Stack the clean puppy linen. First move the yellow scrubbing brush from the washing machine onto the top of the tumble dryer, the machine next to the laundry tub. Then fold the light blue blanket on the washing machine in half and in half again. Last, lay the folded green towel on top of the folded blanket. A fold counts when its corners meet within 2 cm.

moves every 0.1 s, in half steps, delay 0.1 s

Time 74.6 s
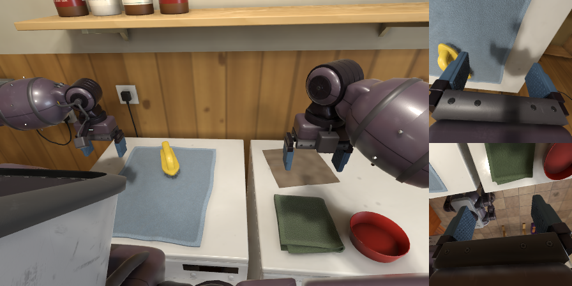C535 R550583346500600499600500492094e589561273 L417602389500600500400500508094e333567372

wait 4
R500502500 L500500500
hold
R502502499
R502502499501502502500e502508499
R502504499e502508499
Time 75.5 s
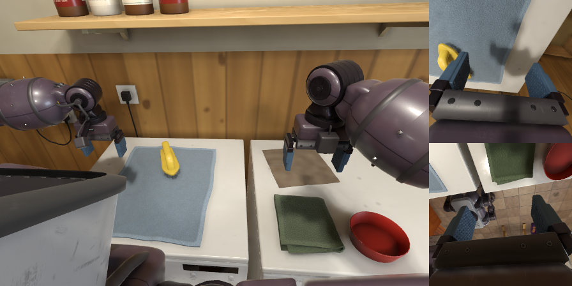C535 R550583346500600499600500492094e589561272 L417602389500600500400500508094e333567372

R503504501e503510501
R500504500501500502500e503510501
R500506500e503510501
R502506499501502502500e502508499
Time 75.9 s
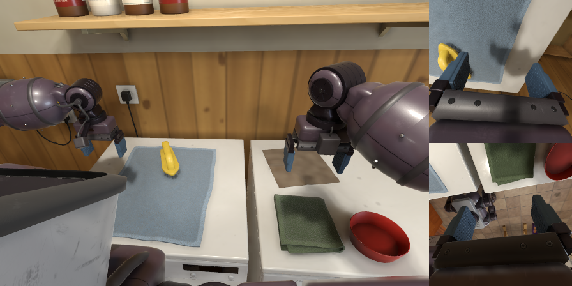C535 R551584346499600500600501491094e590564272 L417602389500600500400500508094e333567372

R503506501501502502500e502508499
R501508502500502504500e502508499
R501508502e503510501
R502506499501502502500e504516500
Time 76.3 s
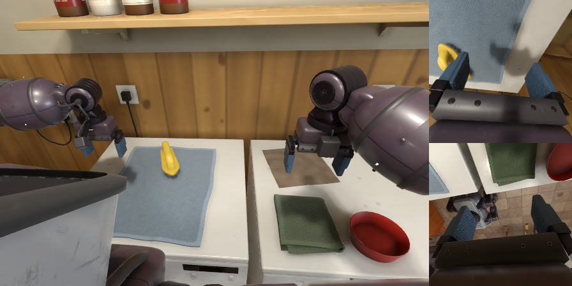C535 R551585346497600500599503490094e590565272 L417602389500600499400500508094e333567372

R503508501501502502500e504516500
R502510504502502504500e503514501
R500510504500502504500e504514500
R499510503500500504500e505518502
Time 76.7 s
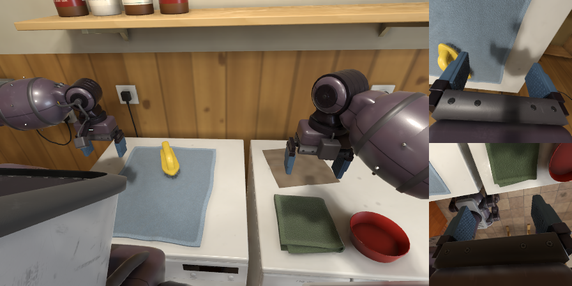C535 R551587346495600501599505489094e591568272 L417602389500600500400500508094e333567372

R499510503502500504500e503516503
R500512504502502504500e504518500
R498512505500502504500e504518505
R498512505500500504500e504520509
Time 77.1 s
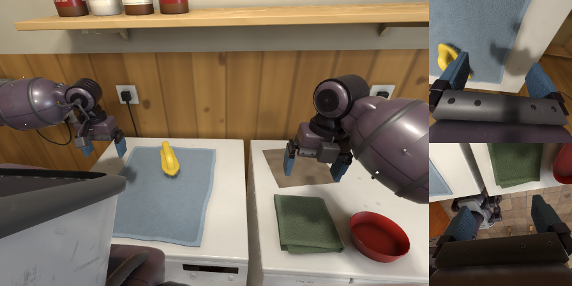C535 R551589347492600501599508488094e592572273 L417602389500600499400500508094e333567372

R498512505500500504500e504520509
R497514508500500504500e504520509
R495514509500500504500e504520509
R495512509502500504500e504520509
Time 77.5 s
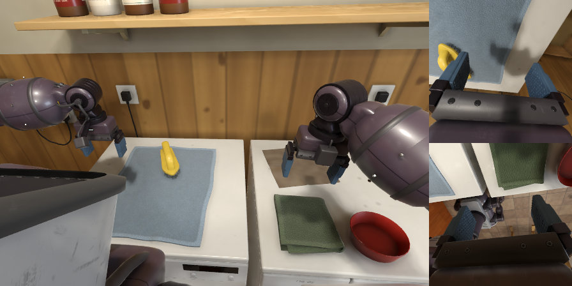C535 R551592348489599501599511488094e592576275 L417602389500600499400500508094e333567372

R493512509500500504500e503520514
R491514510500500504500e503520514
R489514511500500504500e503520514
R489512511500498506500e503520514
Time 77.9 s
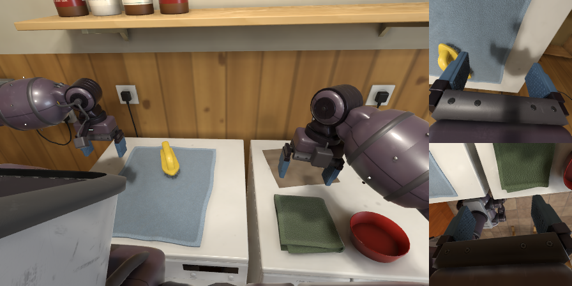C535 R549595350486599501598514488094e593580278 L417602389500600500400500508094e333567372

R490512513e503518518
R489512515500498504500e503516518
R486512514500498504500e502516521
R484510513500498504500e500518522 Le498504501
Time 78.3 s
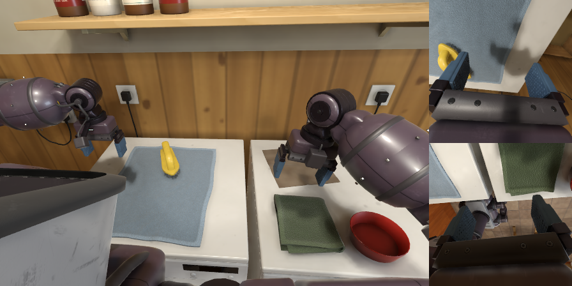C535 R547597353482598501598518489094e593584281 L417602389500600500400500508094e333567372

R484510515500498504500e498516522
R483508516e497514525
R483510516499496503500e498512527
R482510518e498512527
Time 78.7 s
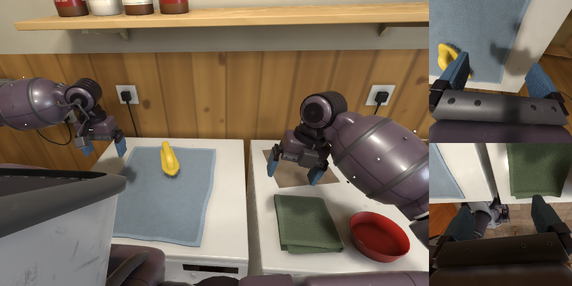C535 R544599356480598500597520490094e593587286 L417602389500600500400500508094e333567372

R482508518499496503500e498510527
R479504517501496502500e497510529
R479504517501496502500e497512529
R477504518501496502500e495506530
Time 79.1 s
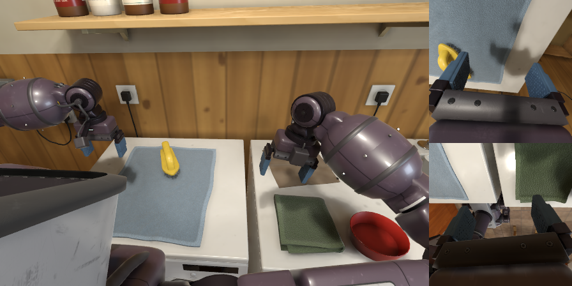C535 R540601359478598499597522493094e593589292 L417602389500600500400500508094e333568372

R476504516499496503500e495504530
R476502516500494500500e495504530
R476502516500494500500e495506530
R476498516500496500500e493500531
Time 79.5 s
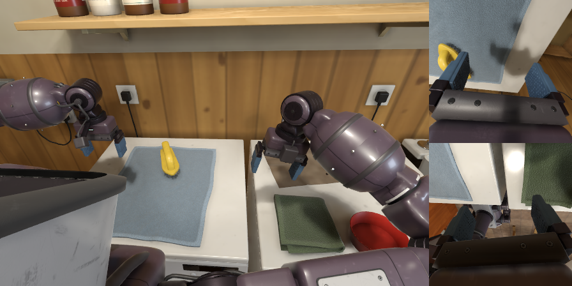C535 R535602363478597498597522496094e592590298 L417602389500600500400500508094e333567372

R478498515500496500500e494500528
R478498515500496500500e492496529
R478498515499496498500
R477496513499496498500
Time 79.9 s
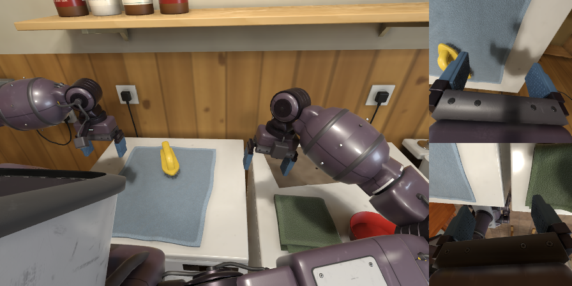C535 R530601366478597497598522499094e590589305 L417602389500600500400500508094e333567372

R477494513501496497500e493488525
R477494513501496497500e491482525
R479494513501496497500e492484523
R479494511501496497500e492488523
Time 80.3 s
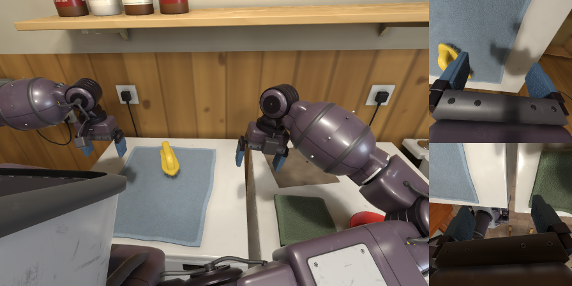C535 R526600369480598497598520502094e589587311 L417602389500600500400500508094e333567372

R480494510500496496500e492486523
R480492510500496496500e490482523
R482492509500496496500e491482521
R484492509500498496500e493482516
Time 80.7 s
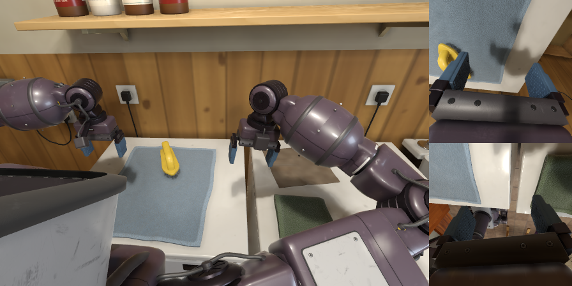C535 R521599371483598496598517505094e587584316 L417602389500600500400500508094e333567372

R483492507500498496500e492482516
R483490507500498496500e492480516
R485490506500498496500e493480514
R488492507500498496500e493484514
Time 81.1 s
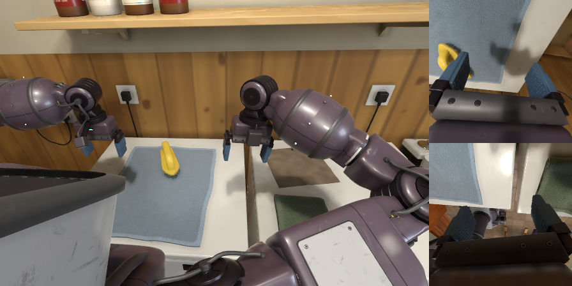C535 R518597373487599496599514507094e585580320 L417602389500600500400500508094e333567372

R489490505502498495500e492482512
R488490503502498495500e493480509
R489490505e494480507
R491492506500500496500e493482509
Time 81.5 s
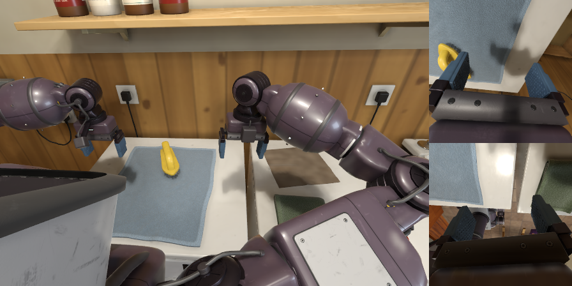C535 R515595374490599497599510508094e583576322 L417602389500600500400500508094e333567372

R493492505502500495500e494482507
R493490503502500495500e494484507
R494490500e493482505
R494492502500500496500e493480505
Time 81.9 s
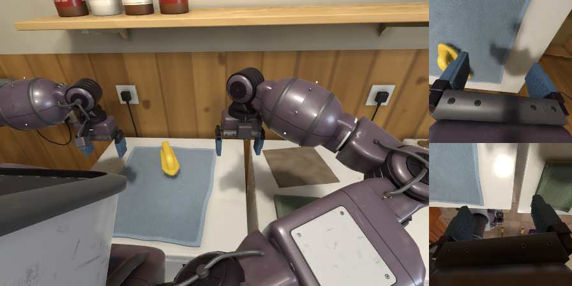C535 R514594375493600498599507508094e582572324 L417602389500600500400500508094e333567372

R494494502e493484505
R494494502503498497500e494484502
R496494500503500497500e496488502
R496494502500500496500e497490503
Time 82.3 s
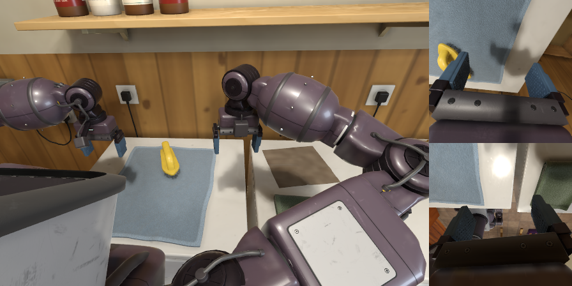C535 R512592375496600499600504509094e580569325 L417602389500600500400500508094e333567372

R496494502e495488504
R498494501501500497500e498492501
R500494500e497490499
R498496501501500497500e496490502
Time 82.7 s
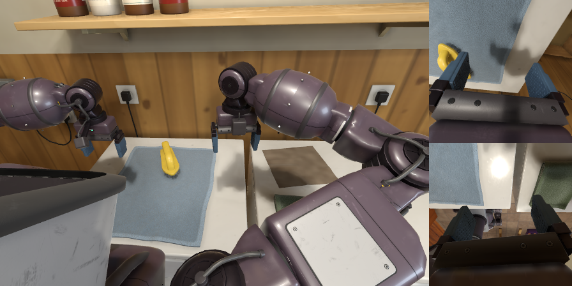C535 R512591376498600499600502509094e580567325 L417602389500600499400500508094e333567372

Re498494501
R498498501
hold
R500498500
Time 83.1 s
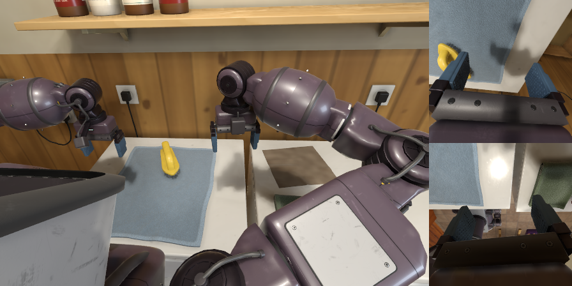C535 R512590376499600500600501509094e579565326 L417602389500600500400500508094e333567372

hold
hold
hold
R480504515501498497497 L483500500500486500489
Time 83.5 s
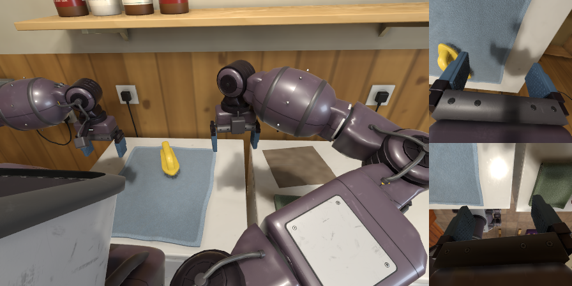C535 R512590376499600500600501509094e579565326 L417602389500600500400500508094e333567372

R459508532501494497492e473502550 L467500503500472500476
R435514548500492500500e456504572 L455502505500466500500
R424516557500490500487e446504580 L455500505500464500464
R419518561500488500500 L456498503500464500500
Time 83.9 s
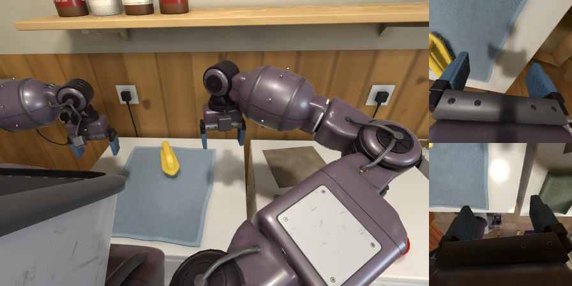C535 R502592383500600500599500513082e574566335 L410602389500600500401500489087e328567369

R415516562500486500494 L454500504500464500466
R417520562500488500500 L454502504500464500500
R418520563502488499495 L457502505500462500482
R418518563502488499500 L456498503500462500500e467492466
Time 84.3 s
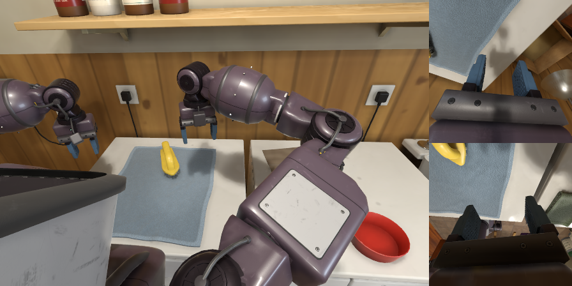C535 R485596396501600499598500522070e560568352 L401602390500600500407500463039e321567362

R417518562501488502494 L456498503500464500489e469490465
R419522561501488502500 L456498503500466500500
R421530560502488499500 L460502503500470500500
R424540559502492499500e421514540 L476502503500480500500
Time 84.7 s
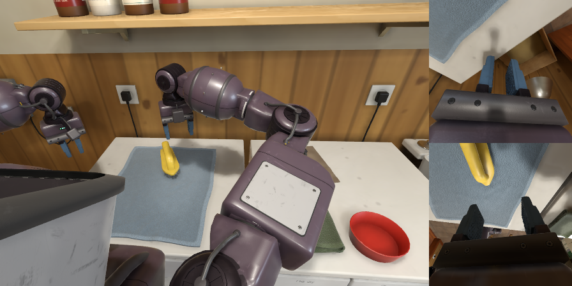C535 R470599408500600500596500529064e543570365 L393602391500600500418500442022e314565356

R433550553
R448550543
R463546530
R479526517
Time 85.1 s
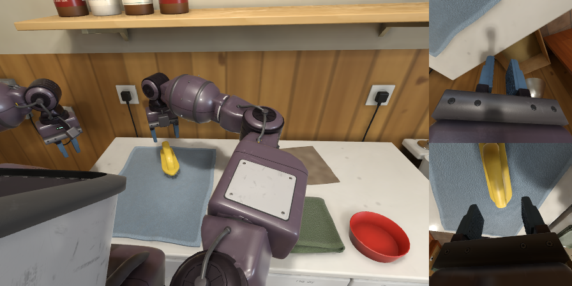C535 R455610419501600500594499533064e527575372 L389602391500600500424500435022e312566353

hold
hold
hold
hold
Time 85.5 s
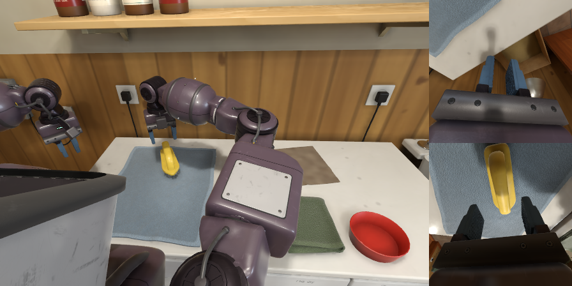C535 R453612421501600500594499533064e525576373 L390602391500600500424500435022e312566353

L500500500
R502512499500500500496
R504538500
R504562500500502500500
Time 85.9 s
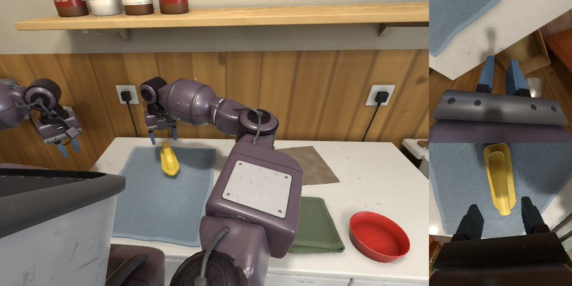C535 R453614421500600500594499533064e525577373 L390602391500600500424500436022e312566353

R505570502
R503564501498502501500e506528500
R500556500e504522500
R500540500
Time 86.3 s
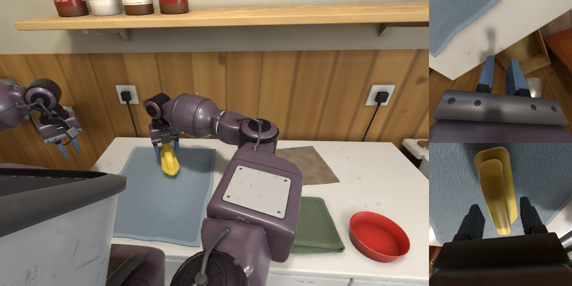C535 R454627421500600500595500531060e526584374 L390602391500600500424500436022e312566353

R500522500
hold
hold
R500500500500500500460
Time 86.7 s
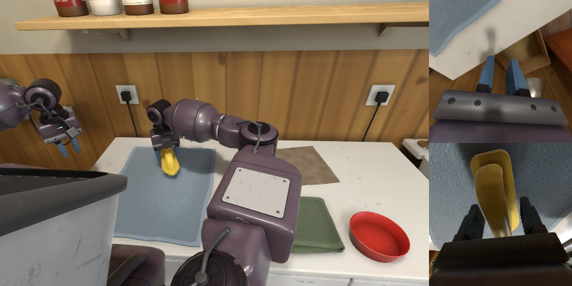C535 R454631421500600500595500531060e527586374 L390601391500600500424500436022e312566354

R501502502500500500460
R500502500500500500460
R500498500500500500460
R500498500500500500463
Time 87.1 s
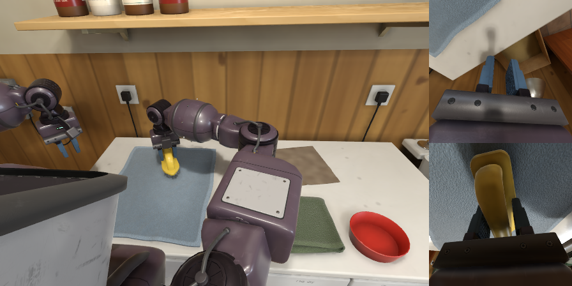C535 R454632421500600500595500531030e527586374 L390602391500600500424500436022e312566354

R500500500
hold
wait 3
R504474498
R510444498
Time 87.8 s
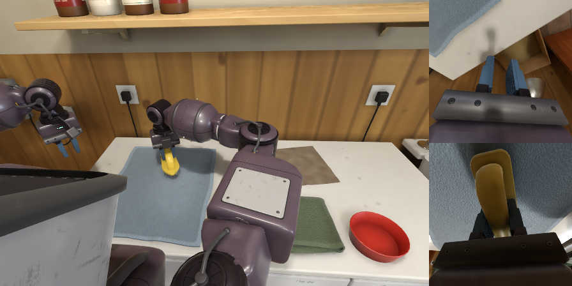C535 R454631421500600500595500531025e527586374 L390602391500600500424500436022e312566354

R519414494
R530404490503502501500
R557418486e549454476
R582442480500500500500
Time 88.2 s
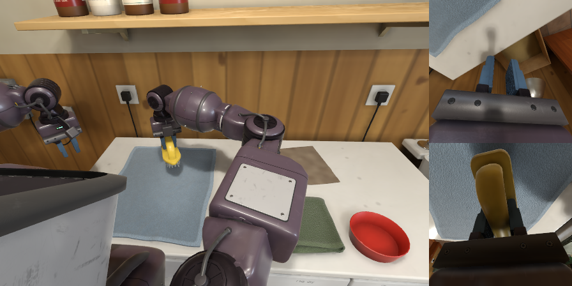C535 R458616420500600500595500531025e530579372 L389602391500600500424500436022e312566353

R600466475
R605482472
R609496471
R609498471e584494440
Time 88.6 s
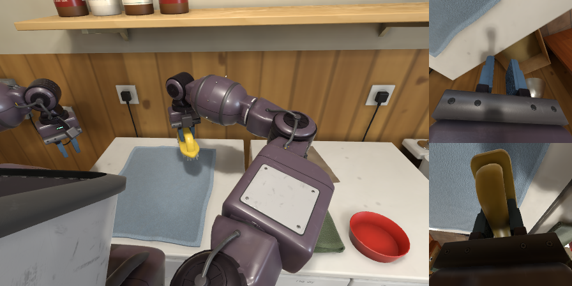C535 R477608415500600501595500531025e546575364 L389602391500600500424500435022e312566353

R609498471e580490435
R606498470e574492433 L501500502500498500500
R607502472e569496431 L507508523500490500500
R608500474 L515512548500482500500
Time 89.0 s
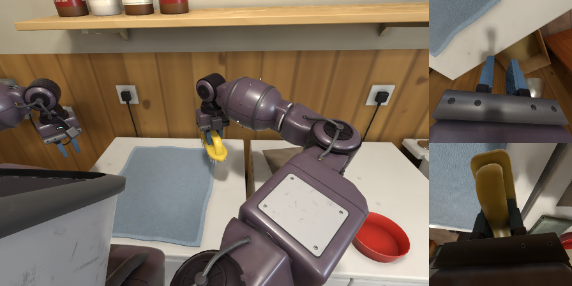C535 R500607408500600501595500531025e563574350 L390602391500600500424500435022e312566354

R607498472500498500500 L522516571500474500500
R606498470 L526520586500468500500e546508548
R609498471 L529522592500464500500
R609500471 L528522595501464502500
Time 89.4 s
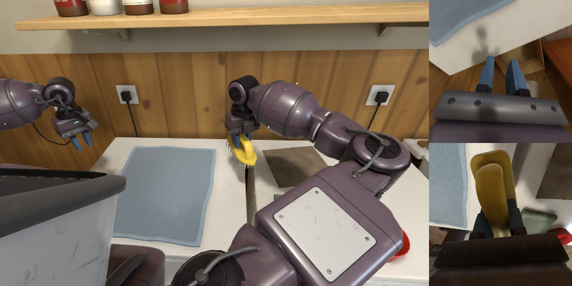C535 R522607402499600501595500532025e576573335 L394605405500600499436500423022e319568361

R607498472 L529522594503464501500
R607498472e529482428 L529522594502464499500
R607498472 L529522594502462499500
R608498469 L529522592502464499500
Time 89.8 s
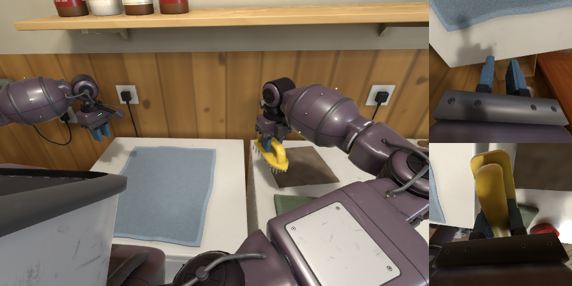C535 R545607396499600501595500532025e584571319 L400610424500600499459499409022e331571372

R608500469 L528524586502464499500
R607500472499498498500 L530528579502466499500
R607498472 L536540567500476500500
R607498472 L541552559501488502500
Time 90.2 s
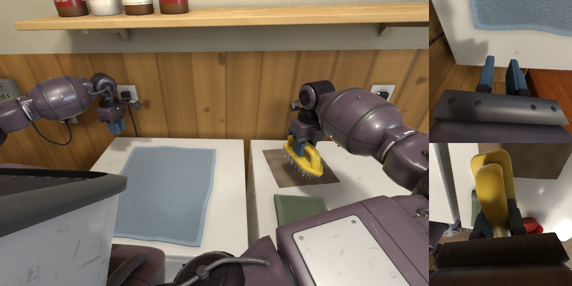C535 R567607390499600501595500532025e587568305 L406615442500600500483500401022e345574380

R609498471 L541556542e560522521
R606500470 L535548527
R606498470 L520526511502500499500
R606500470 L508510503
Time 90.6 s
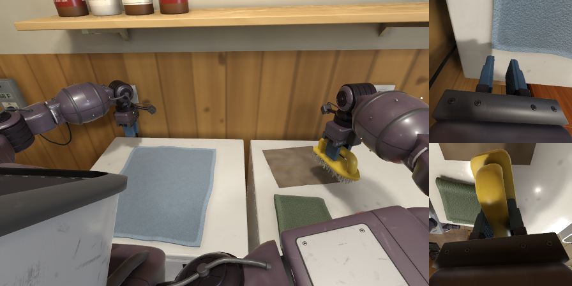C535 R590607384500600500594500533025e588566297 L414625451499600499489499401022e358579385

R607502472
R606506470
R603522471
R595540474 L500500500
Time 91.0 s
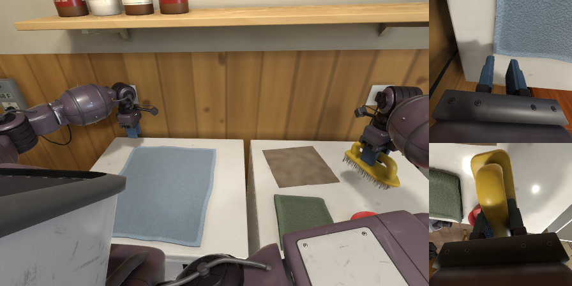C535 R613608377500600500594500533025e589566294 L415627452499600500489500401022e359580385

R574568481
R551586488
R529582492
R516566496
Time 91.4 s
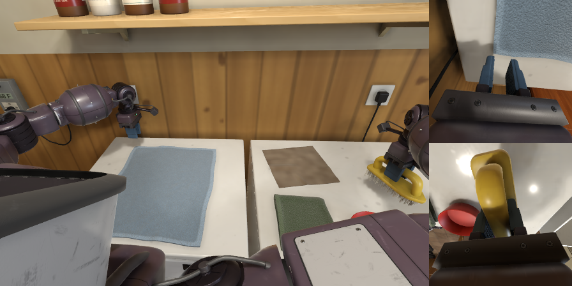C535 R629620373500600500594500533025e589568296 L415627452499600500489500401022e359580385

R506550498
R502538499500498500500
R500522500
R500508500
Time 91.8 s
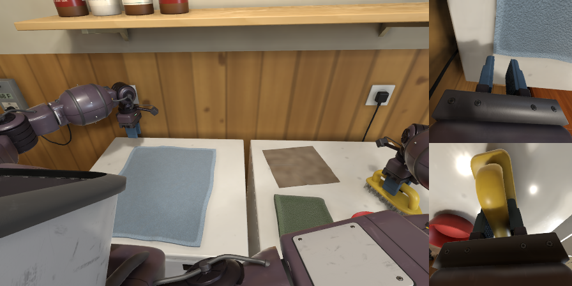C535 R631632372500600500594500533025e589570298 L415626452499600500489500401022e359580385

hold
hold
R500500500
hold
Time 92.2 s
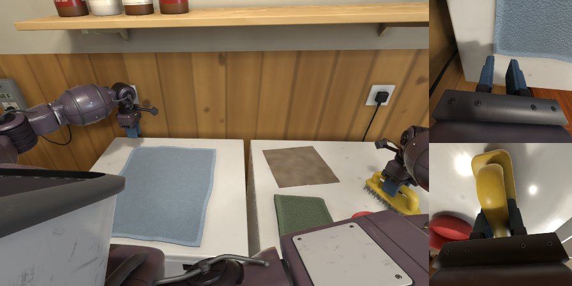C535 R631633372500600500594500534025e589571298 L415627452499600500489500401022e359580385

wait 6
R500500500500500500531
hold
hold
hold
hold
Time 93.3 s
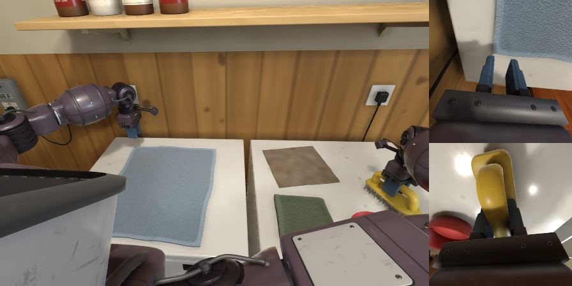C535 R631633372500600500594500534025e589571298 L415627452499600500489500401022e359580385

hold
hold
hold
R500494500
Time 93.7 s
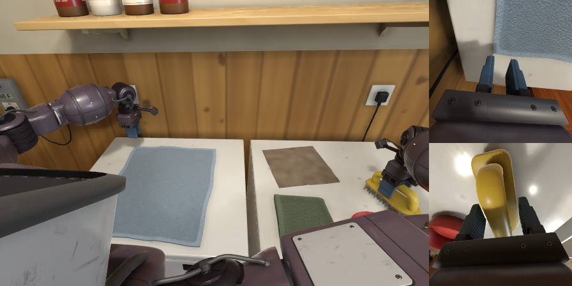C535 R631633372500600500594500534056e589571298 L415627452499600500489500401022e359580385

R500472500
R498444501
R494416502
R483404507500498500497
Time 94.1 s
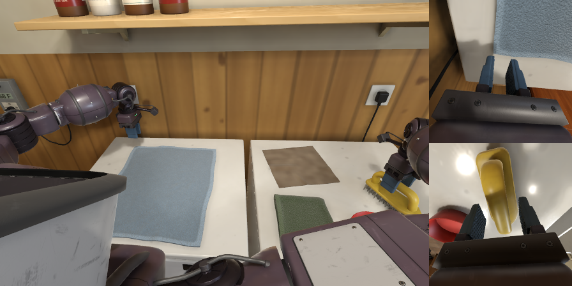C535 R631625372500600500594500534056e589569297 L415627452499600500489500401022e359580385

R456416520500490500500
R427442534498482501500
R410470543498476501500
R400488547500472500500 L500500500
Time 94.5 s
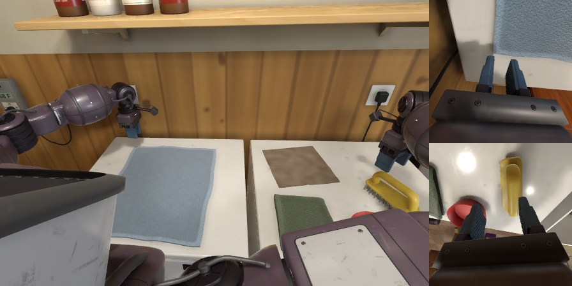C535 R620609377500600500591500542053e589567296 L415627452499600500489500401022e359580385

R398498548500472500494
R397498548500474500491
R397500548500474500500
R397502548501472502497
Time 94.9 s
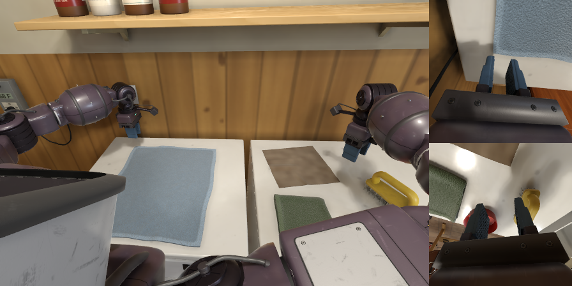C535 R599608387501600500581499559044e588568301 L415626452499600500489500401022e359580385

R397502548501472502500e494512548
R398502548500474500497e489510552
R398500546500474500500
R396502547500474500497
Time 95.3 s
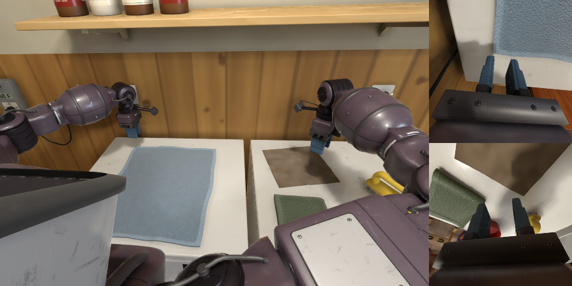C535 R577608397501600500568499573038e587571310 L415627451499600500489500401022e359580385

R398500548500474500500
R398500548500472500497
R398500548500472500500
R397502548500474500497e462512571
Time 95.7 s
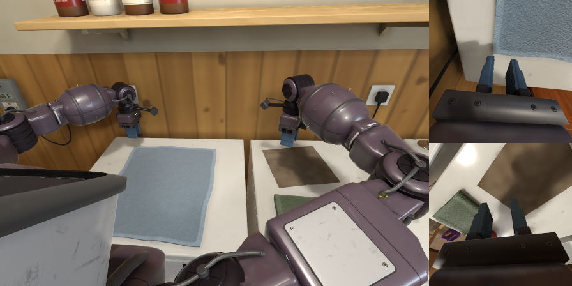C535 R556609407501600500552499586032e582575324 L415626451499600500489500401022e359580385

R396502547500474500500
R396500547500474500497
R398502546500474500500
R398504548500472500497
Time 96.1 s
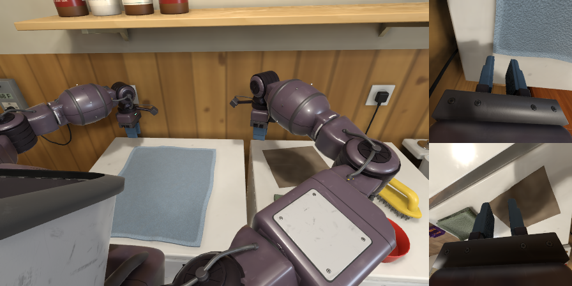C535 R534609417501600500535499594026e573578339 L415626451499600500489500401022e359580385

R399506549500472500500e437506569
R399510549501474502500
R404522552501480502500
R413540557500486500500
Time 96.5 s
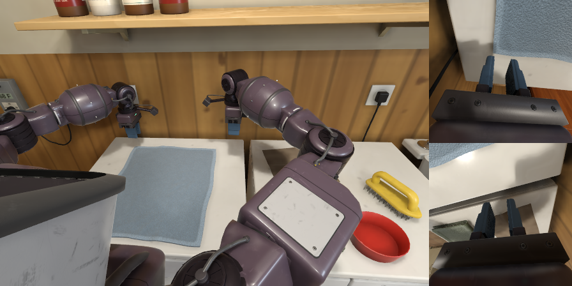C535 R513610428500600500516500599023e560580354 L415626451499600500489500401022e359580385

R424554559
R434562555
R450560546
R463548537
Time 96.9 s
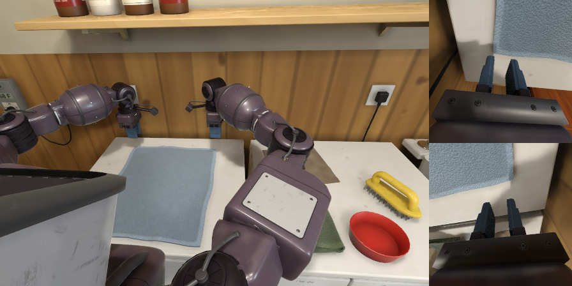C535 R498622439500600500512500599023e545586366 L415627452499600500489500401022e359580385

R482526520
R494508507
hold
hold
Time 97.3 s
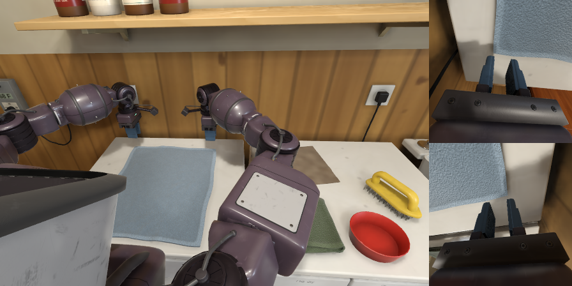C535 R494626443500600500512500599023e538589369 L415626452499600500489500401022e359580385

R500506500 L500508500
R501524502 L500526500500498500500
R498542501 L500544500500496500500
R498556501500502500500 L500556500499496498500
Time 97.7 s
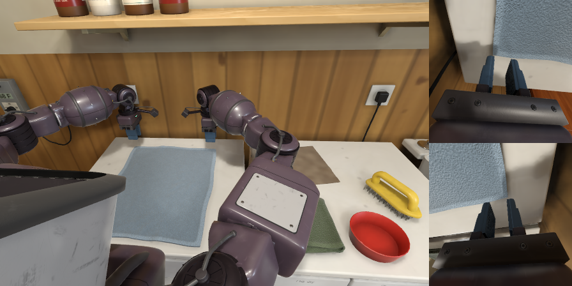C535 R494629443500600500512500599023e538590369 L415630451499600500490500401022e359581385

R497556503 L500558500499496498500
R496552502500502500500 L499554498502494499500
R496546502 L499548498
R500532500 L498534501500498500500
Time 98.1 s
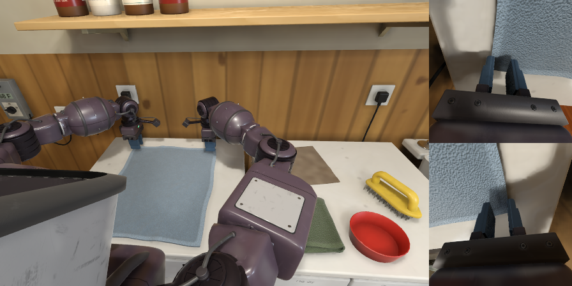C535 R493641443500600500513500599023e538596369 L415641451500600500493500400022e359587385

R500516500 L500518500
R500512500500500500497 L500512500
R501508502
hold
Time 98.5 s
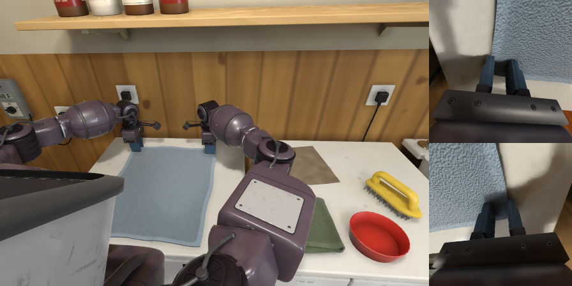C535 R493643443500600500513500599023e537598369 L414644451500600500494500400022e359589385

hold
L498508501
R501506502500500500497 L500506500500500500495
R500504500 L499506498
R501504497500500500496 L498506496
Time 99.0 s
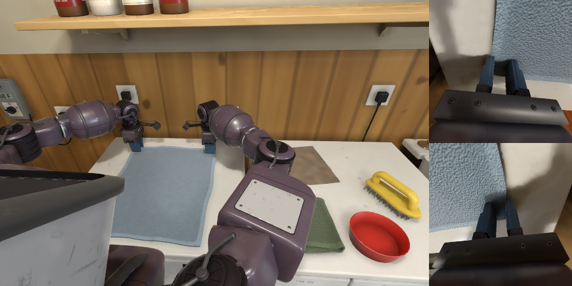C535 R493643443500600500513500599018e537598369 L414644451500600500494500400022e359589385

R500502496 L498504496500500500490
R500502496502500499497 L500504496
R500502496 L500504496
R500502496500500500494 L500504494500500500494
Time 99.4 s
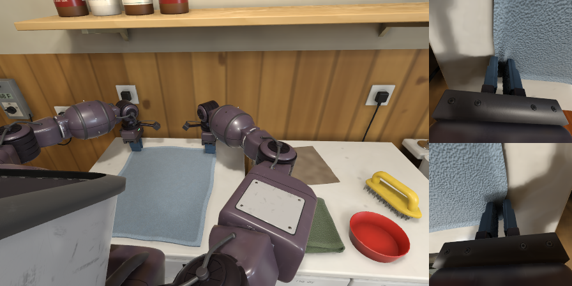C535 R493643443500600500513500599012e538598369 L414644450500600500494500400012e358589385

R500504494 L498504494
L498506496
R500504496500500500503
hold
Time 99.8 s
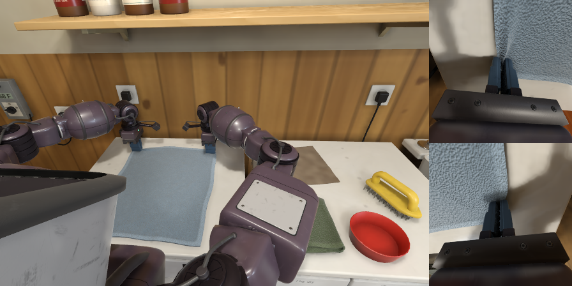C535 R493643442500600501513500599004e539598368 L414643449500600501494501400005e357588385

L499506498498500501496
R500504500 L497506499498500501497
R500502500 L501502502500500500503
hold
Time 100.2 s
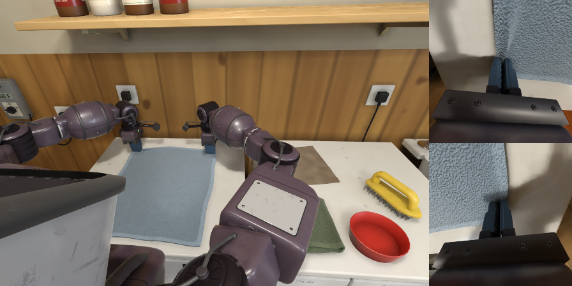C535 R493643441500600501513499599005e540598368 L414643449500600500494500400004e357588385

hold
hold
hold
R500502500500500500495
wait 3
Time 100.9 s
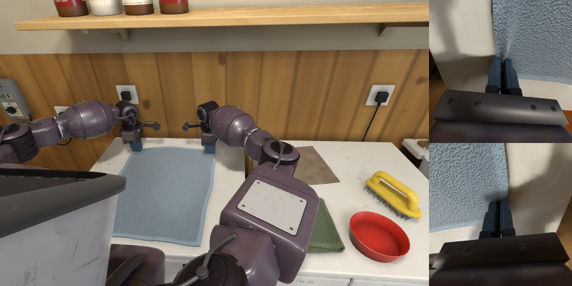C535 R493643441500600501513499599005e540598368 L415643449500600500494500400005e357588385

hold
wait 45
R501500502 L499500503
R501480513504500500500 L501480513504502500500
R502454527511498500500 L502454525511502500500
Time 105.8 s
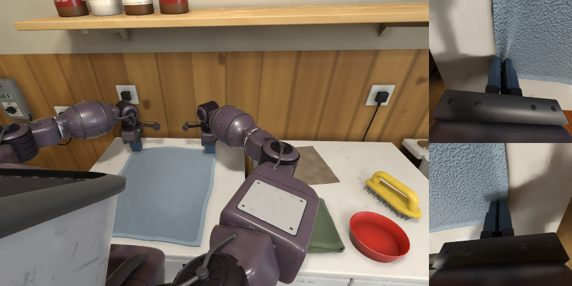C535 R493643441500600501513499599002e540598368 L415643449500600500494500400005e357588385

R503422540518498497500 L504422537519504499500
R505404543522498495500 L504404542523506497500
R502398525518498497500 L502396525518506497500
R498400496513498499500e512450493 L499400498513504499500
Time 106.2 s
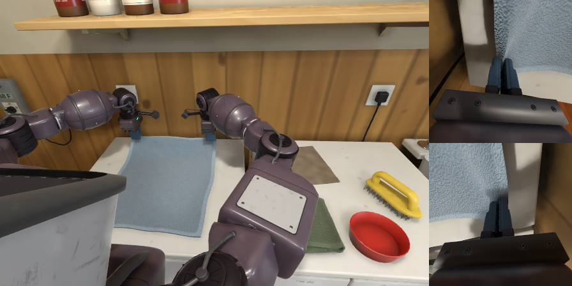C535 R494628449501599512512488599002e538591369 L415629456501599512491512401005e358582385

R495410457502498499500e528454484 L496412458503502501500
R493422423490500502500e536462481 L492424426492500501500
R490440405484500502500 L488440406486500502500
R489448403481500501500 L489448403484500502500
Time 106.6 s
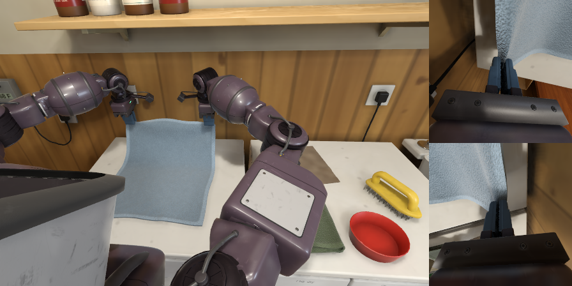C535 R493609441501599515511485598002e542582367 L414609449502599515489515402005e352572382

R489446399481500501500e535466475 L490446401484500502500
R488442397484500502500e535442469 L488444397484500502500e459466473
R488458395484500502500e537442463 L488460395484500502500e458472472
R488482397482500503500e534466467 L489482399486500502500e457486474
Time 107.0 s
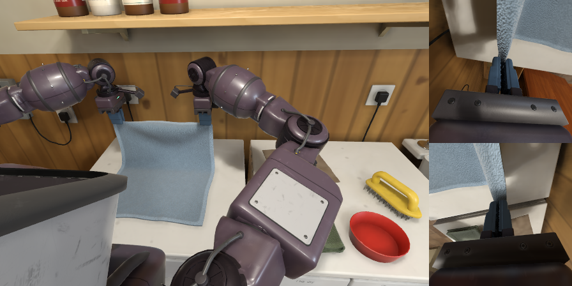C535 R491597421500600503511497599002e550574361 L412598429500600505489505401005e342566377

R490512407484500502500e533496474 L491512409487500501500e459500478
R490532418487500501500e532510478 L492534417
R492550426490500502500 L492550426494500500500
R492558432492500501500 L492558432
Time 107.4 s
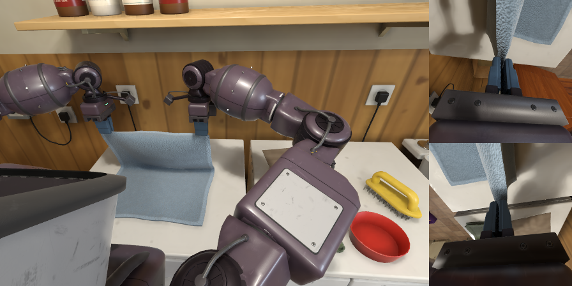C535 R488598401499600494511506599002e557571355 L410598410500600498489498401005e334565372

R494562438494500500500 L493564436494500500500
R492562438494500500500 L494564438
R494562438494500500500 L492562438
R493562436494500500500 L493562436496500502500e480512487
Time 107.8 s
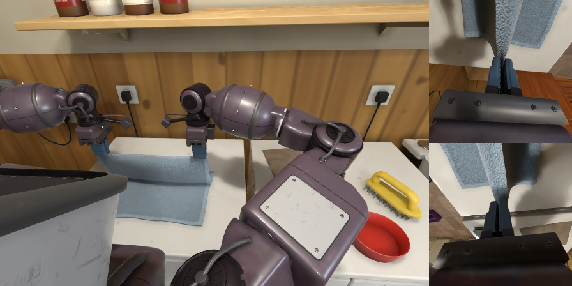C535 R487610387499599490511511599002e563576351 L408611396500600495489495401005e327569369

R492562437494500500500 L493562436
R492560438494500500500 L494560438496500500500
R495556444494500502500 L493556445
R496548454494500502500e511514491 L494548453
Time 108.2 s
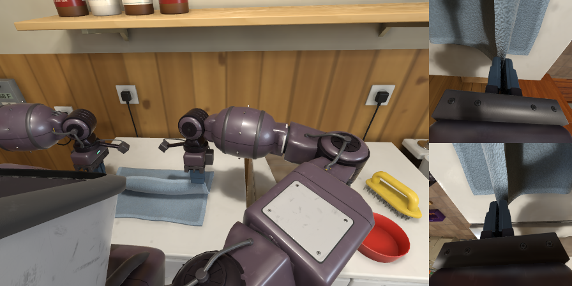C535 R485623374499599486511514598002e566580349 L407623382499600493489493401005e323573366

R497528471 L496528469498500501500
R497510488 L499510487
L500502500
hold
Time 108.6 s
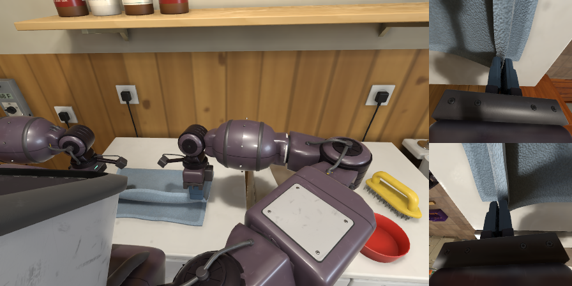C535 R484629367498599483511517598002e567582347 L406630376499600492489492401005e321575365

hold
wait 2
R502502499 L502502499
R501512491502500499500 L501512491
R499524481504500498500 L500524483
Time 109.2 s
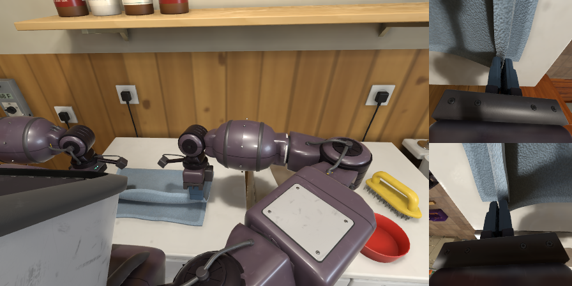C535 R484629367498599483511517598002e568583347 L406630376499600492489491401005e321575366

R499532477508500499500 L500530478
R501532476508500499500 L502530478
R501530476506500500500 L502530478e503508501
R499528477506500500500 L501528480
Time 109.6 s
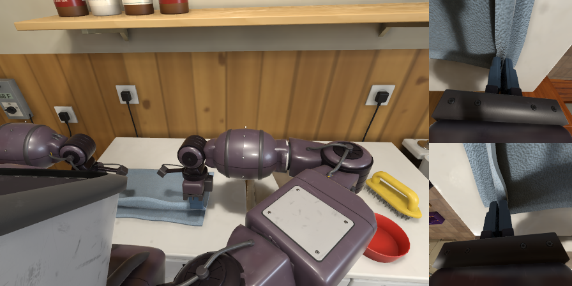C535 R484635363499599488511512599002e569585346 L406636372499600491489491401005e321578366

R500518485 L501518487500502500500
hold
hold
R500500500
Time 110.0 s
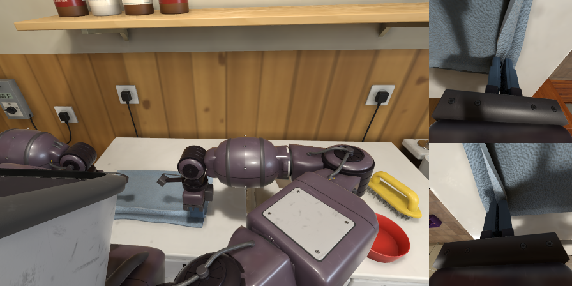C535 R485639360499600491511509599002e569586345 L407640369499600491488491401005e322579366

hold
R500502500500500500526 L500500500500500500523
hold
hold
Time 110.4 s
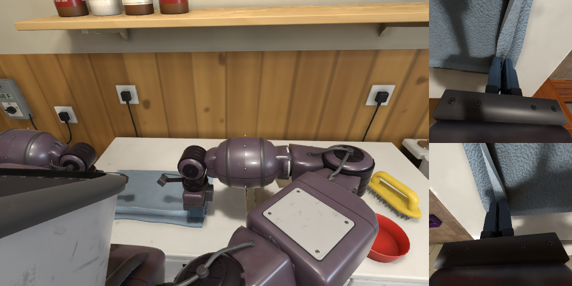C535 R485639360499600491511509599002e569586345 L407640369499600491488491401005e322579366

hold
hold
hold
R500496500 L500496500
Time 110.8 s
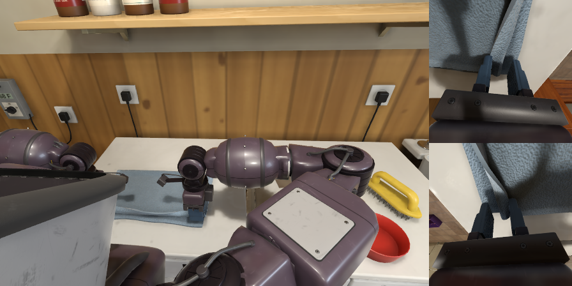C535 R484639360499600491511509599028e569586345 L407640369499600491488491401028e322579366

R500476500 L500476500
R498454501500502500500 L499456503500498500500
R487444501500506500500 L500446511500494500500
R472450500502512499500 L501450519500488500500
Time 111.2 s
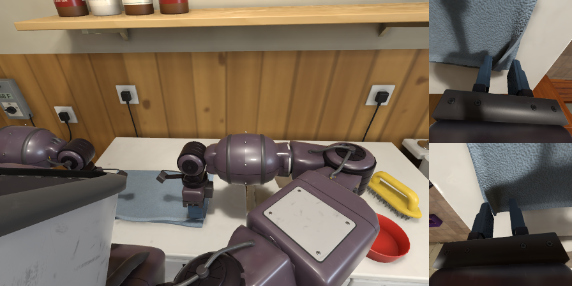C535 R484634360499600491512509599028e569584345 L407635369499600492488492401028e321577366

R457466505501524497500 L504464531500476500500
R444478505501534497500 L504478537501466502500
R437484504501538497500e445490550 L506484541501462502500e509488505
R434486503502538499503 L505486545503462501503
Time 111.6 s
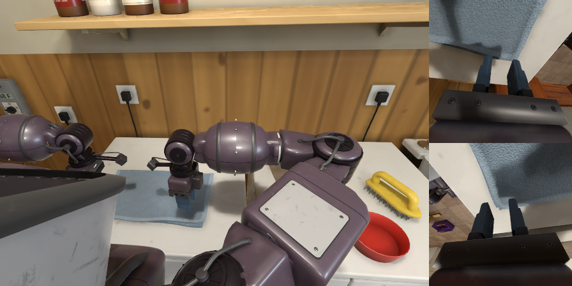C535 R476626360499600492527508596028e562581352 L407627375500600492504492400028e322574365

R433486505502538499500 L505486545503462501500
R433488505500538500500 L505488545503462501500
R433490505501538497500 L505488545503462501500
R432490504501538497500 L504490542503462501500
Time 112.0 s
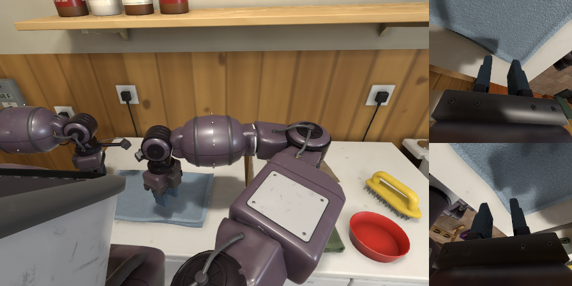C535 R462624362498600493553507585031e550580362 L408624384501600493532493405029e324572367

R432492504502538499500 L503492540503462501500
R433494505502538499500e434486529 L502494538503462501500
R433496505502538499500e433484527 L503496535503462501500
R433496505502538499500 L503496533503462501500e511492506
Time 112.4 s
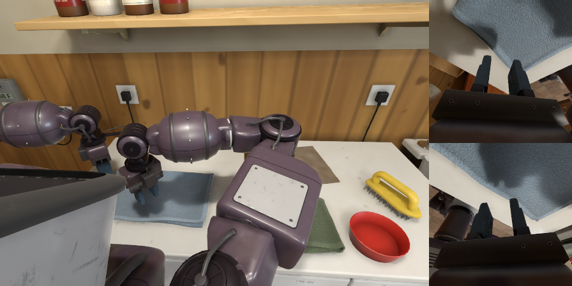C535 R448622363498600495574505567031e536578370 L409622393502600495557495418031e326572368

R435500505502538499500 L504500531501462502500
R434500507502540499500 L505500528503462501500
R433502505501540497500 L503502524503462501500
R433504505501538497500 L502504525503462501500
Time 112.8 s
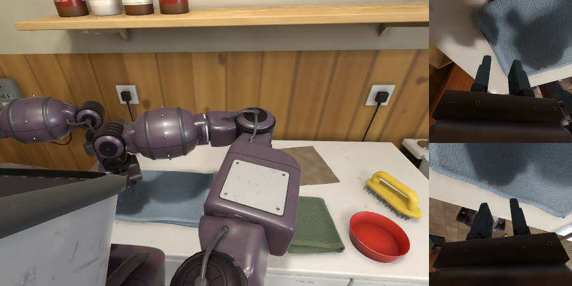C535 R434622364498600497590503543031e521576374 L410622399502600497577497437031e328571370

R434506503502538499500 L503506523503462501500
R434506503502538499500 L502506521503462501500
R433506505502538499500 L502506521503462501500
R434506507502538499500 L504506520503462501500e511494506
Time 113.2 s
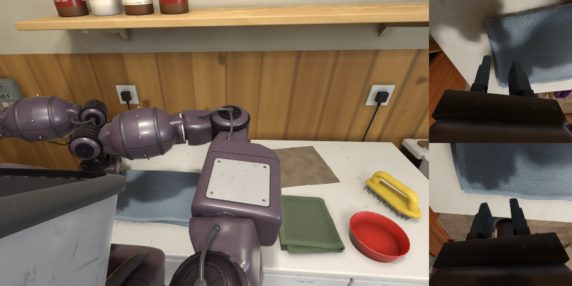C535 R420623365499600498599501517031e506575377 L410623404501600499592498461031e330572371

R438506506502536499500e435490500 L504506520501464502500
R445504503502530499500 L503504518501468502500
R466502501502518499500 L500502511500480500500
hold
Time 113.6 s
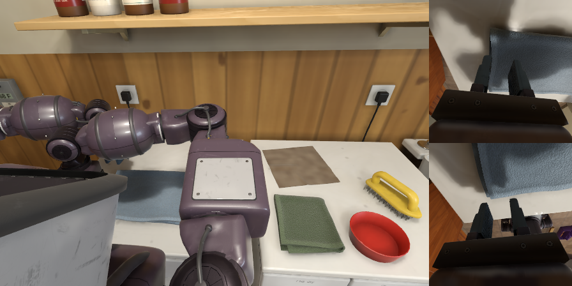C535 R407624366500600499600500491031e493574377 L411624408500600500599500486031e332572373

hold
hold
R500506500500500500500 L500506500
R502524499 L501524502
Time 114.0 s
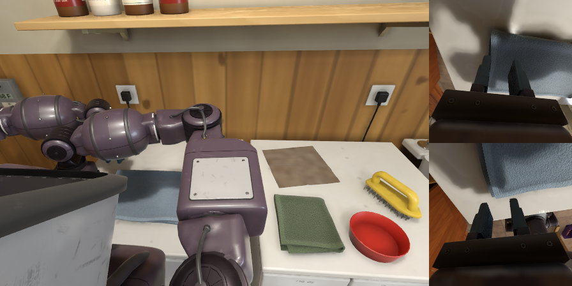C535 R406624366500600500599500488031e491574377 L411624409501600500599499489031e332572372

R506544498500498500500 L503546501
R506558500500496500500 L503560501501500502500
R506560500500496500500 L503562503
R507558497501496502500 L503558503
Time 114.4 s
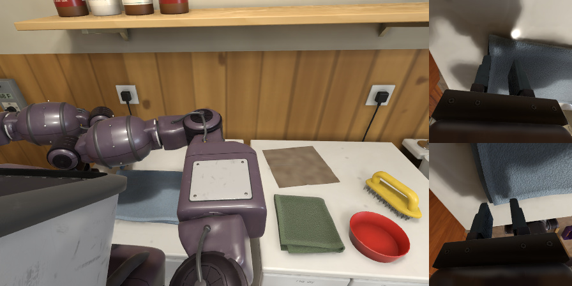C535 R407632366500600500599500489031e492579378 L411633409500600500599500489031e333576374

R506554498 L503552501
R504536500 L503538501
R500518500 L501520502
R502508499 L500512500
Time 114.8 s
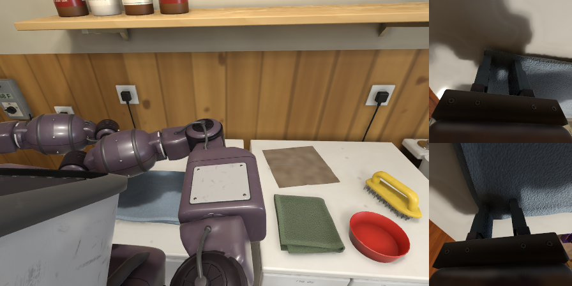C535 R408642366500600500600500491031e493585378 L412643409500600500599500489031e334581375

L500512500
hold
R502506499499498498494 L500508500500500500494
R504506500 L502508499
R506506500500500500490 L504506498498500501490
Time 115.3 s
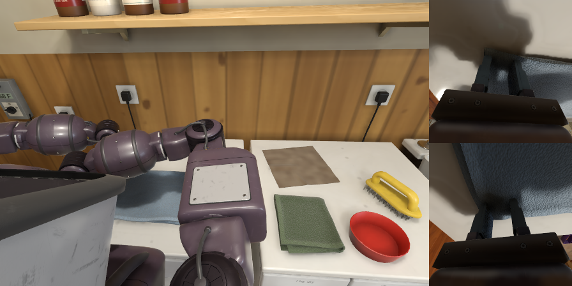C535 R408642366500600500600501491031e493585378 L412643409500600501599500489031e334581375

R508506499 L506506500498500501500
R508506499499500498490 L506506500500500500490
R506506500499500498500 L504506500500500500494
R507506501500500500493 L506506500500500500490
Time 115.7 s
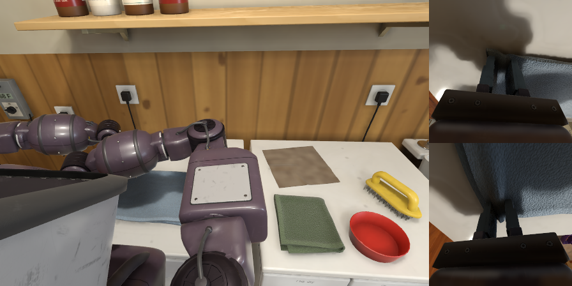C535 R409642365500600501600500492017e494585378 L413643409500600501599500489021e335581375

R509506501 L509504501500500500490
R508506499497500499494 L507506501500500500490
R508506499499500498494 L506506500
R508506499499500498495 L506506500
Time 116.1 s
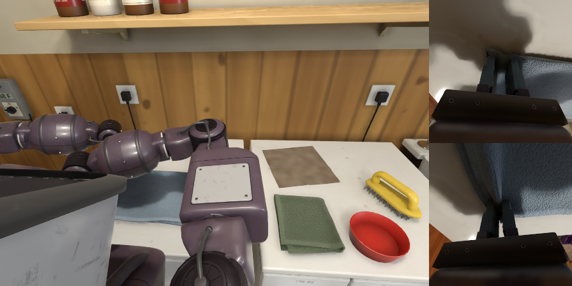C535 R410642365499600500600501492010e495585378 L414643409500600501599500489021e335581376

R506506500500500500495
R504506500498500501495 L503506501
L501508502498500501494
R503506501499500498500 L499508503498500501494
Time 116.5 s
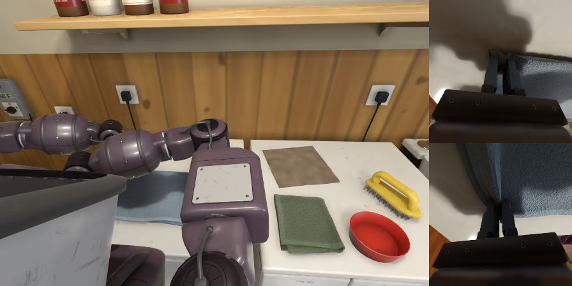C535 R411642365499600501600501492009e496585378 L415642409500600501599500489013e336581376

hold
hold
R516482498 L515484500
R533456497 L532456498
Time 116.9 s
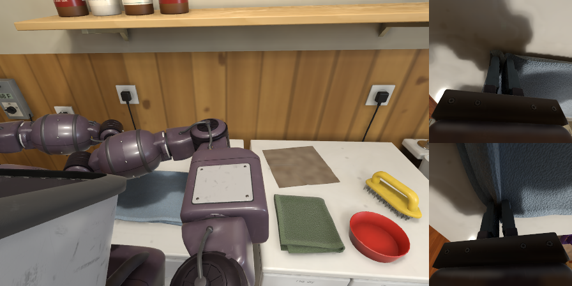C535 R411642365499600501600501492009e496585378 L415643409500600500599500489009e336581376

R550426495 L550426495
R558408494e560440489 L559406491502500499500
R566406493497502499500e569440485 L568406492
R572412492496502500500e575448483 L574414492
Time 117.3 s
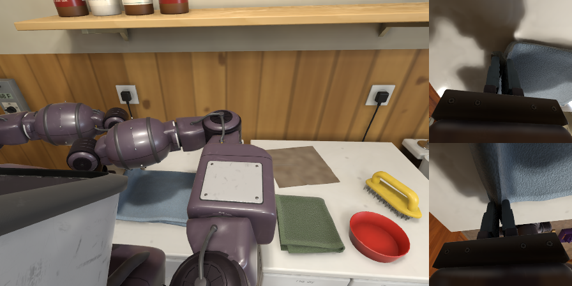C535 R420628364500600501600500492009e506577377 L424629408500600501599500489008e343576379

R579422492494502500500 L581424491
R586428493496502500500 L587428491e580462517
R595444490493504499500 L597444489e590468515
R601470487493504499500 L603472488e595482516
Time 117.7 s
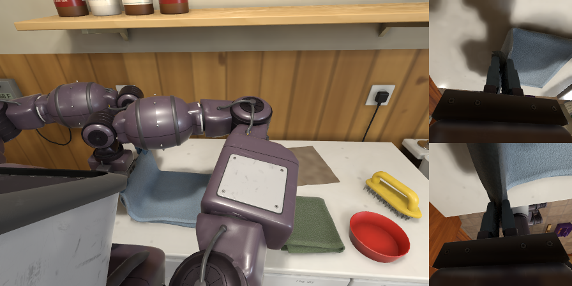C535 R436611363499600498599500490009e523568373 L441612406500600500599500489008e357568383

R598520491491502499500 L599522490e591510517
R593558495 L590562494497500499500e584530516
R586576493494500500500 L583578492
R581576491494500500500 L580576489
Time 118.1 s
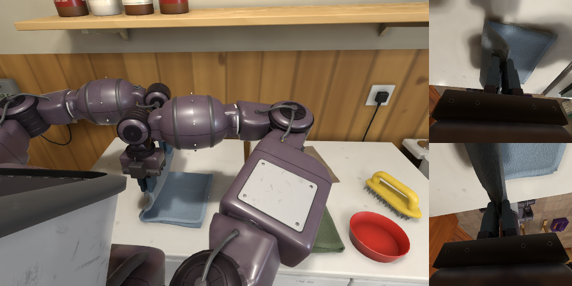C535 R457613361500600493599500488009e543570364 L461614403500600500599500489008e377568386

R569570494 L570570491
R552556496496500500500 L552560496
R527530498 L527532498
R510510498
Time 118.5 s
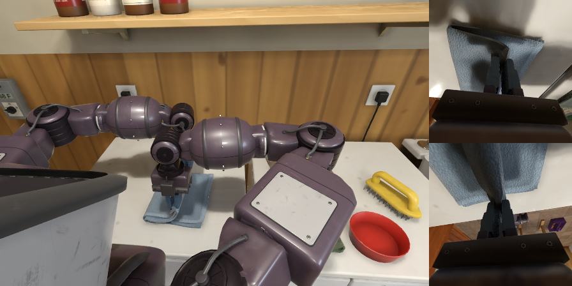C535 R471627359499599489599500488009e558578356 L476628402500600499599500489008e391576387

hold
hold
hold
L500500500
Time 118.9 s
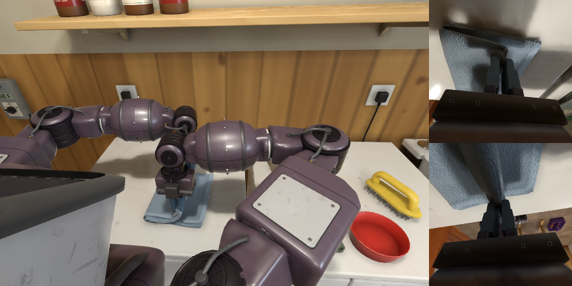C535 R473628359499599489599499488009e559579355 L477629401500600500599500489008e392577387

hold
R498500501
hold
hold
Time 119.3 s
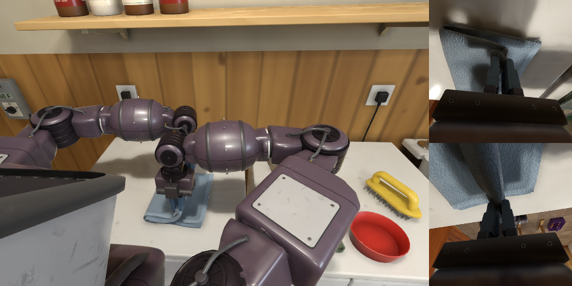C535 R472628359499599489599499488009e559579355 L477629401500600500599500489008e392576387

hold
R510512498 L511512500
R521524498 L521524498
R529532497 L529532497
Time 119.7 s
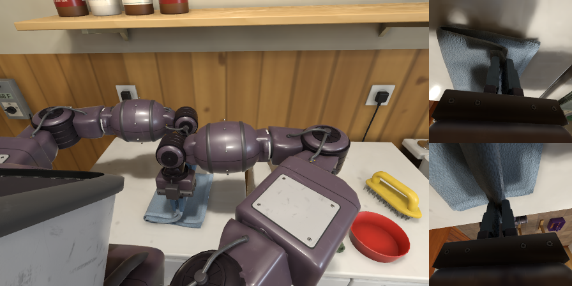C535 R473630358499599489599499488009e559579355 L478631401500600500599500489008e393577387

R529532497501500502500 L529530497
R528530495 L529530497503502501500
R526526496 L527526498
R517516500 L517518500500500500500
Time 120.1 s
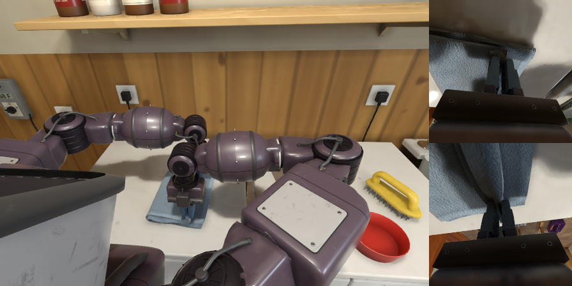C535 R479636358498599490599500488009e565582350 L484637401500600501599500488008e399581386

R506506500
hold
L500502500
hold
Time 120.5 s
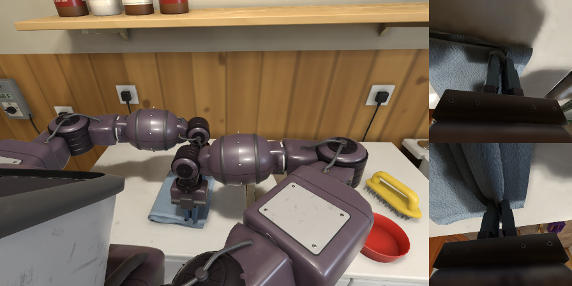C535 R481637358498599490599500488008e567583348 L486638400500600500599500488008e401582386

R500502500500500500529 L500502500500500500529
hold
hold
hold
hold
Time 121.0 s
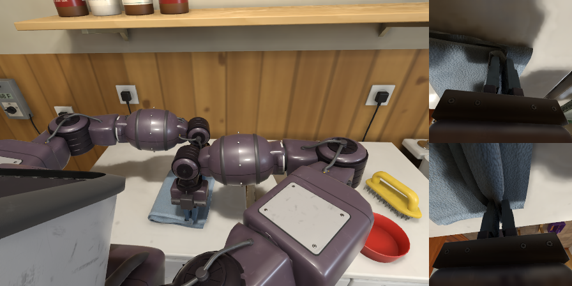C535 R481637358498599490599501488014e567583348 L486638400500600500599501488010e401582386

hold
hold
hold
R500494500 L498494501
R500476500 L498478501
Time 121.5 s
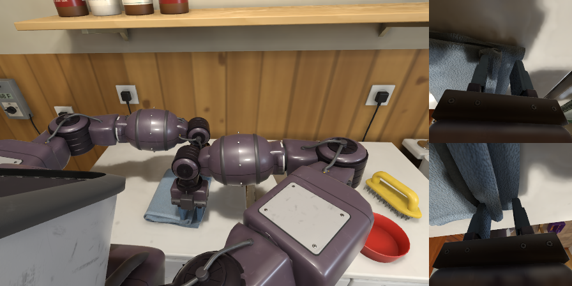C535 R481637358498599490599500488037e567583348 L486638400500600500599500488037e401582386

R500456500 L500456500
R500440500e498460494 L500440500
R500436500 L500434500
R500444500 L500444500
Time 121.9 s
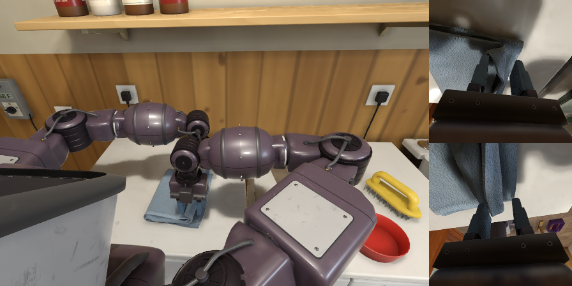C535 R481629358498599490599500488037e567578347 L486630400500600500599500488037e401578385

R500460500 L502460499
R500480500 L500480500
hold
hold
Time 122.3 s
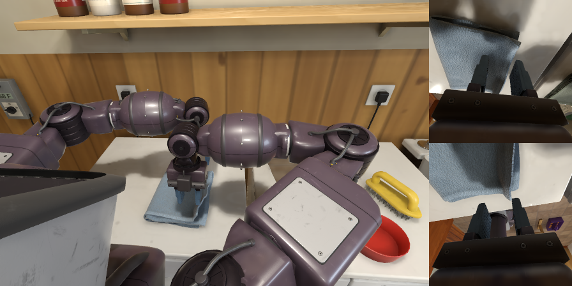C535 R481620358498599490599500488037e567573347 L486622400500600500599500488037e401573385

hold
hold
hold
hold
R522496500499486503500 L474496504500500500503
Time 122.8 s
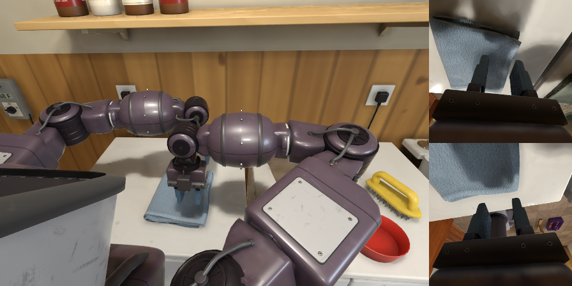C535 R481620358498599490599500488037e567573347 L486621400500600500599500488037e400573385

R542490498500472504503 L443488508500500500505
R555486497500466504500 L412482512
R557486496500464504505 L395478512500500500507
R559488498498464505500 L388478515e390482499
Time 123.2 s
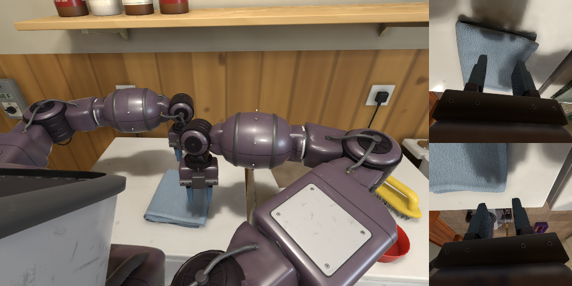C535 R489618357497599489600503507037e572573339 L472619402500600501599500488045e390572386

R560488499498462505506 L388478515e391482492
R562490499498462505500 L388478515e394486484
R561490501500462504508 L386476516498500501505e397490479
R562492503500464504500 L387476513e399490474
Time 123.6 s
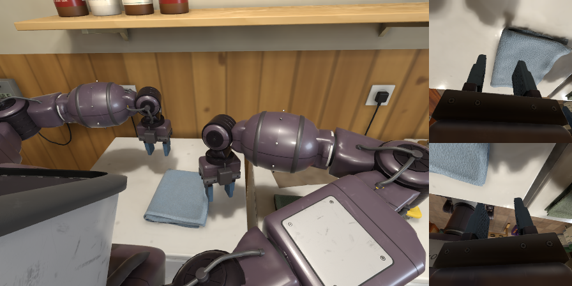C535 R502616357496599487594508534045e580571326 L449614406500600501599500488050e367569385

R565498506498464505500 L388480515498500501503e401492469
R567500510498462505500 L388480515
R567500512500462504500 L387476513
R568502513500462504500 L387476513
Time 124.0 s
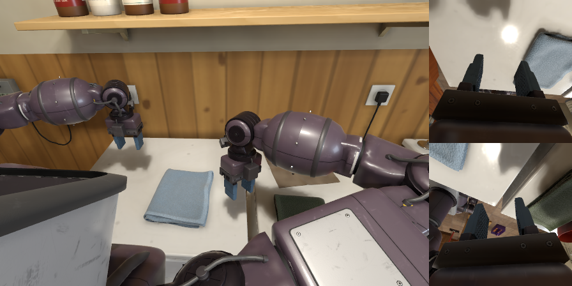C535 R516615358496599485581512558045e585569313 L425609409500600500599500488053e346567379

R571508516498462505500 L388480517500500500505
R573510520498462505500 L388480517
R574510522500464504500 L391476514e431490448
R574512522500464504500 L405480510e447488455
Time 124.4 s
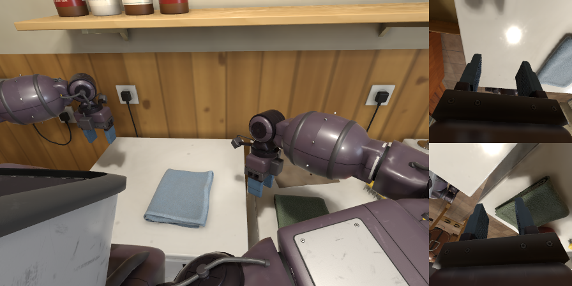C535 R530617362496598483562516577045e588568304 L401605412501600500599499488058e329567369

R574514524500462504500 L428486510
R575516526500462504500 L460494508
R575516526500462504500 L486498503
R577516525498462505500
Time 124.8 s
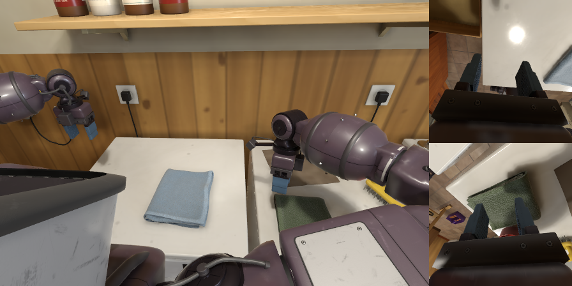C535 R546620367497598481539518590045e588567300 L388602414501600500599499488058e320565361

R574516524499462507500
R567514522500466504500
R558510520502472504500 L500500500
R535506512501482502500
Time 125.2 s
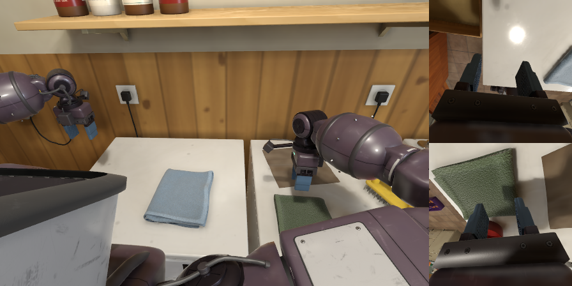C535 R561623372498598480514520597045e588568299 L389602414500600500599500488058e320565361

hold
hold
hold
R500510500
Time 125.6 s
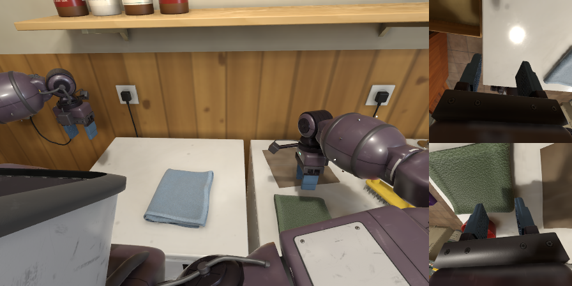C535 R564623373498598480508520598045e589568299 L389602414500600500599500488058e320565361

R499528498
R500544496
R500548494
R500548494499500498500
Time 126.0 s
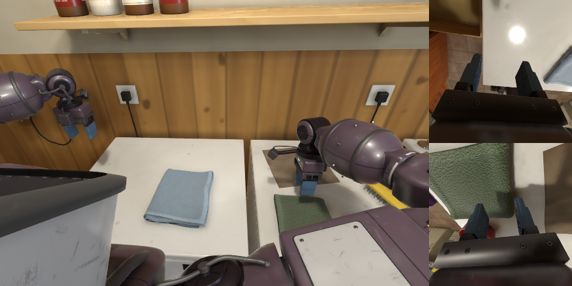C535 R564630372498598480508520598045e589569300 L389602414500600500599500488058e320565361

R500550494
R500550494
R500548494
R500536496
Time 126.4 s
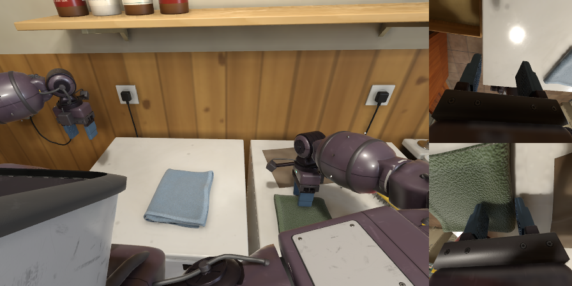C535 R564640371499598479508521597045e589571301 L389602414500600500599500488058e320565361

R501522497
R500510500
R500508500
R501506497498500501492
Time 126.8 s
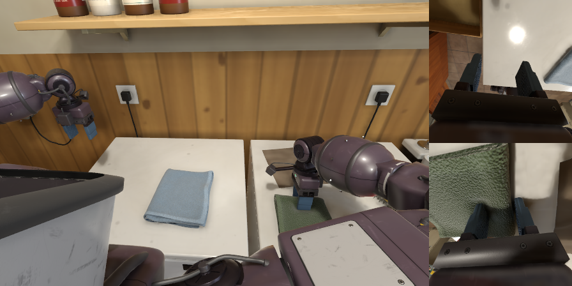C535 R564642370499598480508520598045e589572301 L388602413500600500599500488058e320565361

R500504496
R500502494499500498484
R500502489
R500500489500500500476
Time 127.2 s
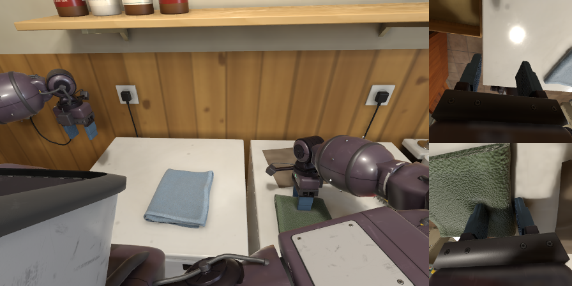C535 R564642370499598479508521597045e589571301 L389602414500600500599500488058e320565361

R501500491
R499500492500500500467
R499500492
R500502494500500500490
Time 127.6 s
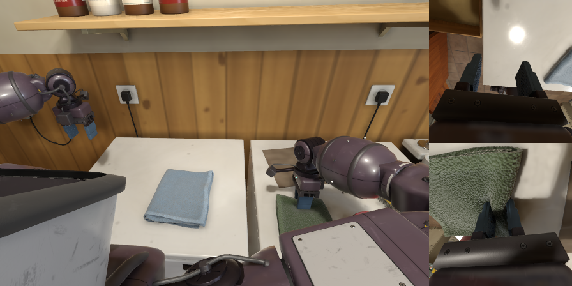C535 R563641368499598479508521597016e589570299 L388602413500600500599500488058e320565361

R500504494500500500492
R500504494500500500492
R500506496500500500493
R500506496500500500493
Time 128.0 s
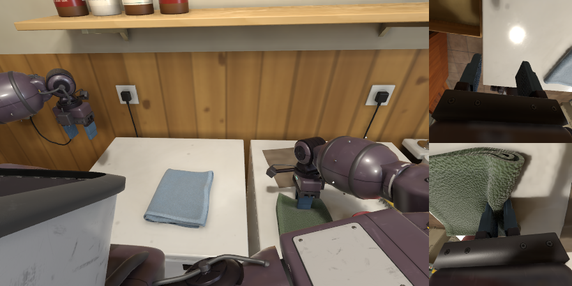C535 R563641367499598479508521597013e589570298 L388602413500600500599500488058e320565361

R501506497500500500493
R501506497
hold
R500500500500500500500
R500482494498500501500
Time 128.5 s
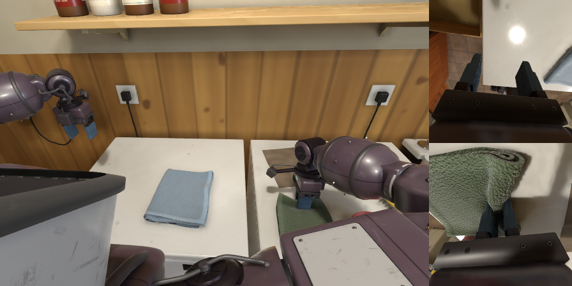C535 R563641367499598480508520598013e589569298 L388602414500600500599500488058e320565361

R496460484
R492428475
R488400470
R478390472
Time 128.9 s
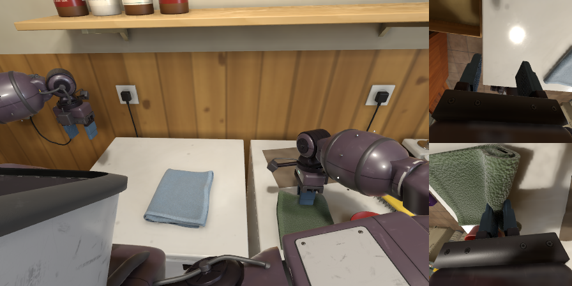C535 R562630363499598479508521598012e589566294 L389602414500600500599500488058e320565361

R468394479
R448402489498502501500
R429412496499504503500
R412426506
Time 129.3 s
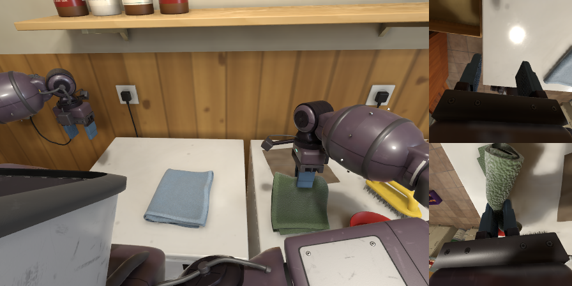C535 R554608359499598480509520597012e588562289 L389602414500600500599500488058e320565361

R401438512498504501500
R395452512498504501500
R392460509499504503500e486522594
R387468505e478514595
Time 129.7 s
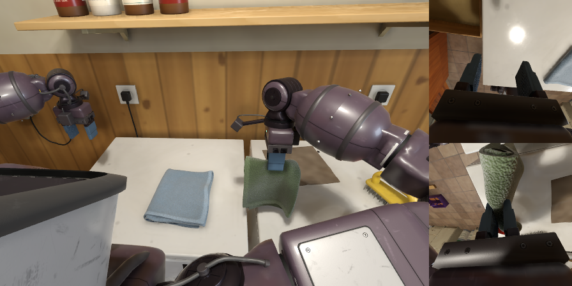C535 R533596362498598479512521597012e588566302 L389602414500600500599500488058e320565361

R384476502e469510599 L500500500
R383490498498502501500e461512602
R384498495e454512600
R383500489e447506597
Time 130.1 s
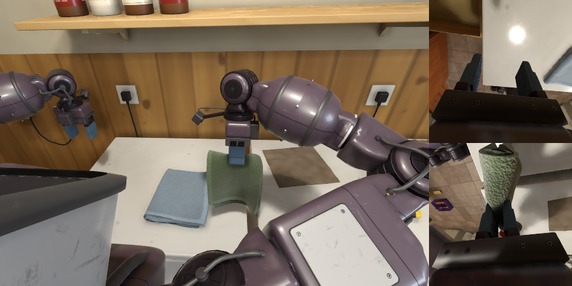C535 R509592362497598479513521597012e581569323 L389602414500600500599500488058e320565361

R384502486
R385508488
R386514490
R395524495
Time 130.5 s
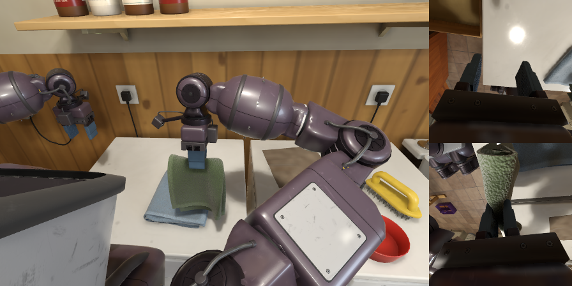C535 R485593359497598479513521597012e569570343 L389602414500600500599500488058e320565361

R410538502e431512565
R442552521503500501500
R473560545506500500500
R497564562508502499500
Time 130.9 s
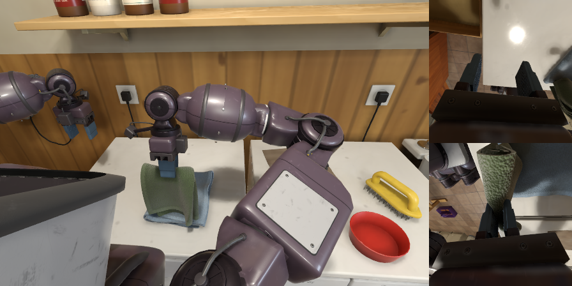C535 R469601362498598480512520597012e554573358 L389602414500600500599500488058e320565361

R505564567509502501500
R508564568511500500500
R511562569510500498500
R509558565512500497500e499522503
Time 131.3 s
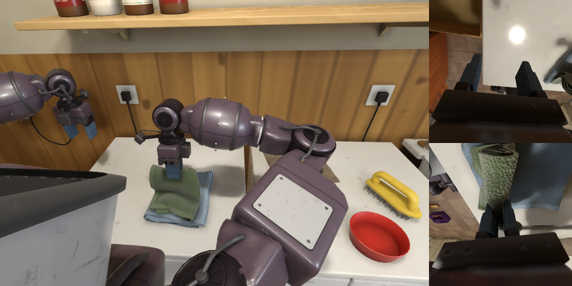C535 R470614375498599486513514598012e553581360 L389602414500600500599500488058e320565361

R509554559514500498500
R508550553514500498500
R508552551514500498500
R507550543513500499500
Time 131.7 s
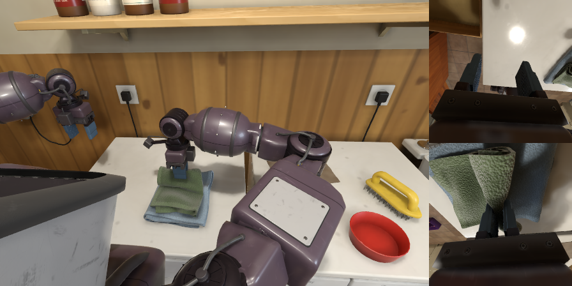C535 R471626387499600495513505599012e553586360 L389602414500600500599500488058e320565361

R504544526
R501528513
R499512503502500499500
R500502500
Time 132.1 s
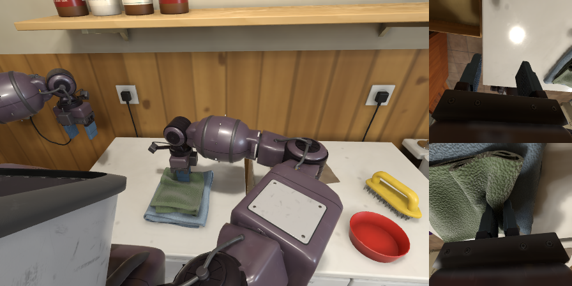C535 R472634393499600499513501599012e553591361 L389602414500600500599500488058e320565361

hold
hold
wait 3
R502500499
hold
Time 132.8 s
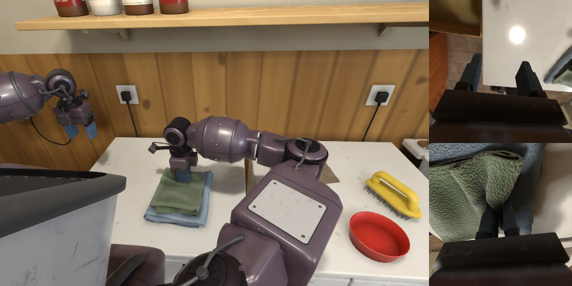C535 R472634392500600499513501599012e553591361 L389602414500600500599500488058e320565361

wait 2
R499498498500500500532
R498496494
R500494494
R500492494
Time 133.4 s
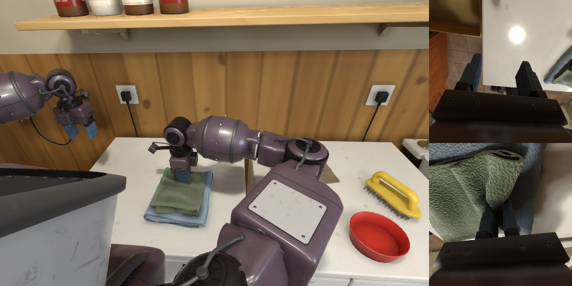C535 R472633392499600499513501599012e553591361 L389602414500600500599500488058e320565361

R500482496
R499468498
R500454500
R500442500500500500511e498466501
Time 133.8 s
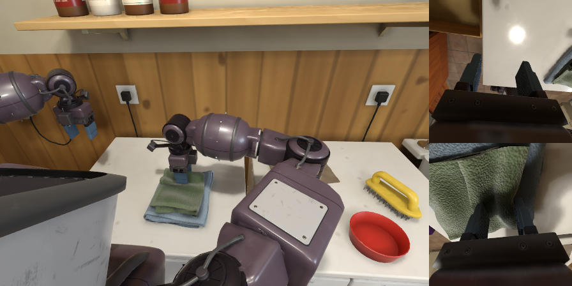C535 R472629391500600499513501599044e553589360 L389602414500600500599500488058e320565361

R503426503e497458499
R511416506500500500512e502456495
R538420504
R571434499500500500507
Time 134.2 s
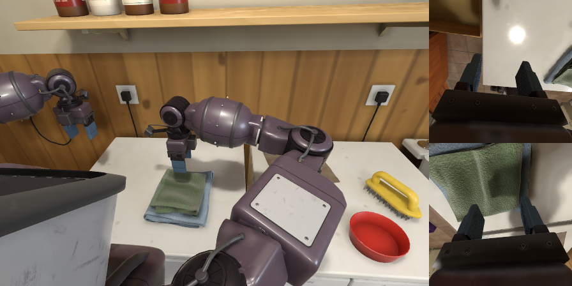C535 R473615392500600500513500599067e553581360 L389602414500600500599500488058e320565361

R595452496
R605462492500500500508
R607468491
R607470491500500500508e561478426
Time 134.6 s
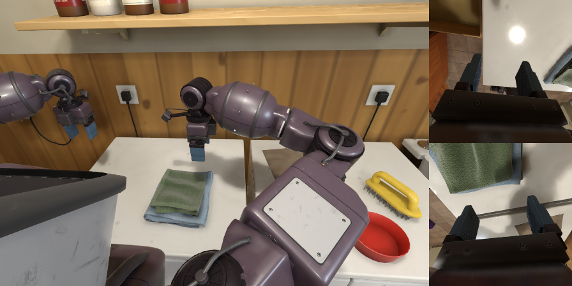C535 R491603391499600500513500599082e565576349 L388602414500600500599500488058e320565361

R607472491e555478424
R605470492500500500504e546480427
R589474492
R569480494
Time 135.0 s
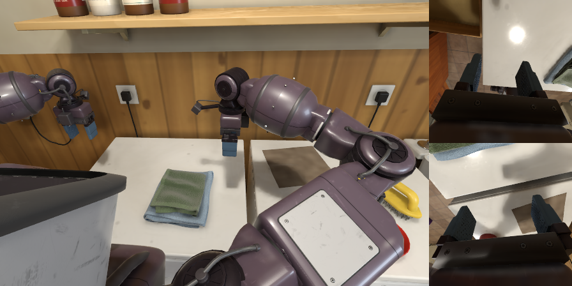C535 R513597389499600500513500599094e576572333 L389602414500600500599500488058e320565361

R536490498
hold
R500500500
R500500500
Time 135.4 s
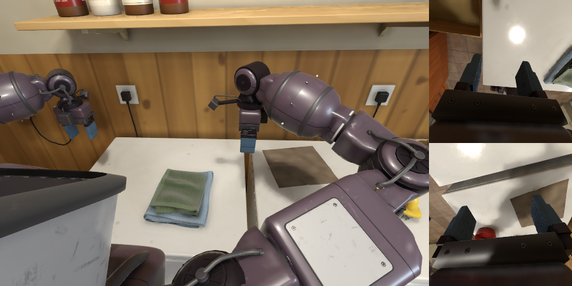C535 R522594388499600500513500599094e580571327 L389602414500600500599500488058e320565361

hold
hold
hold
hold
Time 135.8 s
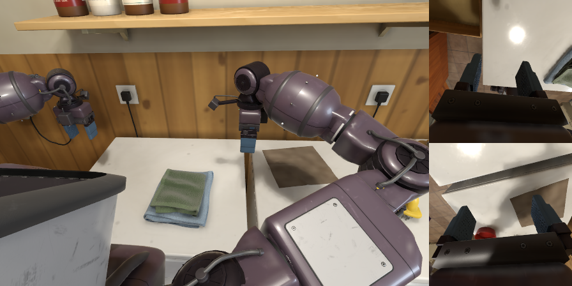C535 R522594388499600500513500599094e580571327 L389602414500600500599500488058e320565361

hold
hold
hold
hold
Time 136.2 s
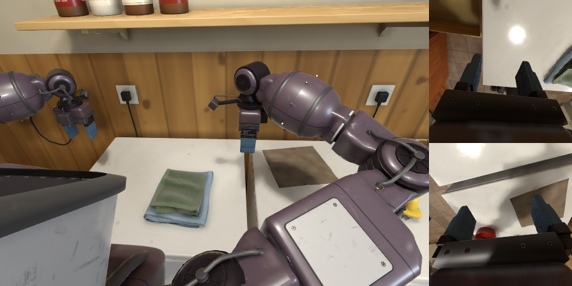C535 R522594388499600500513500599094e580571327 L389602414500600500599500488058e320565361

done
